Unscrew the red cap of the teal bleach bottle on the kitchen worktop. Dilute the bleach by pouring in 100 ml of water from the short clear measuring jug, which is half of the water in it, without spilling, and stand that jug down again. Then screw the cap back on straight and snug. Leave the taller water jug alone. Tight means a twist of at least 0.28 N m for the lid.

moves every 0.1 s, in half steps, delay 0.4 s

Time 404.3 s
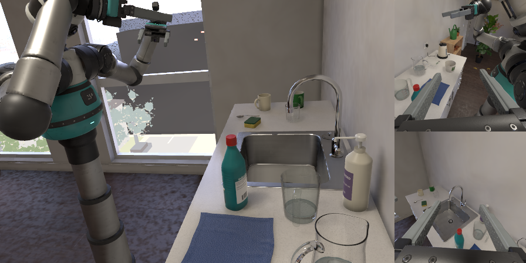C521 R479503457580529553554506416080e420535380 L458527531497527404403476496080e420565595

hold
R500504500 L500502500
R500510500e500510500 L500510500e500510500
R500522500e500522500 L500522500e500522500
R500532500e502532499 L500532500e500534500
R500540500e500540500 L500542500e500540500
R500550500e498548499 L500550500e498548499
R500552500e496550499 L500552500e497550497
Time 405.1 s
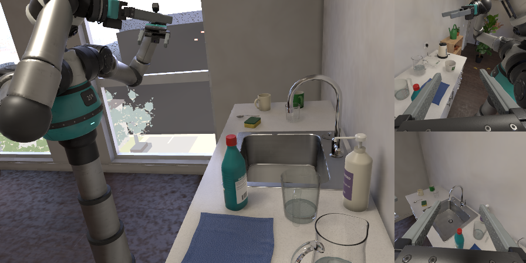C521 R479506457580529553554506416080e420538380 L458529531497527404403476496080e420567595

R500546500e498544499 L500546500e499544498
R500540500e500540500 L500540500e500540500
R500540500e500540500 L500540500e500540500
R500538500e500540500 L500538500e500538500
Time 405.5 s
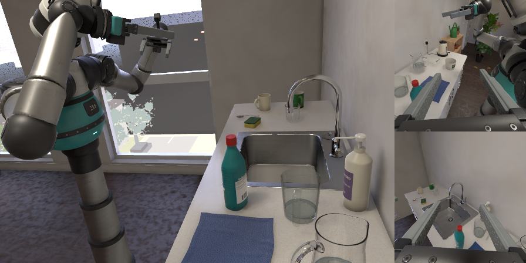C521 R479516457580529553554506416080e419547379 L458539531498527404403476496080e419577594

R500538500e500538500 L500538500e500538500
R500536500e500536500 L500536500e501536502
R500540500e500540500 L500540500e500540500
R500540500e500540500 L500540500e500540500
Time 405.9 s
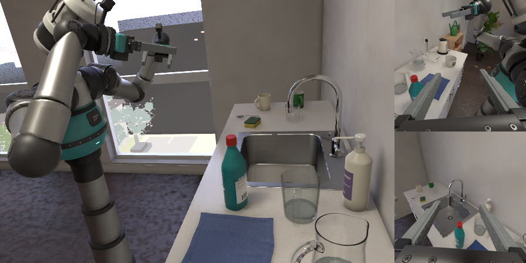C521 R479525457580529553554506416080e419556379 L458548531498527404403476496080e419586594

R500542500e500540500 L500540500e500540500
R500538500e500540500 L500538500e501538502
R500538500e502540501 L500540500e501540502
R500542500e502542501 L500542500e500542500
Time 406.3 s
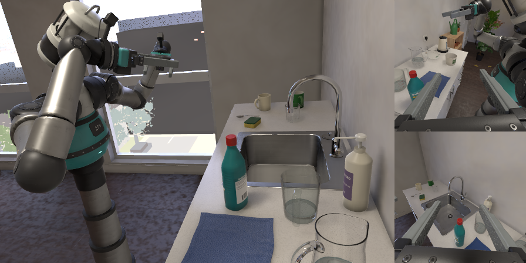C521 R479533457580529553554506416080e419564379 L458556531498527404403476496080e419594594

R500542500e500542500 L500542500e500542500
R500542500e500542500 L500542500e500542500
R500542500e500542500 L500542500e500542500
R500542500e500542500 L500542500e500542500
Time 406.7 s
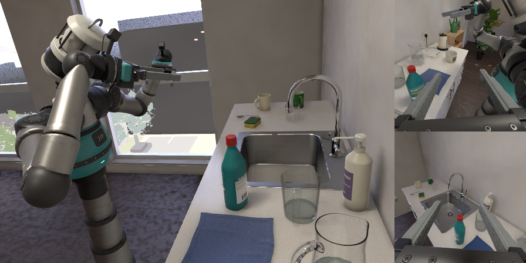C521 R479542457580529553554506416080e419573379 L458565531497527404403476496080e419603594

R500538500e502538499 L500538500e502540501
R500532500e505534503 L500530500e505534505
R500520500e505524503 L500520500e503522503
R500510500
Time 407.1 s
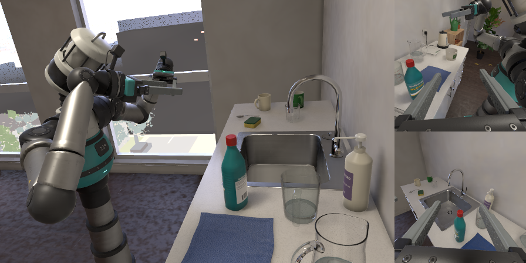C521 R479552457580529553554506416080e419582379 L458575531497527404403476496080e419612594

R500502500
hold
hold
hold
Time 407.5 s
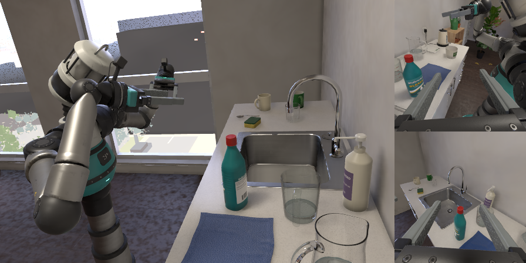C521 R479556457580529553554506416080e420587380 L458579531497527404403476496080e420617595

L500502500
R501504502
R506510507498496501500e498498501
R512520515494490502500e498500499
R516532523493486504500e498498499
R522546529493482504500e495502497
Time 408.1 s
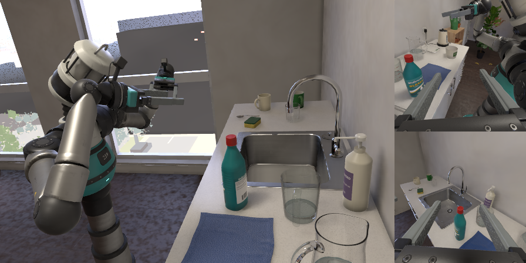C521 R479556457580529553554506416080e420588380 L458579531497527404403476496080e420617595

R527556532493478504500e495506497
R531566531495478503500e490504494
R534574528497478503500e490506494
R535578522498480501500e491504496
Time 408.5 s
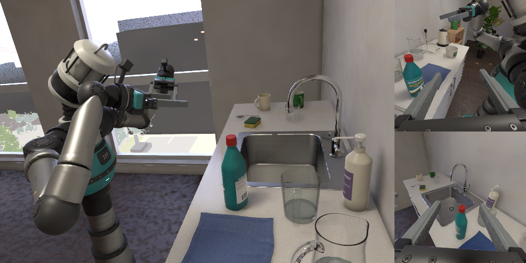C521 R482561461575533558560504420080e420588379 L458579531497527404403476496080e420617595

R535584514498484501500e488506493
R534586503500488500500e485506491
R533586493501492498500e486506493
R530580488e488506495
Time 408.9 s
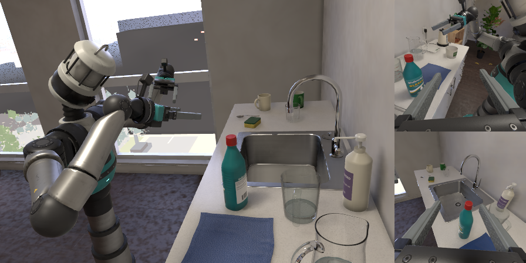C521 R489576468564536568572502431080e418589379 L458579531497527404403476496080e420617595

R524574483501500498500e488504495
R520564480501502498500e488506495
R516552481499502498500e490502494
R510536485499502498500e493500496
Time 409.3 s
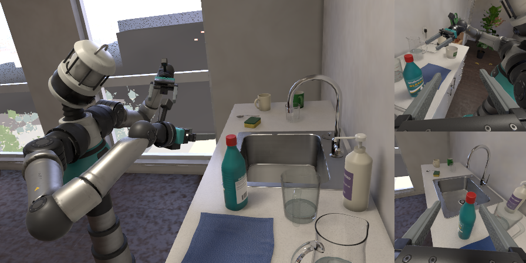C521 R497594468559536573577502437080e416590377 L458579531498527404403476496080e420617595

R506518492499502498500
hold
R500502500
hold
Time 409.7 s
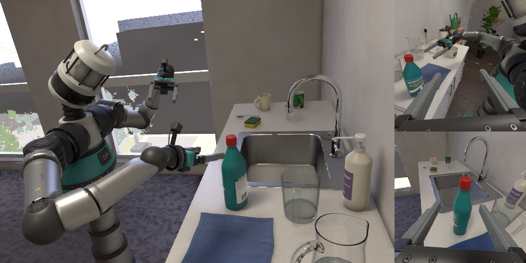C521 R501607464560534572577501436080e414591377 L458579531497527404403476496080e420617595

hold
R501508502 L504502493499506496500
R501518504 L510504485495512491500
R503526503 L519504476492518486500
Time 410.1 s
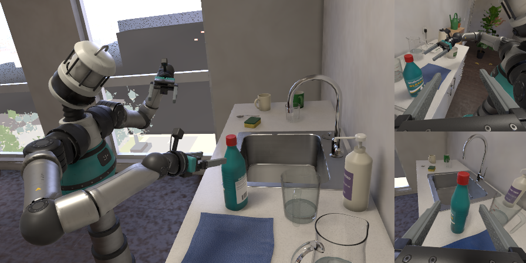C521 R501608463561534572576500435080e414591377 L458579531498527404403476496080e420617595

R503530503 L521504470491522482500
R505536505 L524506465490524480500
R506542507 L526506464492526477500
R506544507 L526506464490526478500
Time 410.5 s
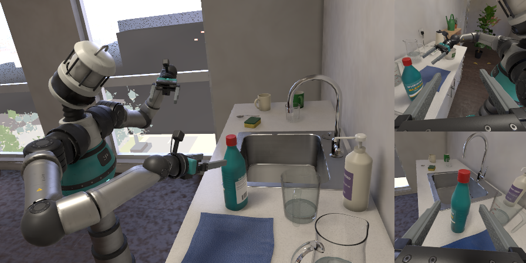C521 R502612464561534572576500435080e414592377 L460580528491524403402482505080e422616595

R504542507 L524508467490526478500
R503542505 L524508467490526480500e544464493
R505538505 L525508469490524480500e554480479
R505534505 L525508469490524480500
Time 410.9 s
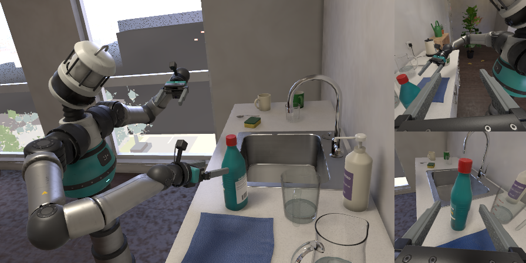C521 R503621465561534572576500436080e416596378 L466581519473519406404501527080e429609596

R503528505 L524510467492526479500
R503524503 L522508465500526477500
R502520501 L520508466508524477500
R500512500 L517506471515522477500
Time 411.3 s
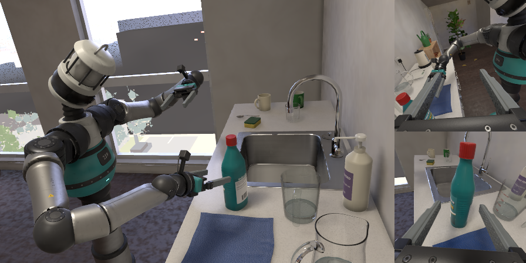C521 R504629467561534572576500436080e417599379 L471582513458518411412518545080e441605592

L514506474517520477500
R500500500 L514506474519518476500
L516504473521518478500e545462453
L516504473521520478500e541448458
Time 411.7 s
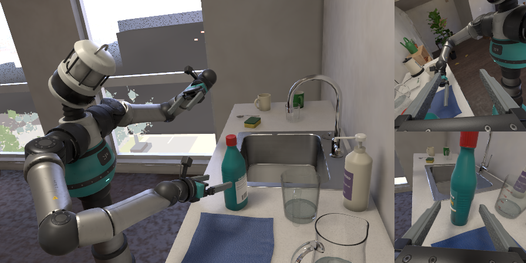C521 R504633467561534572576500435080e418601380 L475584506447532422426528561080e457606578

L516506475519520476500e535448460
L516506475519518476500e530450459
L516506475519518476500e524444465
Re500500500 L518504474519520476500e517428471
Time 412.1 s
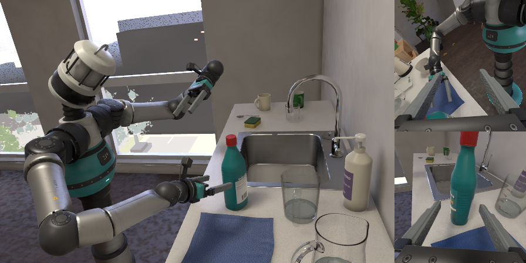C521 R504633467561534572576500435080e418601380 L478585501443550434439529574080e467598568

L518504474519520476500e511420472
L520504476519518476500e505422472
L523506477519518476500e505426464
L530506480516520475500e500432461
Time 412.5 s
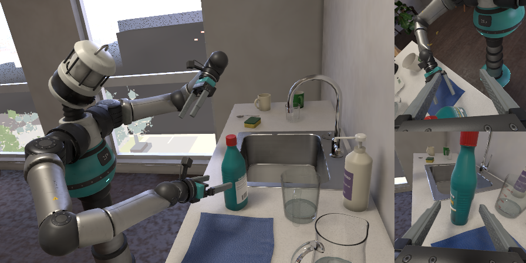C521 R504632467561534572576500435080e418601380 L482586496445567451456527586080e473585560

L535506482512522474500e499438457
L541506485509522473500e497448457
L544506486509522473500e496458455
L546508486507522473500e496466455
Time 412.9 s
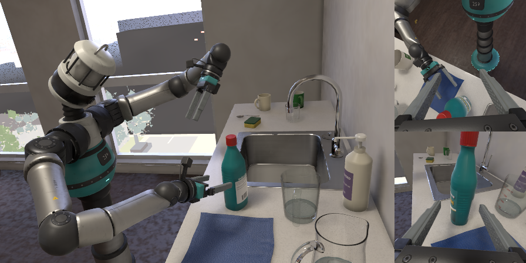C521 R504632467561534572576500435080e418601380 L487587491451582469474520594080e474569552

L546508488507524473500e498474455
L548506487507524471500e497476457
L548504485509524471500e493474458
L548504485507522473500e492474461
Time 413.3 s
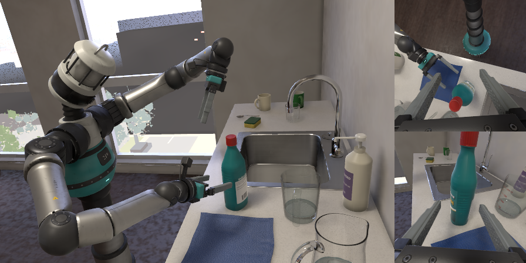C521 R504633467561534572576500435080e418601380 L496588488464591482494517598080e473560542

L546504486507522473500e491476465
L546506486507522473500e492484471
L542504487508520475500
L534502489505516480500
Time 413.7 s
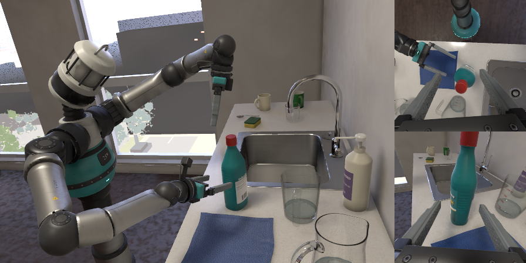C521 R504632467561534572576500435080e418601380 L506589485480598492514510598080e472555533

L525502491502512485500
L514500496502506491500
L504500499501502498500
hold
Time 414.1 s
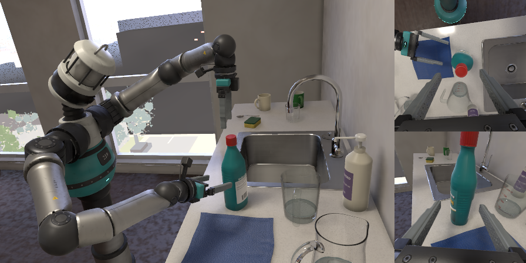C521 R504633467561534572576500435080e418601380 L516590482498600499531501595080e471552527

L500500500
hold
R501500502 L500500500500500500472
R510502508 L498508501500498500500
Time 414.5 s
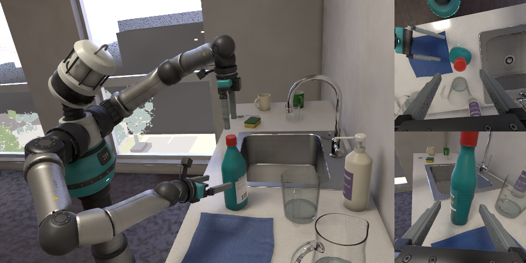C521 R504633467561534572576500435080e418601380 L517590482500600500533500595080e471552527

R521504515500498500500 L498516501500496500500
R531506525500494500500 L498524501500496500500
R540510533500494500500 L498528501500494500500
R542514541500496500500 L498526501
R539518544 L499518502498496501500
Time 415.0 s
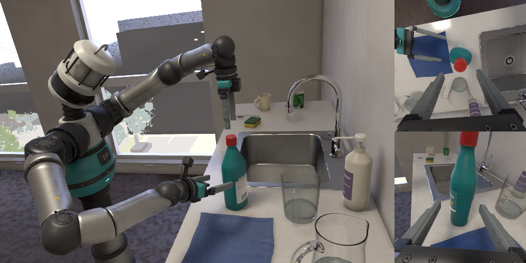C521 R506633469560534572577500436080e420602382 L517592482500600500531500595058e471553528

R534520541 L500510500
R528518536
R524514529 L500500500
R521512525
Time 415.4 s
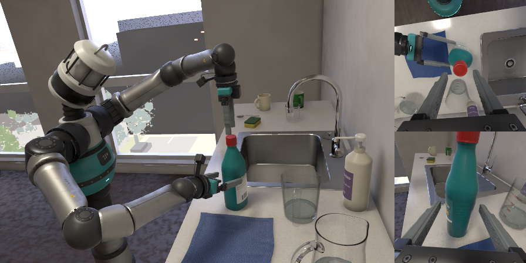C521 R515636477558534574579500439080e429606389 L516597482500600500528500596052e472555531

R518510522
R515508517
R511506510
hold
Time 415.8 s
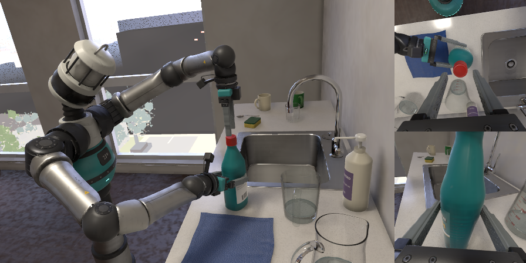C521 R520639484558534574579500439080e435608396 L516598482500600500528500596052e473555531

R500500500
R500498500500500500475
R500500500
R500500500
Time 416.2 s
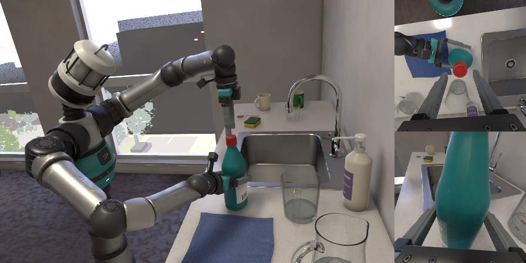C521 R522640487558534574579500439080e437609399 L516598482500600500528500596052e473555531

hold
hold
hold
L500512500
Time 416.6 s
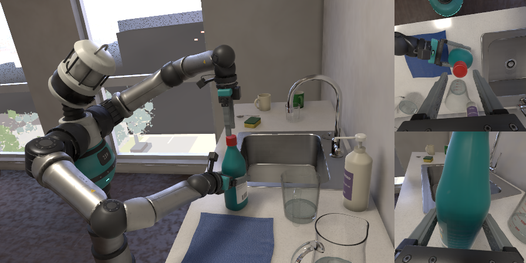C521 R522640487558534574579500439068e437609399 L516598482500600500528500596052e473555531

L500526500
L500538500
L500544500
L500540500
L500528500
L500514500
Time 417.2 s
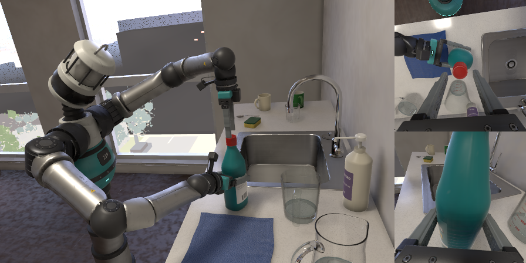C521 R522640487558534574579500439068e437609399 L516601482500600500528500596052e473557533

hold
hold
L500500500500500500460
L500500500500500500460
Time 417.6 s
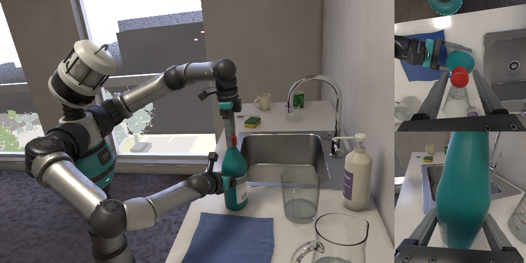C521 R522640487558534574579500439068e437609399 L516608482500600500528500596052e474560535

L500500500500500500460
L500500500500500500460
hold
hold
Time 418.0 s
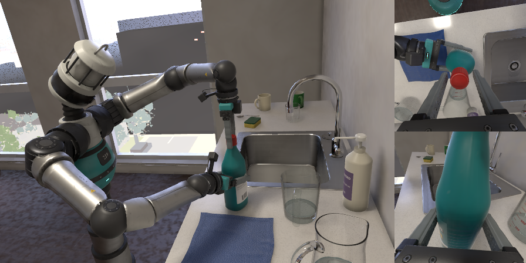C521 R522640487558534574579500439068e437609399 L516609482500600500528500596041e474560535

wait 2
L500500500502486499500
L500500500500472500500
L502500499500458500500
L502500499500444500500
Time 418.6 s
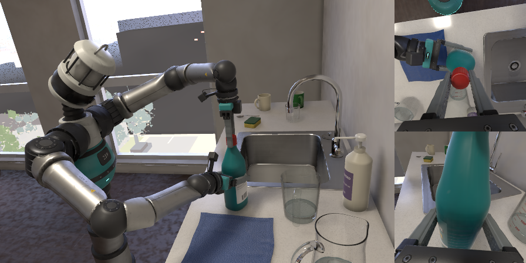C521 R522640487558534574579500439068e437609399 L516609482500600499528501596035e474560535

L502500499500424500500
L502500499500406500500e493486498
L502500499498398501500
L500500500499398502500
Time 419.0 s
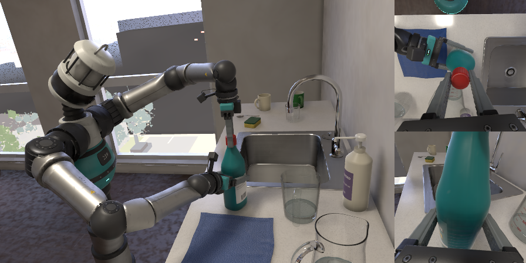C521 R522640487556534575580501440068e437610399 L516609482500600500507500600035e474559534

L500500500499398502500
L500500500499398502500
L499500498499398502500
L499500498496396501500e496486499
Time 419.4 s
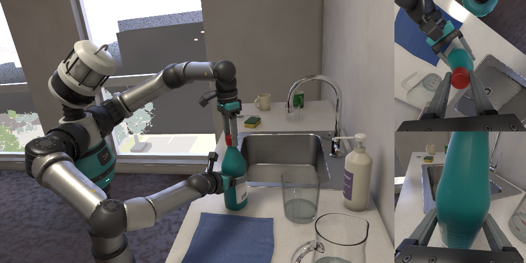C521 R522640487558535574579500439068e437609399 L516608482500600501436500576035e473557534

L499500498496398501500
L499500498496398501500
L499500498496398501500
L499500498496398501500
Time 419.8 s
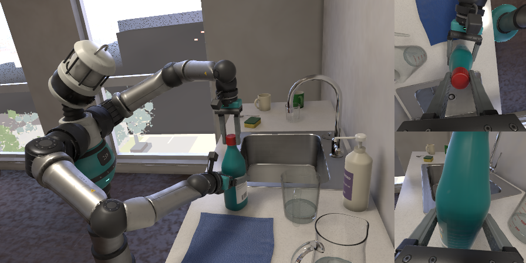C521 R522640487558535574579500439068e437609399 L516608482500600501402500521035e472555533

L499500498496398501500e492484500
L502500499496398501500
L501500498496398501500
L501500498498398499500
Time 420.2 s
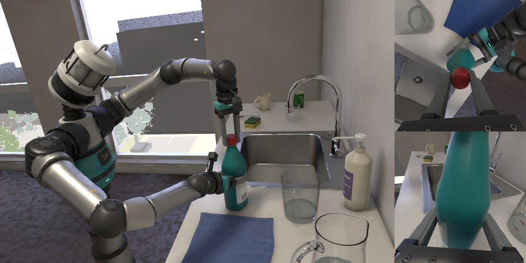C521 R522640486558534574579499439068e437609398 L516608482500600501415501448035e471553532

L501500498498398499500
L502500499498398499500
L502500499498398499500
L502500499498398499500
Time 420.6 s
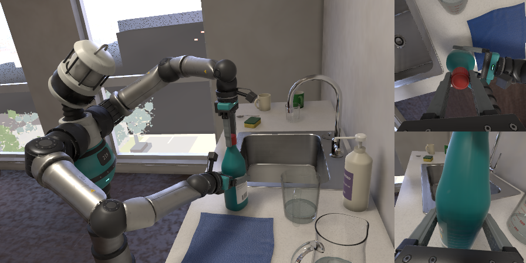C521 R522640486558534574579499439068e437609398 L516608482499600501473501404035e470550531

L502500499498398499500e497494505
L502500499499398498500e500502508
L502500499499398498500
L502500499499400498500e500500506
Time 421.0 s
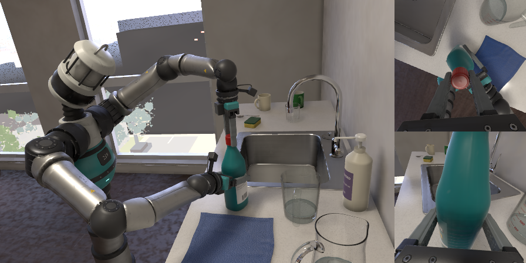C521 R522640486558534574579499439068e437609399 L516608482499600501547501411035e469548530

L502500499499418498500
L502500501499442498500
L500494500500468500500
L500490500
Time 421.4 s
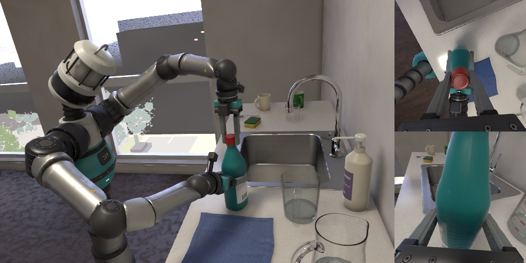C521 R522640486558534574579499439068e437609399 L516608482499600500594501467035e469548530

L500492500
hold
L500500500500500500500
hold
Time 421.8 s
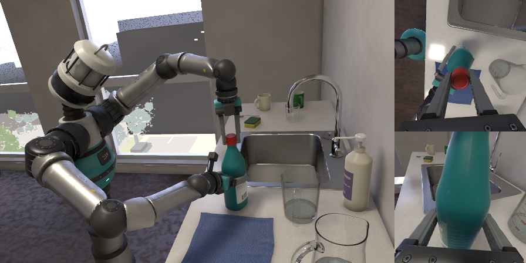C521 R522640487558534574579500439068e437609399 L516607482500600500600500503035e468547530

L500496500
L500484500
L500468500
L500448500500502500500
R500500500500500500512 L499438502499506498500
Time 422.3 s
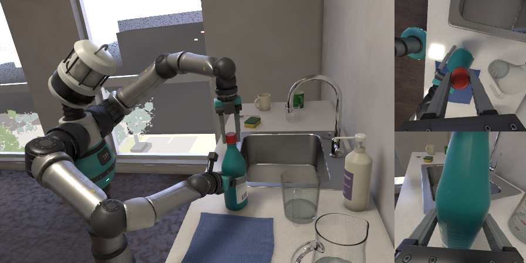C521 R522640487558534574579500439068e437609399 L516606482500600500600500504035e468547530

L500452506500514494500
L498474509504524491500
L499488511503528489500
R497498497 L499492511503528489500
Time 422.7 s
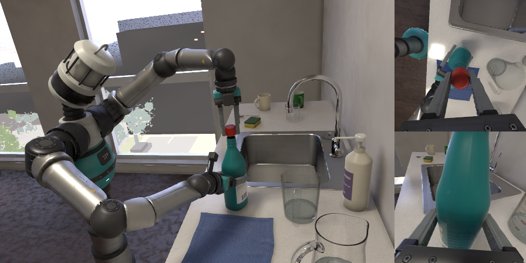C521 R522640486558534574579500439078e437609399 L516595482501600500600499500035e467544528

R488492485 L499494511503528489500
R475484467 L498496509503530489500
R458476445 L498496509503530489500
R446468430 L499494511503528489500
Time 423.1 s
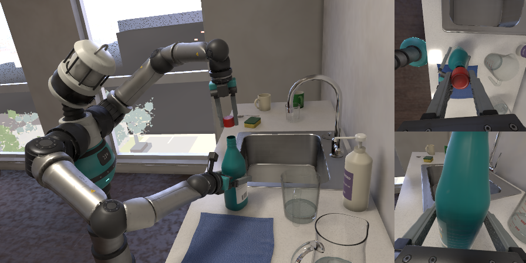C521 R522640486558534574579500439080e437609398 L516592484508600501598492482035e464541532

R447466417500502500500 L496494509501528489500
R455472410499506502500 L496494509503528489500
R486486402500514506500 L499494511503528489500
R516500396500522508500 L498494509503530489500
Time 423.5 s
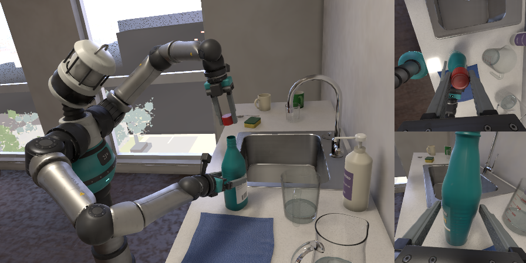C521 R514635475558534574579500438080e428606388 L516591487517599501591485461035e463540538

R534510394499528511500e474476482 L498496509501530489500
R540510394497532511500 L498496509501528489500
R542510396497534511500 L498494509503528489500
R544512399497534513487 L498494509503528489500
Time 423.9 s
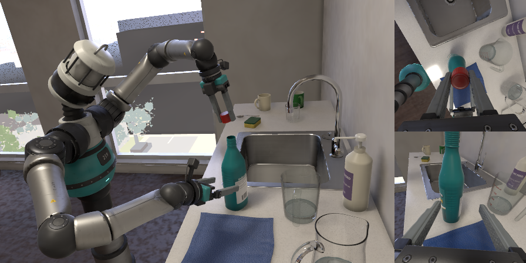C521 R510632454564537567572502431080e415603379 L515590489525597498579479442035e461539544

R545512405497534513500 L498494509503528489500
R544512416497534511476 L498494509503530489500
R545514428497536511500 L498494509503530489500
R548512438497536511481 L498494509503528489500
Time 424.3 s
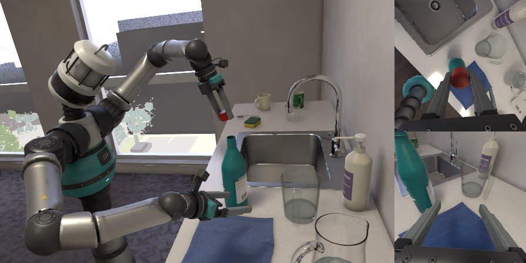C521 R521634430576545547550507414074e413597377 L515589491533594493561474425035e459539551

R548512454497534513500 L496494509501528489500
R549510468499534513483 L496494507501528489500e487506530
R550510485497536511500 L496494507503528489500
R548510500497536511500 L498494509503528489500
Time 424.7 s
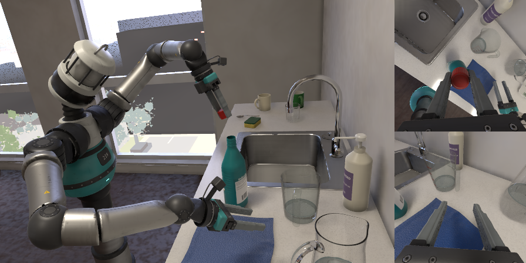C521 R529636416581551529529508405045e417595379 L514588492538592489543472414035e457541557

R546508519497536511500 L498494509503530489500
R543506538497536511500e570500562 L496496509503530489500
R535502561499536511500e573492572 L496496507503528489500
R525498578499534511500e574494584 L496494507501528489500
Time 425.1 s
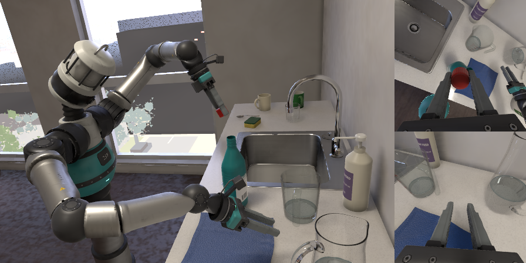C521 R540638412581559507503508400028e428597386 L514587494542589482521471407035e455543563

R515500587497532511500e565496590 L496494507501528489500
R509496587496528509500 L496494509503528489500
R502498570498522509500 L496494507503530489500
R501500549500516506500 L496494507503530489500
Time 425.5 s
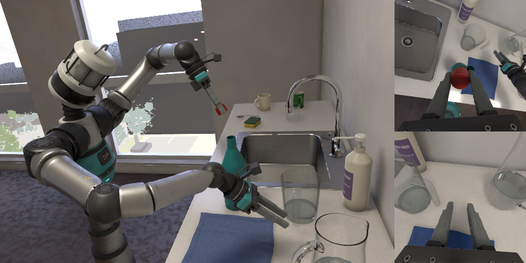C521 R547639424575565487477506403028e443596401 L513586496544586474498472404035e454546569

R500500525 L494494508503528489500
L494494508501528489500
L495494505501528489500
R500500500 L496496507503528489500
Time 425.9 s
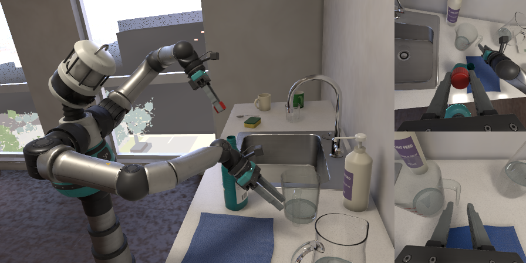C521 R548639439567569473460503408028e452595418 L512584497545583466475475406035e452550575

L496494509503528487500
L494494508503530487500
L494496508503530489500
L494494508503528489500
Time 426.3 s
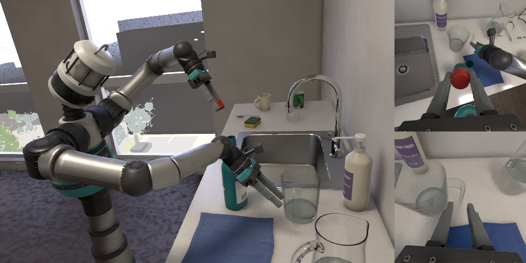C521 R548639441567569473460503409028e452595419 L511583499543580457451481415035e451554579

L494494508503528489500
L494494508503528489500e490506511
L494494508501528489500
L494494508501528489500
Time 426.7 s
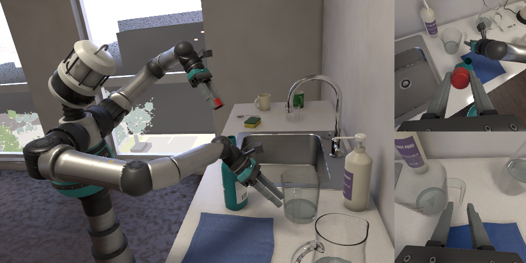C521 R548639441567569473460503408028e452595419 L509582501540577451435486426035e449558583

L494496510503528489500
L496496507504526491500
L495496505502520493500
L497498505503514495500
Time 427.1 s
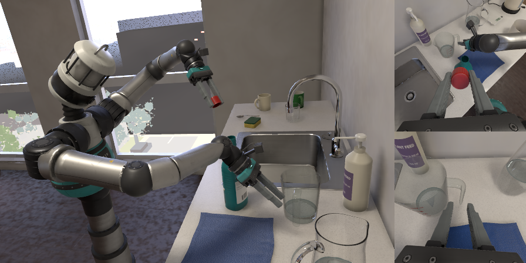C521 R548639441567569473460503408028e452595419 L508581502535575444420493441035e448561585

hold
L500500500499502498500
hold
hold
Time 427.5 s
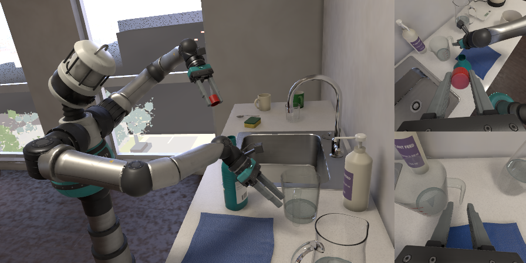C521 R548639441567569473460503408028e452595419 L507580504530574440411499454035e447562586

R509504495
R518510489500502500500
R526518483
R532524481
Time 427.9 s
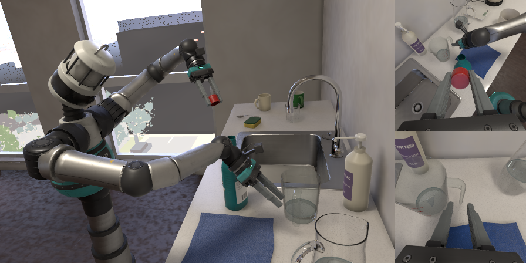C521 R548639441567569473460503408028e452595419 L507580504530574440411500455035e447562586

R533528483502500499500
R530528488
R526526489
R520522490
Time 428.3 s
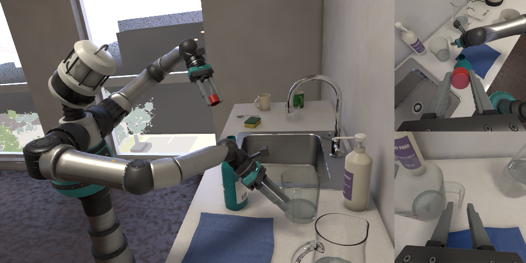C521 R553642437566570472459503409028e454597423 L507580504530574440411500455035e447562586

R517518493
R515514494
R510508497
hold
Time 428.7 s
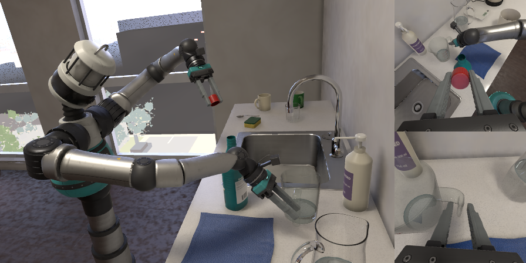C521 R559648434566570473459504409028e455599431 L507580504530574440411500455035e447562586

hold
R499500498500500500472
hold
R500500500
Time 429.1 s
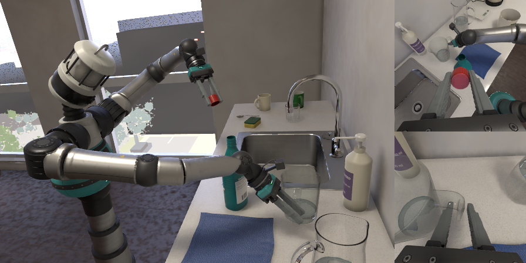C521 R561650434566570473459504409028e456599436 L507580504530574440411500455035e447562586

hold
hold
hold
hold
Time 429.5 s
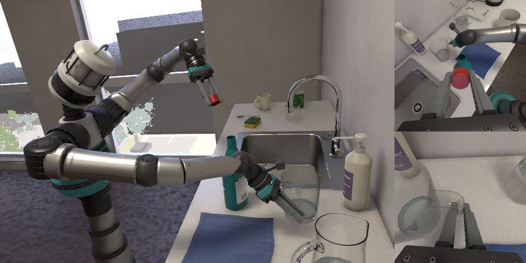C521 R561650434566570473459504409010e456599436 L507580504530574440411500455035e447562586

hold
R500488500
R500476500
R502460501499500498500
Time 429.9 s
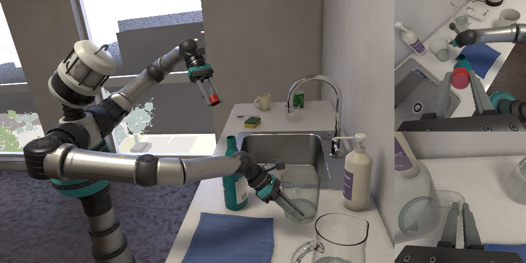C521 R561650434566570473459504409009e456599436 L507580504530574440411500455035e447562586

R501452502
R500450500
R501452498
R500462500
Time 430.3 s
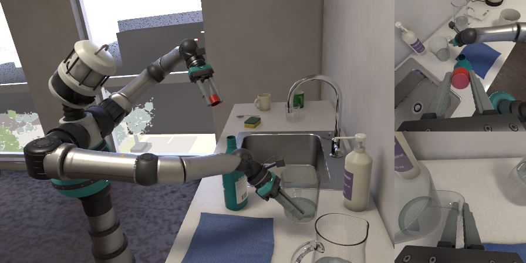C521 R561646434566570472459502409009e456597434 L507580504530574440411500455035e447562586

R501472502
hold
R501494502503500497500
R500498500
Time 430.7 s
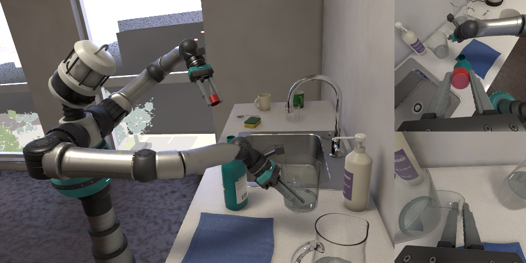C521 R561636434566570472459503409009e456593432 L507580504530574440411500455035e447562586

hold
hold
hold
R501498502
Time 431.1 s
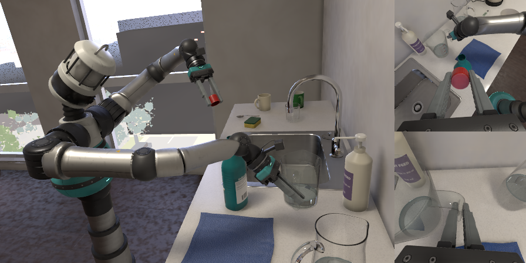C521 R561635434567569473459503409009e456592431 L507580504530574440411500455035e447562586

R501496502
hold
hold
R501498502
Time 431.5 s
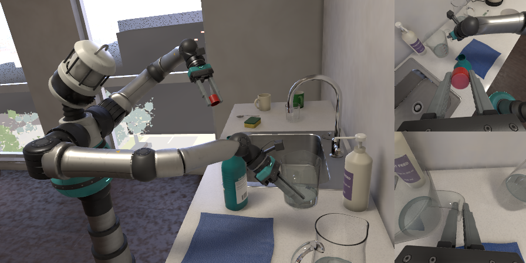C521 R561635434567569473459503409009e456592431 L507580504530574440411500455034e447562586

hold
R498492494502498499500
R495484481502492499500
R490470463502486499500
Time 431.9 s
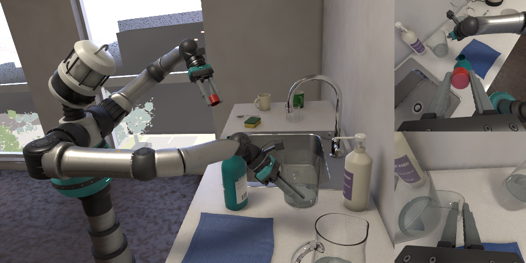C521 R561635434567569473459503409009e456592431 L507580504530574440411500455034e447562586

R485460452502480499500
R482452449500476500500
R481450451498474501500
R479450460494474502500
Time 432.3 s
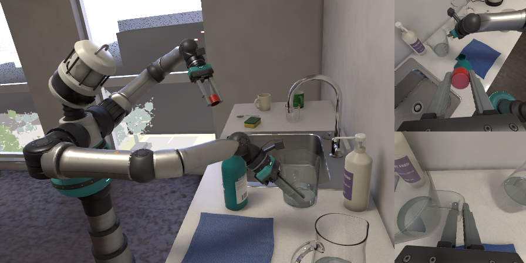C521 R560632430568569477465503407009e455591424 L507580504530574440411500455034e447563586

R477454469492474500500
R476454480490476501500
R476456488487478499500
R476456496485480500500
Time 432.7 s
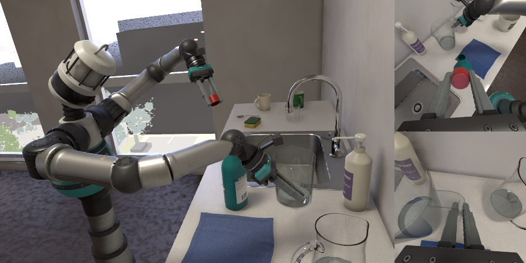C521 R556622420570570488483500401009e449587409 L507580504530574440411500455034e447563586

R475456500484482500500
R475456507481482499500
R474458513481482499500
R472458518483482498500
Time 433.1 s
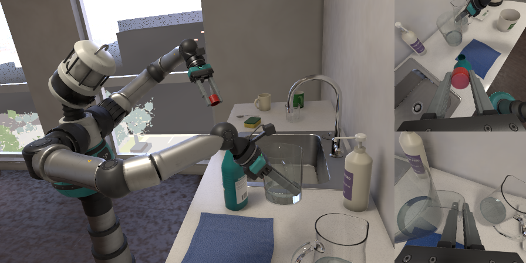C521 R551612417572569492500489401009e444584401 L507580504530574440411500455034e447563586

R469456525484480496500
R470456527482482496500
R473454530480484495500
R478454533478488495500
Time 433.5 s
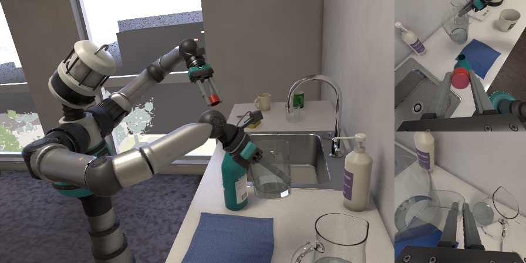C521 R545603419574567492514474405010e441579398 L507580504530574440411500455034e447562586

R484452531476494494500
R487452530476496494500
R489454530476498494500
R491456529475500492500
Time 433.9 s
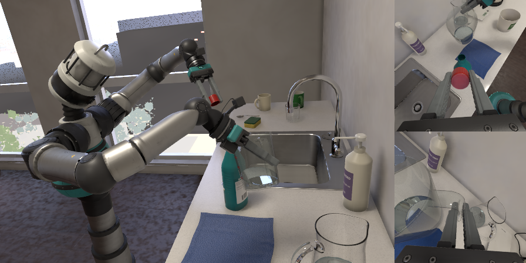C521 R539594425577563490523458412010e439575396 L507580504530574440411500455034e447562586

R492456531475500492500
R492460531476500494500
R490462532478500494500
R492470531478500494500
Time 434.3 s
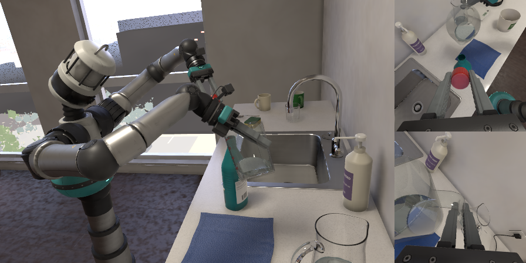C521 R537583433581555478521438425010e441568400 L507580504530574440411500455034e447562586

R493476527482500494500
R494482522486500495500
R494486516489500497500
R495490512491500498500
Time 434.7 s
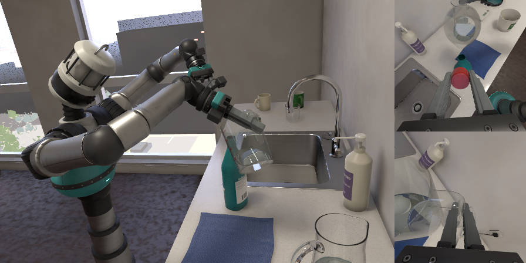C521 R535577438583547470518426436010e443563406 L507580504530574440411500455034e447562586

hold
hold
hold
R500498500500500500500
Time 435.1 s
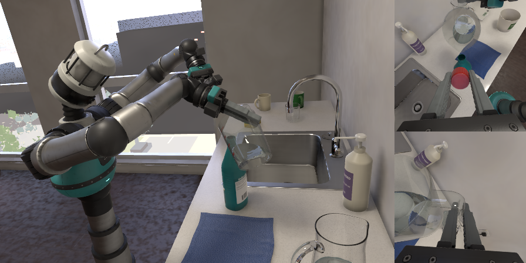C521 R534574442584542465516419443010e444561409 L507580504530574440411500455034e447562586

hold
hold
hold
hold
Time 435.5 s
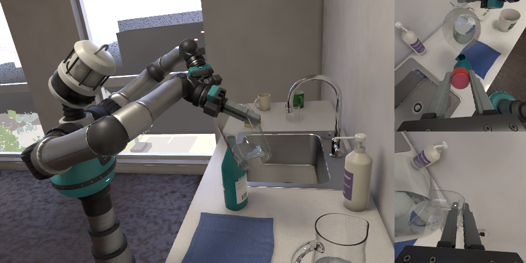C521 R534574442584541465516419443010e444561410 L507580504530574440411500455034e447562586

hold
hold
hold
hold
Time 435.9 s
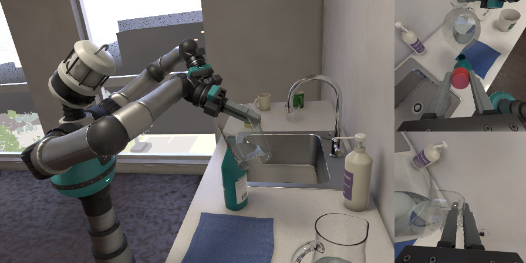C521 R534574442584541465516419444010e444561410 L507580504530574440411500455034e447562586

R494496502498498499500
R491492505493498498500
R491490506491500498500
R494492510491500498500
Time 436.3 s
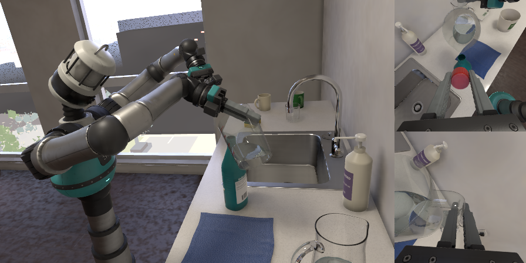C521 R534574442584541465516419444010e444561410 L507580504530574440411500455034e447562586

R497494511493500498500
R497494511493500498500
R496492509493500498500e501488510
R496490509493500498500
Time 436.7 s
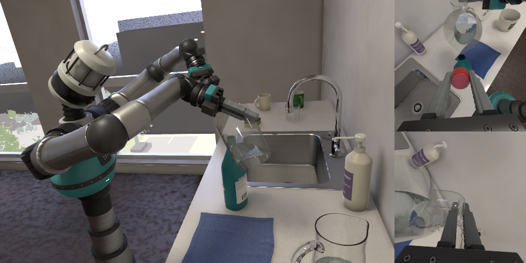C521 R532572444585538463515416449010e444560410 L507580504530574440411500455034e447562586

R498490507493500498500
R499494504
R499494504498500499500
R499494502498500499500
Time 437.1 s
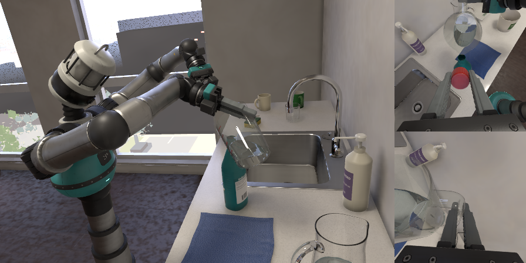C521 R532571446586534461514413453010e445558412 L507580504530574440411500455034e447562586

R497494503498500499500
R497496505498500499500
R499494504496500499500
R499494504
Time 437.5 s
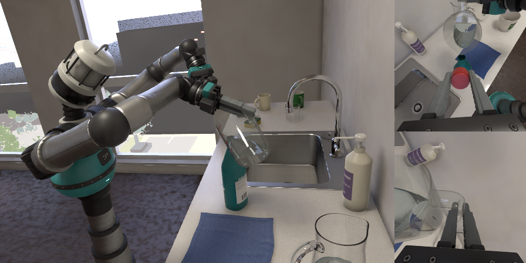C521 R532570447586532460513411456010e445557414 L507580504530574440411500455034e447562586

R499494502498500501500
R497496503498500499500
R499496504498500499500
R499494504498500499500
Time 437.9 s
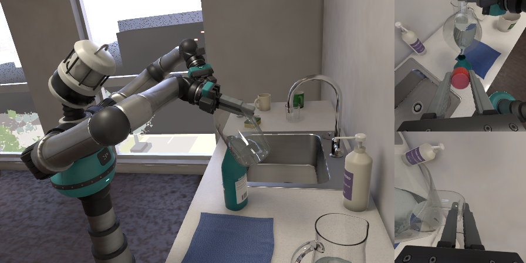C521 R531569447586530459512410459010e445557414 L507580504530574440411500455034e447562586

R499494504498500499500
R497494503496500499500
R499494502
R499494504498500499500
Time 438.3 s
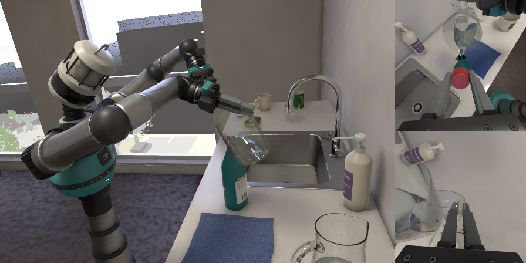C521 R531568448586529459512409460010e445556415 L507580504530574440411500455034e447562586

R499494504498500499500
R497496505498500499500
R497496503498500499500
R499496502496500499500
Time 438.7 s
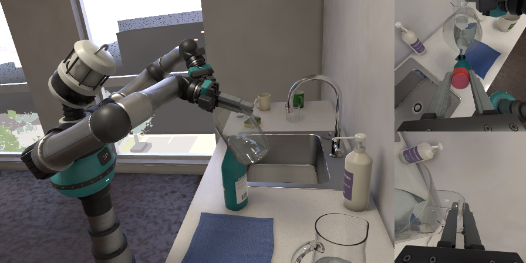C521 R531567449586527458511408463010e445556416 L507580504530574440411500455034e447562586

R499494504
R499494504498500501500
R497496505498500499500
R497496503498500499500
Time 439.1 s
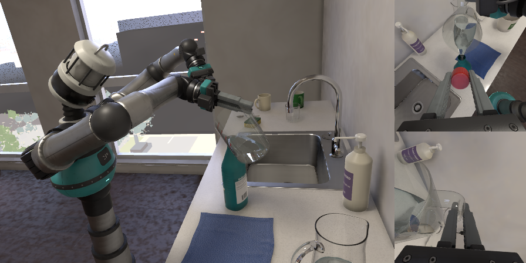C521 R531567450587525457510407466009e445555417 L507580504530574440411500455034e447562586

R499496504496500499500
R499494504
R499496504498500499500
R499494502498500499500
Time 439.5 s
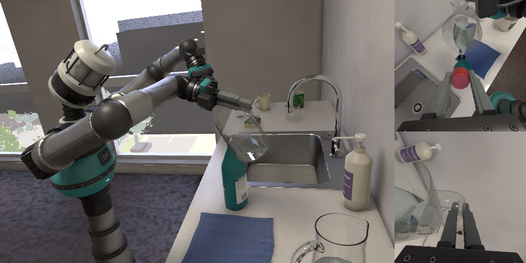C521 R530566450587524457510406467009e446555418 L507580504530574440411500455034e447562586

R497496503496500499500
R497494505
R499496504498500499500
R499496504498500499500
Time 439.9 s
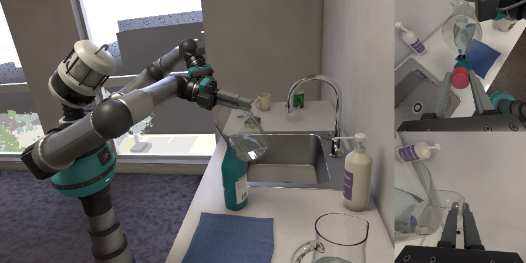C521 R530565451587522456509405470009e446554419 L507580504530574440411500455034e447562586

hold
hold
hold
hold
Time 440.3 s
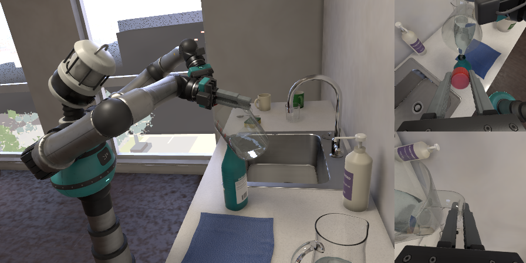C521 R530565452587521455508404472009e446554420 L507580504530574440411500455034e447562586

hold
hold
R500498500
hold
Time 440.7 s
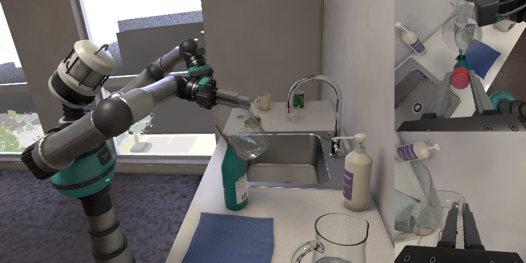C521 R530565452587521455508404472009e446554420 L507580504530574440411500455034e447562586

hold
hold
R501502496502500501500
R501508489507500502500
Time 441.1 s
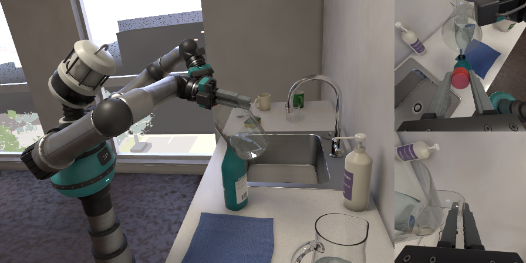C521 R530564452587521455508404472009e446554420 L507580504530574440411500455034e447562586

R502514485513500503500
R504518482518500504500
R506526476522500506500
R508532469527500507500
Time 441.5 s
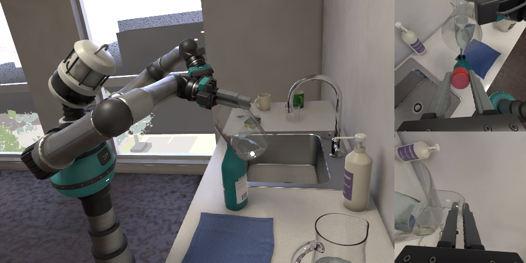C521 R530565451587523456509405470009e446554419 L507580504530574440411500455034e447562586

R508524469525500508500
R506514476520500507500
R504506484516500504500
R503506489511500501500
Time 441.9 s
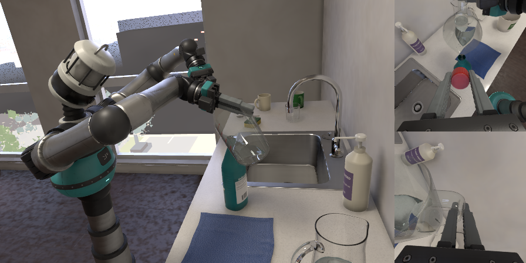C521 R532571446586533461513412455009e445558413 L507580504530574440411500455034e447562586

R500502494
hold
hold
R500498500
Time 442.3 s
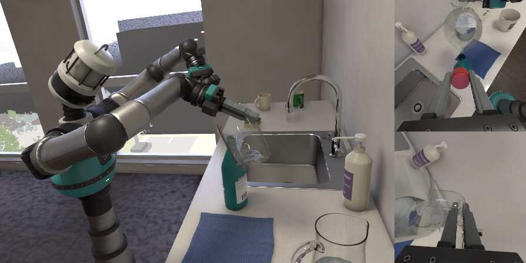C521 R533573442584541465516419444009e444560409 L507580504530574440411500455034e447562586

hold
hold
hold
hold
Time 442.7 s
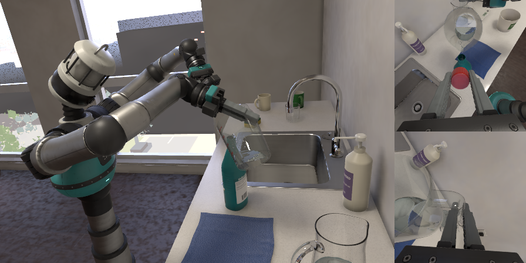C521 R533573442585541465516419444009e443560408 L507580504530574440411500455034e447562586

hold
hold
hold
R500504494507500502500
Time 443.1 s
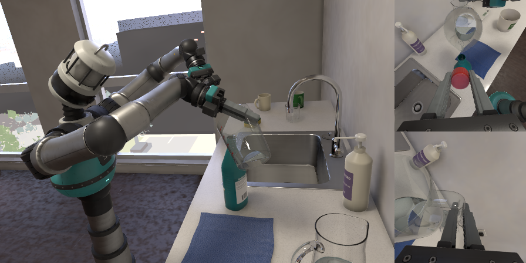C521 R533573441585541465516419444009e443560408 L507580504530574440411500455034e447562586

R504510484514500505500
R507518473520500505500
R508526467525500508500
R509532464529500509500
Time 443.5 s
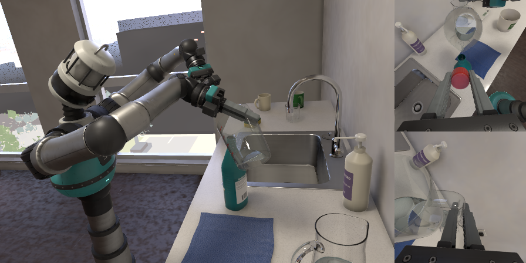C521 R533574441584542466517420443009e443560408 L507580504530574440411500455034e447562586

R510538466529500509500
R510544468529500507500
R508548469529500507500
R510550468531502508500
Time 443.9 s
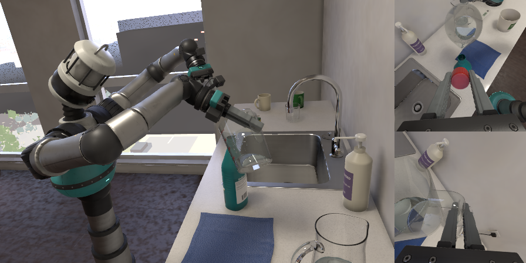C521 R535580434581553476522434428009e441565402 L507580504530574440411500455034e447562586

R512548468531502508500
R518548468529506507500
R525548469526512505500
R529548469524518504500
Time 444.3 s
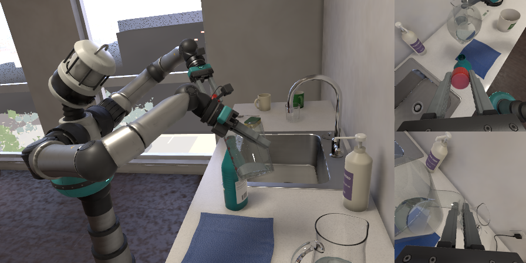C521 R537589428578561486524450417009e439572397 L507580504530574440411500455034e447562586

R532546473524520504500
R531546477524522504500
R531544484523522502500
R528546490521520501500
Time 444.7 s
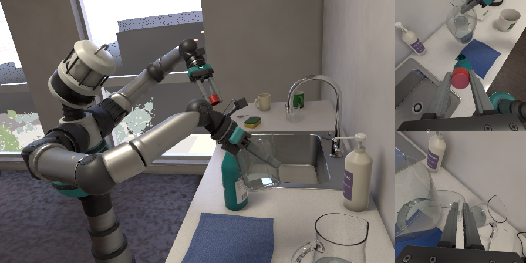C521 R543600421575566493519469407009e439578396 L507580504530574440411500455034e447562586

R526544497521520501500
R526544503520522499500
R526546512518524499500
R525548522516526498500
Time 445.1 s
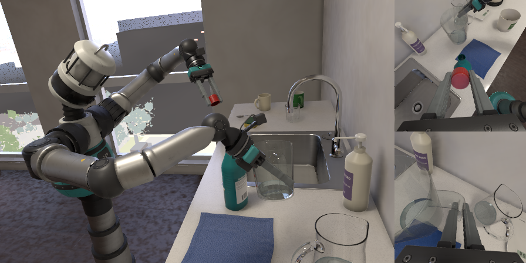C521 R550610417572569492504485401009e443583400 L507580504530574440411500455034e447562586

R523548533514528498500
R523548546510528497500
R521552554506528498500
R517560557504526499500
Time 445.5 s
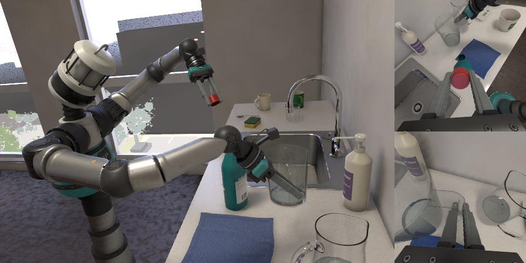C521 R555621419571569489486498401009e448588408 L507580504530574440411500455034e447562586

R511568551504520499500
R507570533502512499500
R502562516502506499500
R502546506
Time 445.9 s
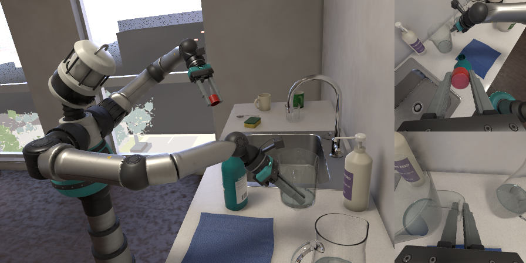C521 R560632429568570477465503406009e454592424 L507580504530574440411500455034e447562586

R501532502
R500522500
R498518501
R500510500
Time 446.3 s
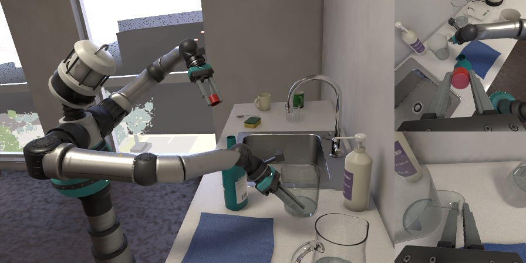C521 R561646434567570473459504409009e456598434 L507580504530574440411500455034e447562586

R501504502502500499519
hold
hold
hold
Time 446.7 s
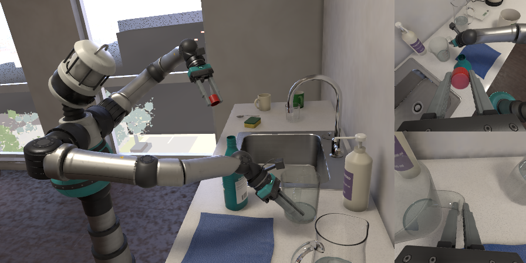C521 R561650434567570474460504409009e455600435 L507580504530574440411500455034e447562586

hold
hold
hold
hold
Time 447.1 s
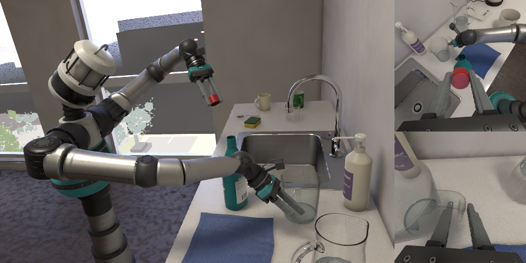C521 R561650434567570474460505409028e455600435 L507580504530574440411500455034e447562586

R499502498
hold
R499500498
hold
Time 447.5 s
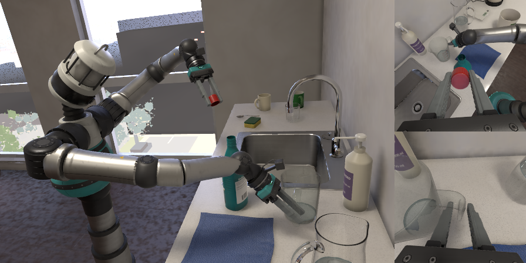C521 R561650434567570474460505409028e455600435 L507580504530574440411500455034e447562586

hold
R486484508 L501500498499494502500
R469466515 L503502495497488505500
R450448515 L502502491496482509500
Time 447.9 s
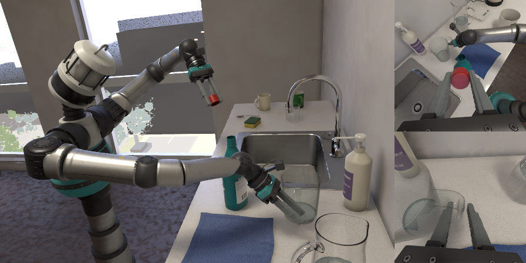C521 R561650434567570474460505409028e455600434 L507580504530574440411500455034e447562586

R438436516500498500500e481468420 L503502489495476512500
R443444488499490498500 L505504488495472512500
R454460450500480494500 L505504488495472512500
R470482419502472491500 L505504486495472512500
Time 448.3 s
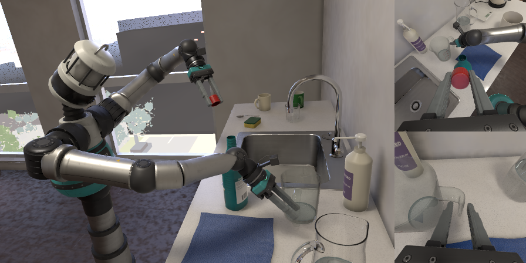C521 R555644436567569474460505409028e454598424 L507580503532574441415496448034e448562586

R482498408504468491500 L505504486495472512500
R478504419503466489500 L506504490493470512500
R469502438503464487500 L506504490493470512500
R460500459503464487500 L503504489495472512500
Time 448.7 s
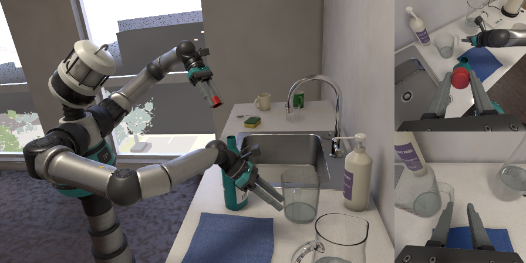C521 R545635428573566483472506404028e444595402 L508581500537575446428486432034e448560584

R456498476501464489517 L505504488495472512500e502478485
R456498497501464489500 L506504490493472512500
R454496512503464487531 L504504491493472512500
R454494531503464487500e456488474 L503504489495472512500
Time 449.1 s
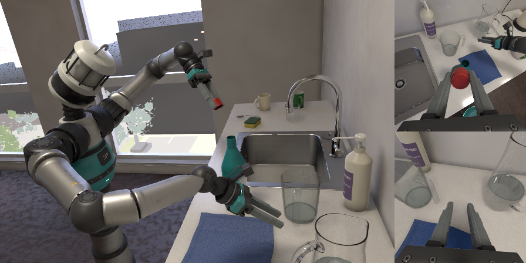C521 R539635414580559504498509400028e428596386 L510582498542576451446478419034e450557582

R454494545503464487531 L505506488495470512500
R456492559503464487500 L506506490493470512500
R456494570501466489500 L504504491493472512500
R458492584501464489500 L504504491495472512500
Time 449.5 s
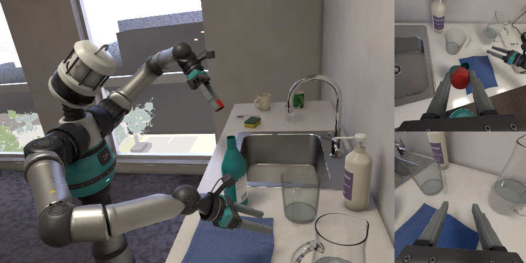C521 R529634416581552526525509404058e417595379 L511583495545578457467470411034e450553578

R459492596503464487500 L505504488495472514500
R459494604503464487500 L505504488493472514500
R459494608501466489500 L503506489493470512500
R460494608501468489500 L501506489495470512500e503478474
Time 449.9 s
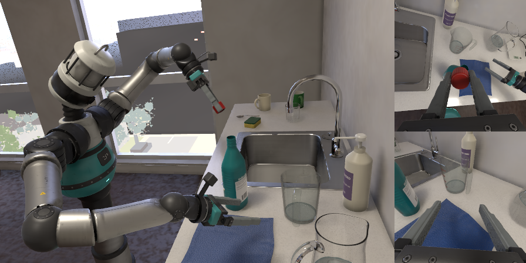C521 R520633430576544548550507414080e413596377 L512584493547580463490464407034e452549574

R463494601501472489500 L503504489495472512500e503476472
R472494580502478491500 L503504489493472512500
R480496557501484496500 L504506491493472512500
R488498532501490498500 L503506489495472512500
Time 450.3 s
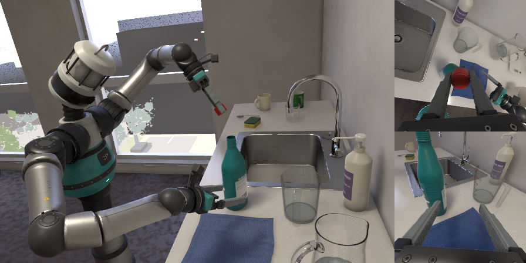C521 R511632453565538566570503429080e415601379 L512585491547583470514460409034e454545568

L503504487495472512500
L501504487495472512500
L501506489493472512500
L504506491493470512500
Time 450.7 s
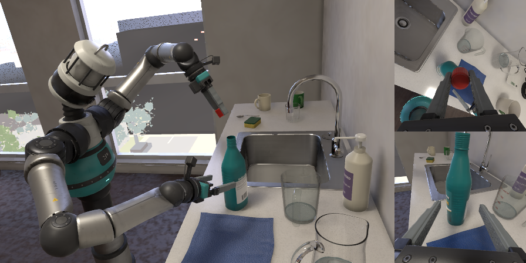C521 R506631466558534574579500438080e418603381 L513586489545586476536458417034e455542563

L503504489495470512500
L503504489495472512500
L501504489493472514500
L501506489493472512500
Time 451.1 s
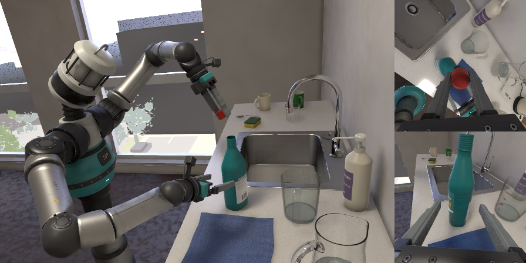C521 R506631466558534574579500438080e418603381 L514587486542589482557458429034e456540557

L501506487495472512500
L501504487495472512500
L503504487493472512500
L503504489493472512500
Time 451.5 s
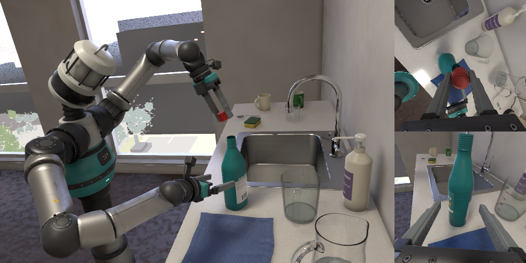C521 R506631466558534574579500438080e418603381 L514588484537592486574461445034e458538551

L501504489495470512500
L501504487495470512500
L501506487495472512500
L501506489493472512500
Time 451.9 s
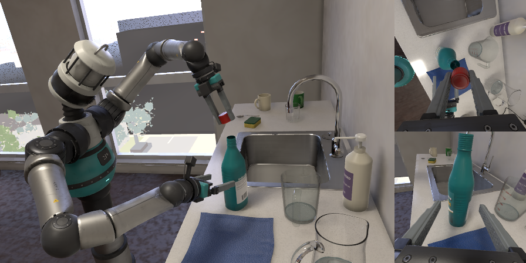C521 R506631466558534574579500438080e418603381 L515589481531595490588467466034e460538545

L503506489493472512500e503500472
L503514487493472512500
L501522487495474512500
L500530494498484507500
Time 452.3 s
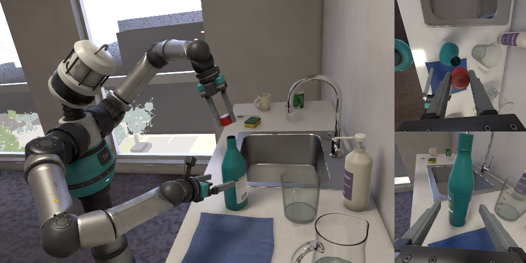C521 R506631466558534574579500438080e418603381 L515590479526596492595473485034e461538539

L501530498499492502500
L499520498
L500508500
hold
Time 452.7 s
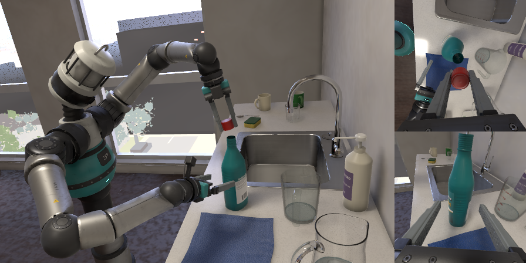C521 R506631466558534574579500438080e418604381 L515594476520598492598481503034e462539535

hold
R507504511
R516510521
R525514533
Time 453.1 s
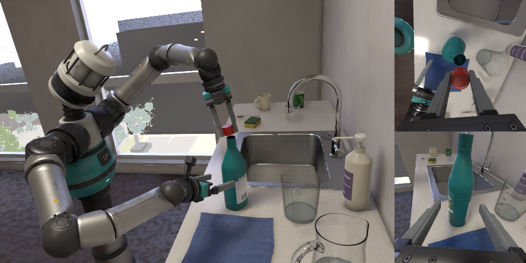C521 R506631466558534574579500438080e418604381 L515597476520598492598481504034e463540536

R531518539
R535520545
R537520544
R531520539
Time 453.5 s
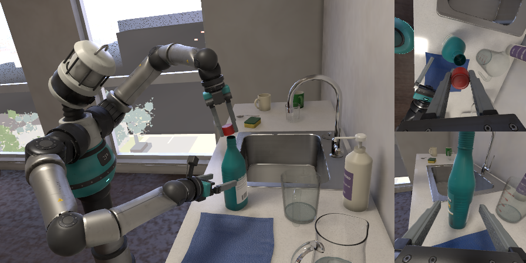C521 R509633470558534574579500438080e422604384 L515597476520598492598481504034e463540536

R528518534e533500531
R524514529e528500528
R521510523
R516512521
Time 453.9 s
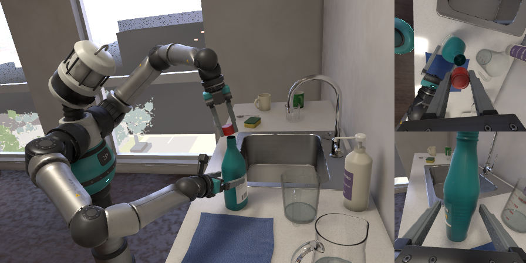C521 R517638480558534574579500439080e431607391 L515597476520598492598481504034e463540536

R515508517
R509506510
hold
hold
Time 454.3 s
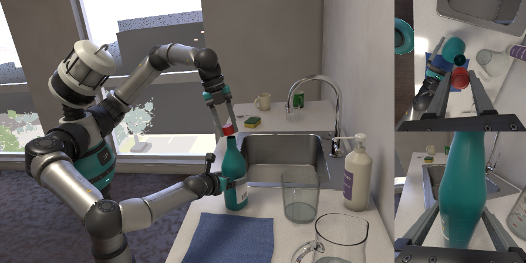C521 R521640485558534574579500438080e436607397 L515597476520598492598481504034e463540536

hold
R500498500500500500475
hold
hold
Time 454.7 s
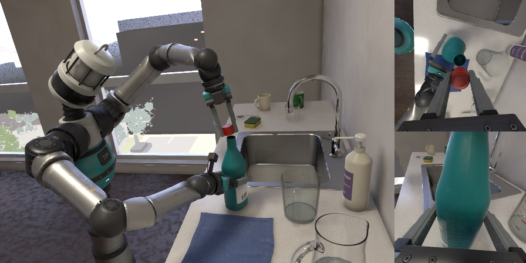C521 R522640486558534574579500438080e437608398 L515597476520598492598481504034e463540536

hold
hold
hold
L499506513
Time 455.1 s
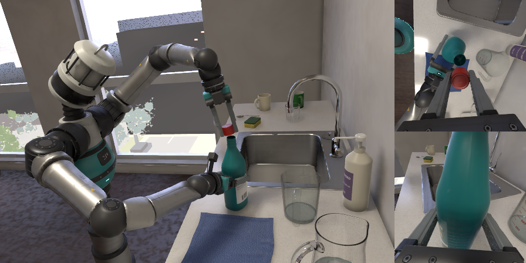C521 R522640486558534574579500438069e437608398 L515597476520598492598481504034e463540536

L497512528
L499512533
L499512529
L500512516501500502500
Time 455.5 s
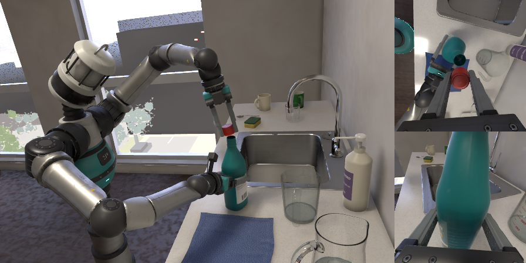C521 R522640486558534574579500438069e437608398 L515598478520598492598481504034e463540537

L503512505
L506512498
L507510496
L507506496
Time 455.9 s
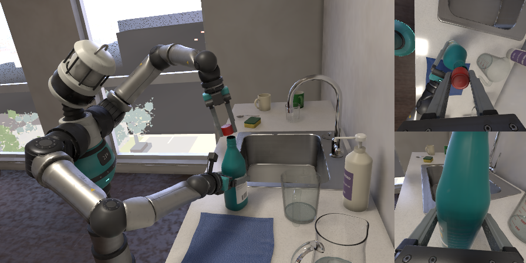C521 R522640486558534574579500438069e437608398 L515600483519598492598481504034e463541542

L507504496
L505504497
L506504498
L504506499
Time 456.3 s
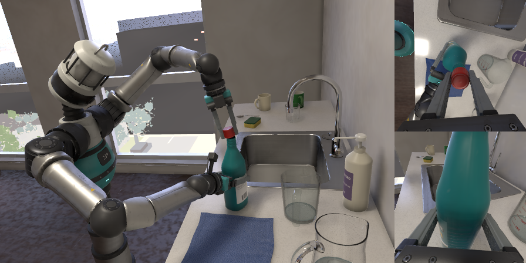C521 R522640486558534574579500438069e437608398 L516602482519598492598482504034e464542541

L504506499
L502506499503500505500
L500506500505500511500
L498506501506500515500
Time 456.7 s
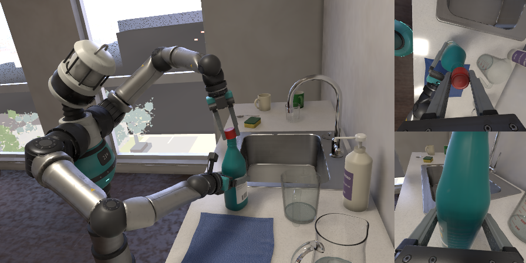C521 R522640486558534574579501438069e437608398 L517603482519598492598482504034e464542540

L497504503507500517500
L499504502509500518500
L498504501509500516500
L498502501505500509500
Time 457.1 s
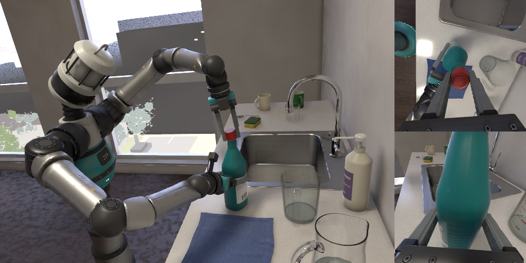C521 R522640486558534574579501438069e437608398 L517604482511599495599489504034e466544537

hold
hold
hold
L500504500
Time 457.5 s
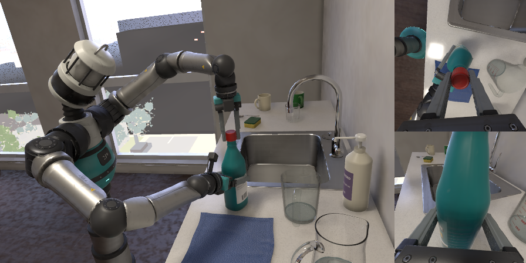C521 R522640486558534574579500438069e437608398 L516605482500600500600500503034e468547531

L500510500
L500514500
L502514499
L500510500
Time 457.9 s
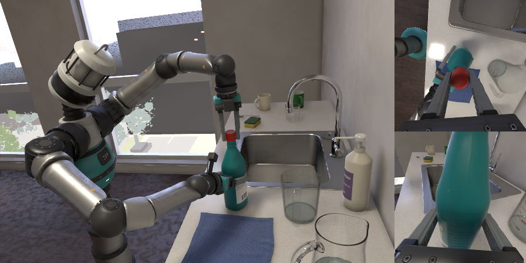C521 R522640486558534574579500438069e437608398 L516605482500600500600500503034e468547531

L500508500500502500500
L500506500500516500500
L500504500500532500500
L502502499501552498500
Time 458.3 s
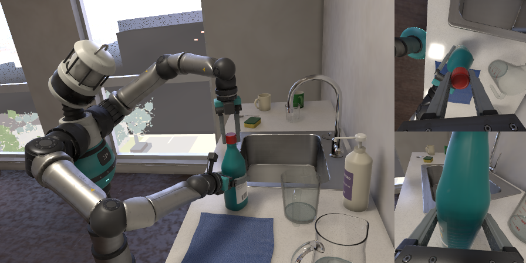C521 R522640486558534574579500438069e437608398 L516608482500600500600500503034e469548531

L502502499501570498500
L502502501501588498500
L501504502501602498500
L501504502499608496500
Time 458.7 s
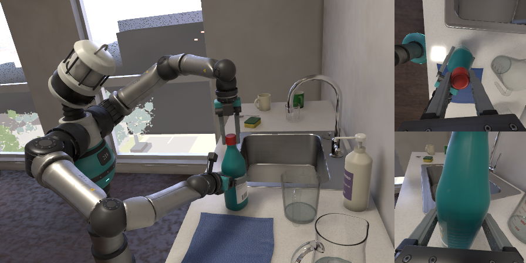C521 R522640486558534574579500438069e437608398 L516608482499600500598501481034e470549531

L500504500499608496500
L502504501499608496500
L502504499499610496500e504508507
L502504499499610498500
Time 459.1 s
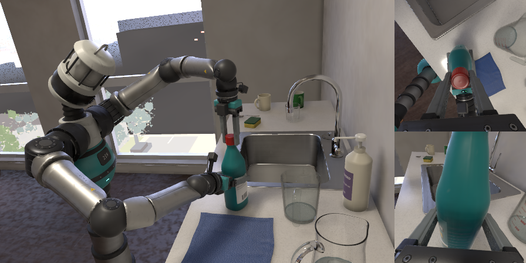C521 R522640486558534574579499438069e437608398 L516608482499600500562501422034e471552533

L502504499499610496500
L502504499499610496500
L500504500498610499500
L502504499498610499500
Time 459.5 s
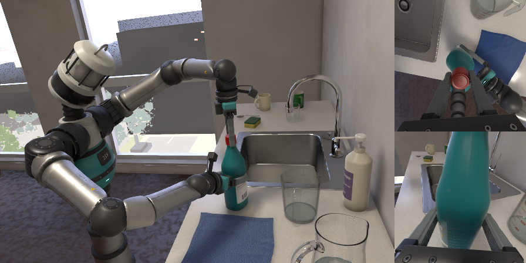C521 R522640486558534574579499438069e438607398 L516608483499600501487501401034e472555533

L502504499498608499500
L500504500498608499500
L500504500498610499500e504506507
L500504500498610501500
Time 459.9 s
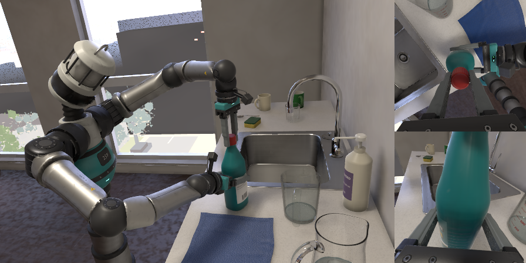C521 R522640486558534574579499438069e438607398 L516608482500600501414500449034e473557534

L500504500498610501500
L500504500498610501500
L501504502500608500500
L500504500500600500500
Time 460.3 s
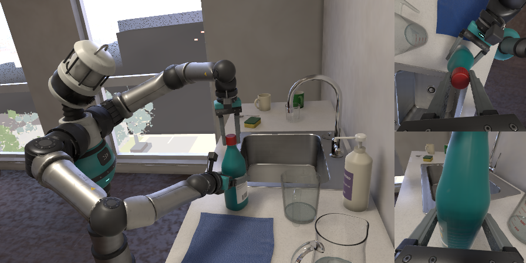C521 R522640486558535574579499438069e438607398 L516608482500600501401500516034e474559534

L498504501500588500500
L499504502501572502500
L499504502501558502500
L499504502501544502500
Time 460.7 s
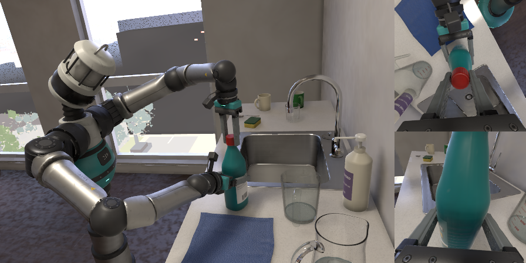C521 R522640486558534574579500438069e438607398 L516609482501600500448500585034e475561534

L499504502501536502500
L499504502501528502500
L499504502501522502500
L499504502501518502500
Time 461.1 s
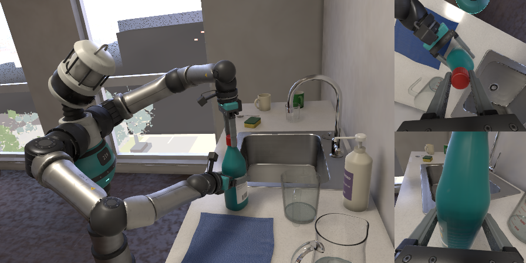C521 R522640486558534574578500438069e438607398 L516609482501600500480500598034e475562535

L499504502501512502500
L499504502501508502500
L499504502501508502500
L499504502501508502500
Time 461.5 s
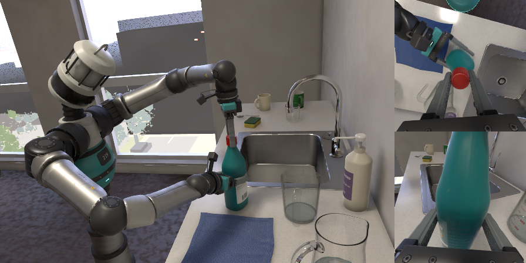C521 R522640486559534573578500438069e438607398 L516609482501600500495500600034e475563535

L499504502501508502500
L499504502501508502500
L499504502501508502500
L499504502501508502500
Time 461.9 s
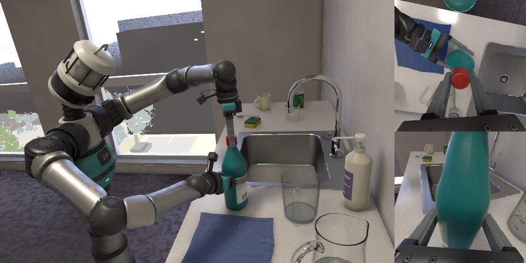C521 R522640486559534573578500438069e438607398 L516609482501600500499500600034e475563535

R500500500500500500500 L502500499500500500500
hold
hold
hold
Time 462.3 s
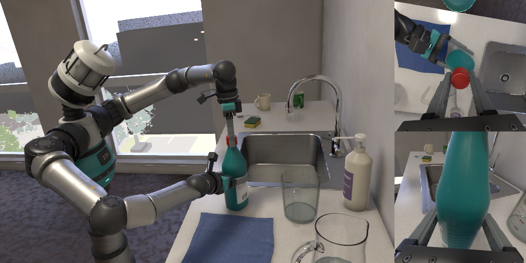C521 R523640486559534573578499437069e438606398 L517609482501600500501500600034e475563535

hold
L500500500500500500528
hold
hold
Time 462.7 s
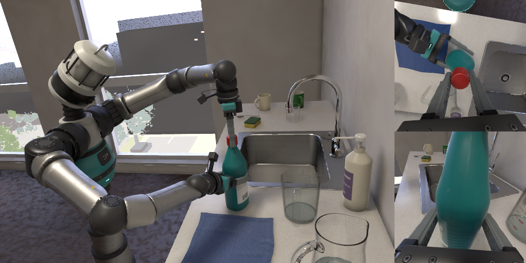C521 R523640486559534573578499437069e438606398 L517609482501600500501500600034e475563534

hold
L500500500
hold
R500500500500500500511
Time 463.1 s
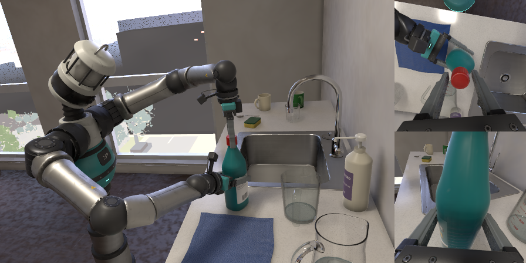C521 R523640486559534573578500437069e438606398 L517609482501600500501500600061e475563535

L500488500
L500472500
L498452501499498498500
L494436502497494497500
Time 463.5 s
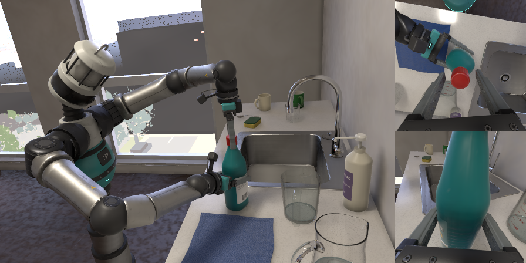C521 R523640486559534573578500437078e438606398 L517608482501600500501500600062e475563535

R494496491 L490438503494486491500
R484490479 L487450506490480486500
R472484466 L483460507487476483500
R463478454 L483466507485474483500
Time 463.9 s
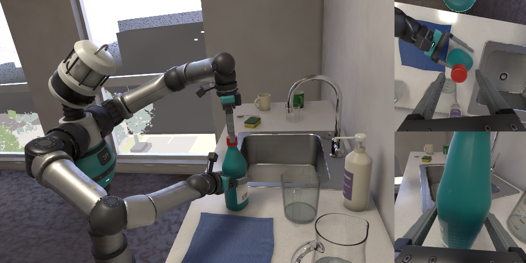C521 R523640486559534573578500437080e438606398 L516599482502600499499501600062e474559533

R457474447 L483470507485474483500
R456472443 L483472507485476483500
R459468449 L483472507488476485500
R464464458 L488474507488478485500
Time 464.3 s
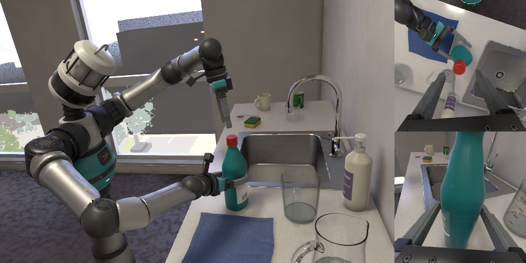C521 R517637479559534573578499437080e432604391 L513590484515599492483511598062e471554543

R473468468 L489478505491482488500
R482474478 L491486506494488491500
R491486488 L497492503497494495500
L500496500498498499500
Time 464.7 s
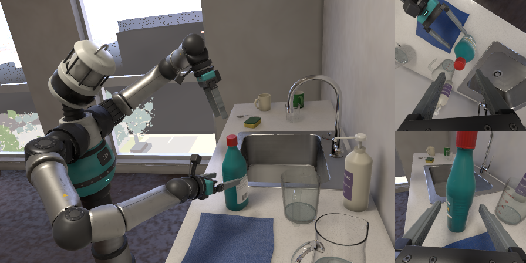C521 R509630468559534573578499437080e421601382 L510584485530595486468524592062e468552551

hold
hold
hold
hold
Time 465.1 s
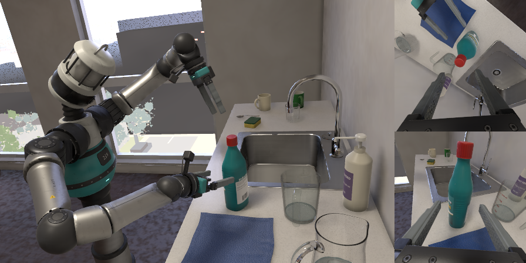C521 R506627465559534573578500437080e417600380 L509582486535593485464528589062e466551554

L500502500
hold
hold
hold
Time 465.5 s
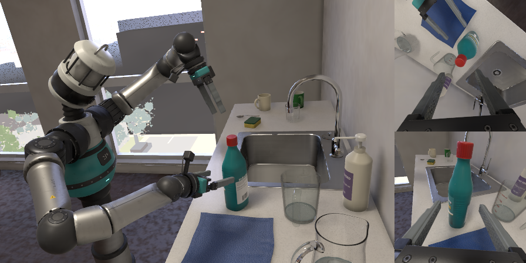C521 R506627465559534573578500437080e418600380 L509582486534593485464528589062e466552554

hold
hold
hold
hold
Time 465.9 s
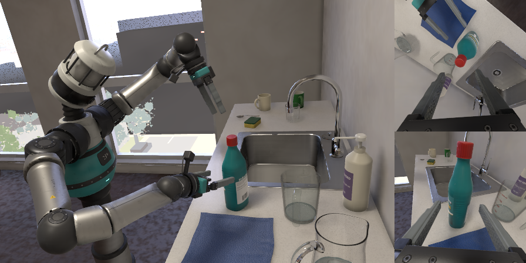C521 R506627465559534573578500437080e418600380 L509582486534593485464528589062e466552554

hold
hold
hold
hold
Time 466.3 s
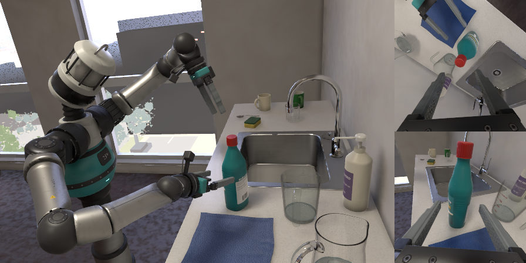C521 R506627465559534573578500437080e418600380 L509582486534593485464528589062e466552554

hold
hold
hold
hold
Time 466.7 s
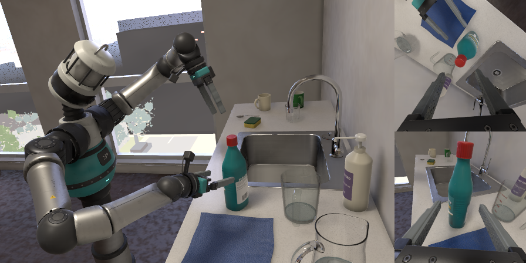C521 R506627465559534573578500437080e418600380 L509582486534593485464528589062e466552554

done
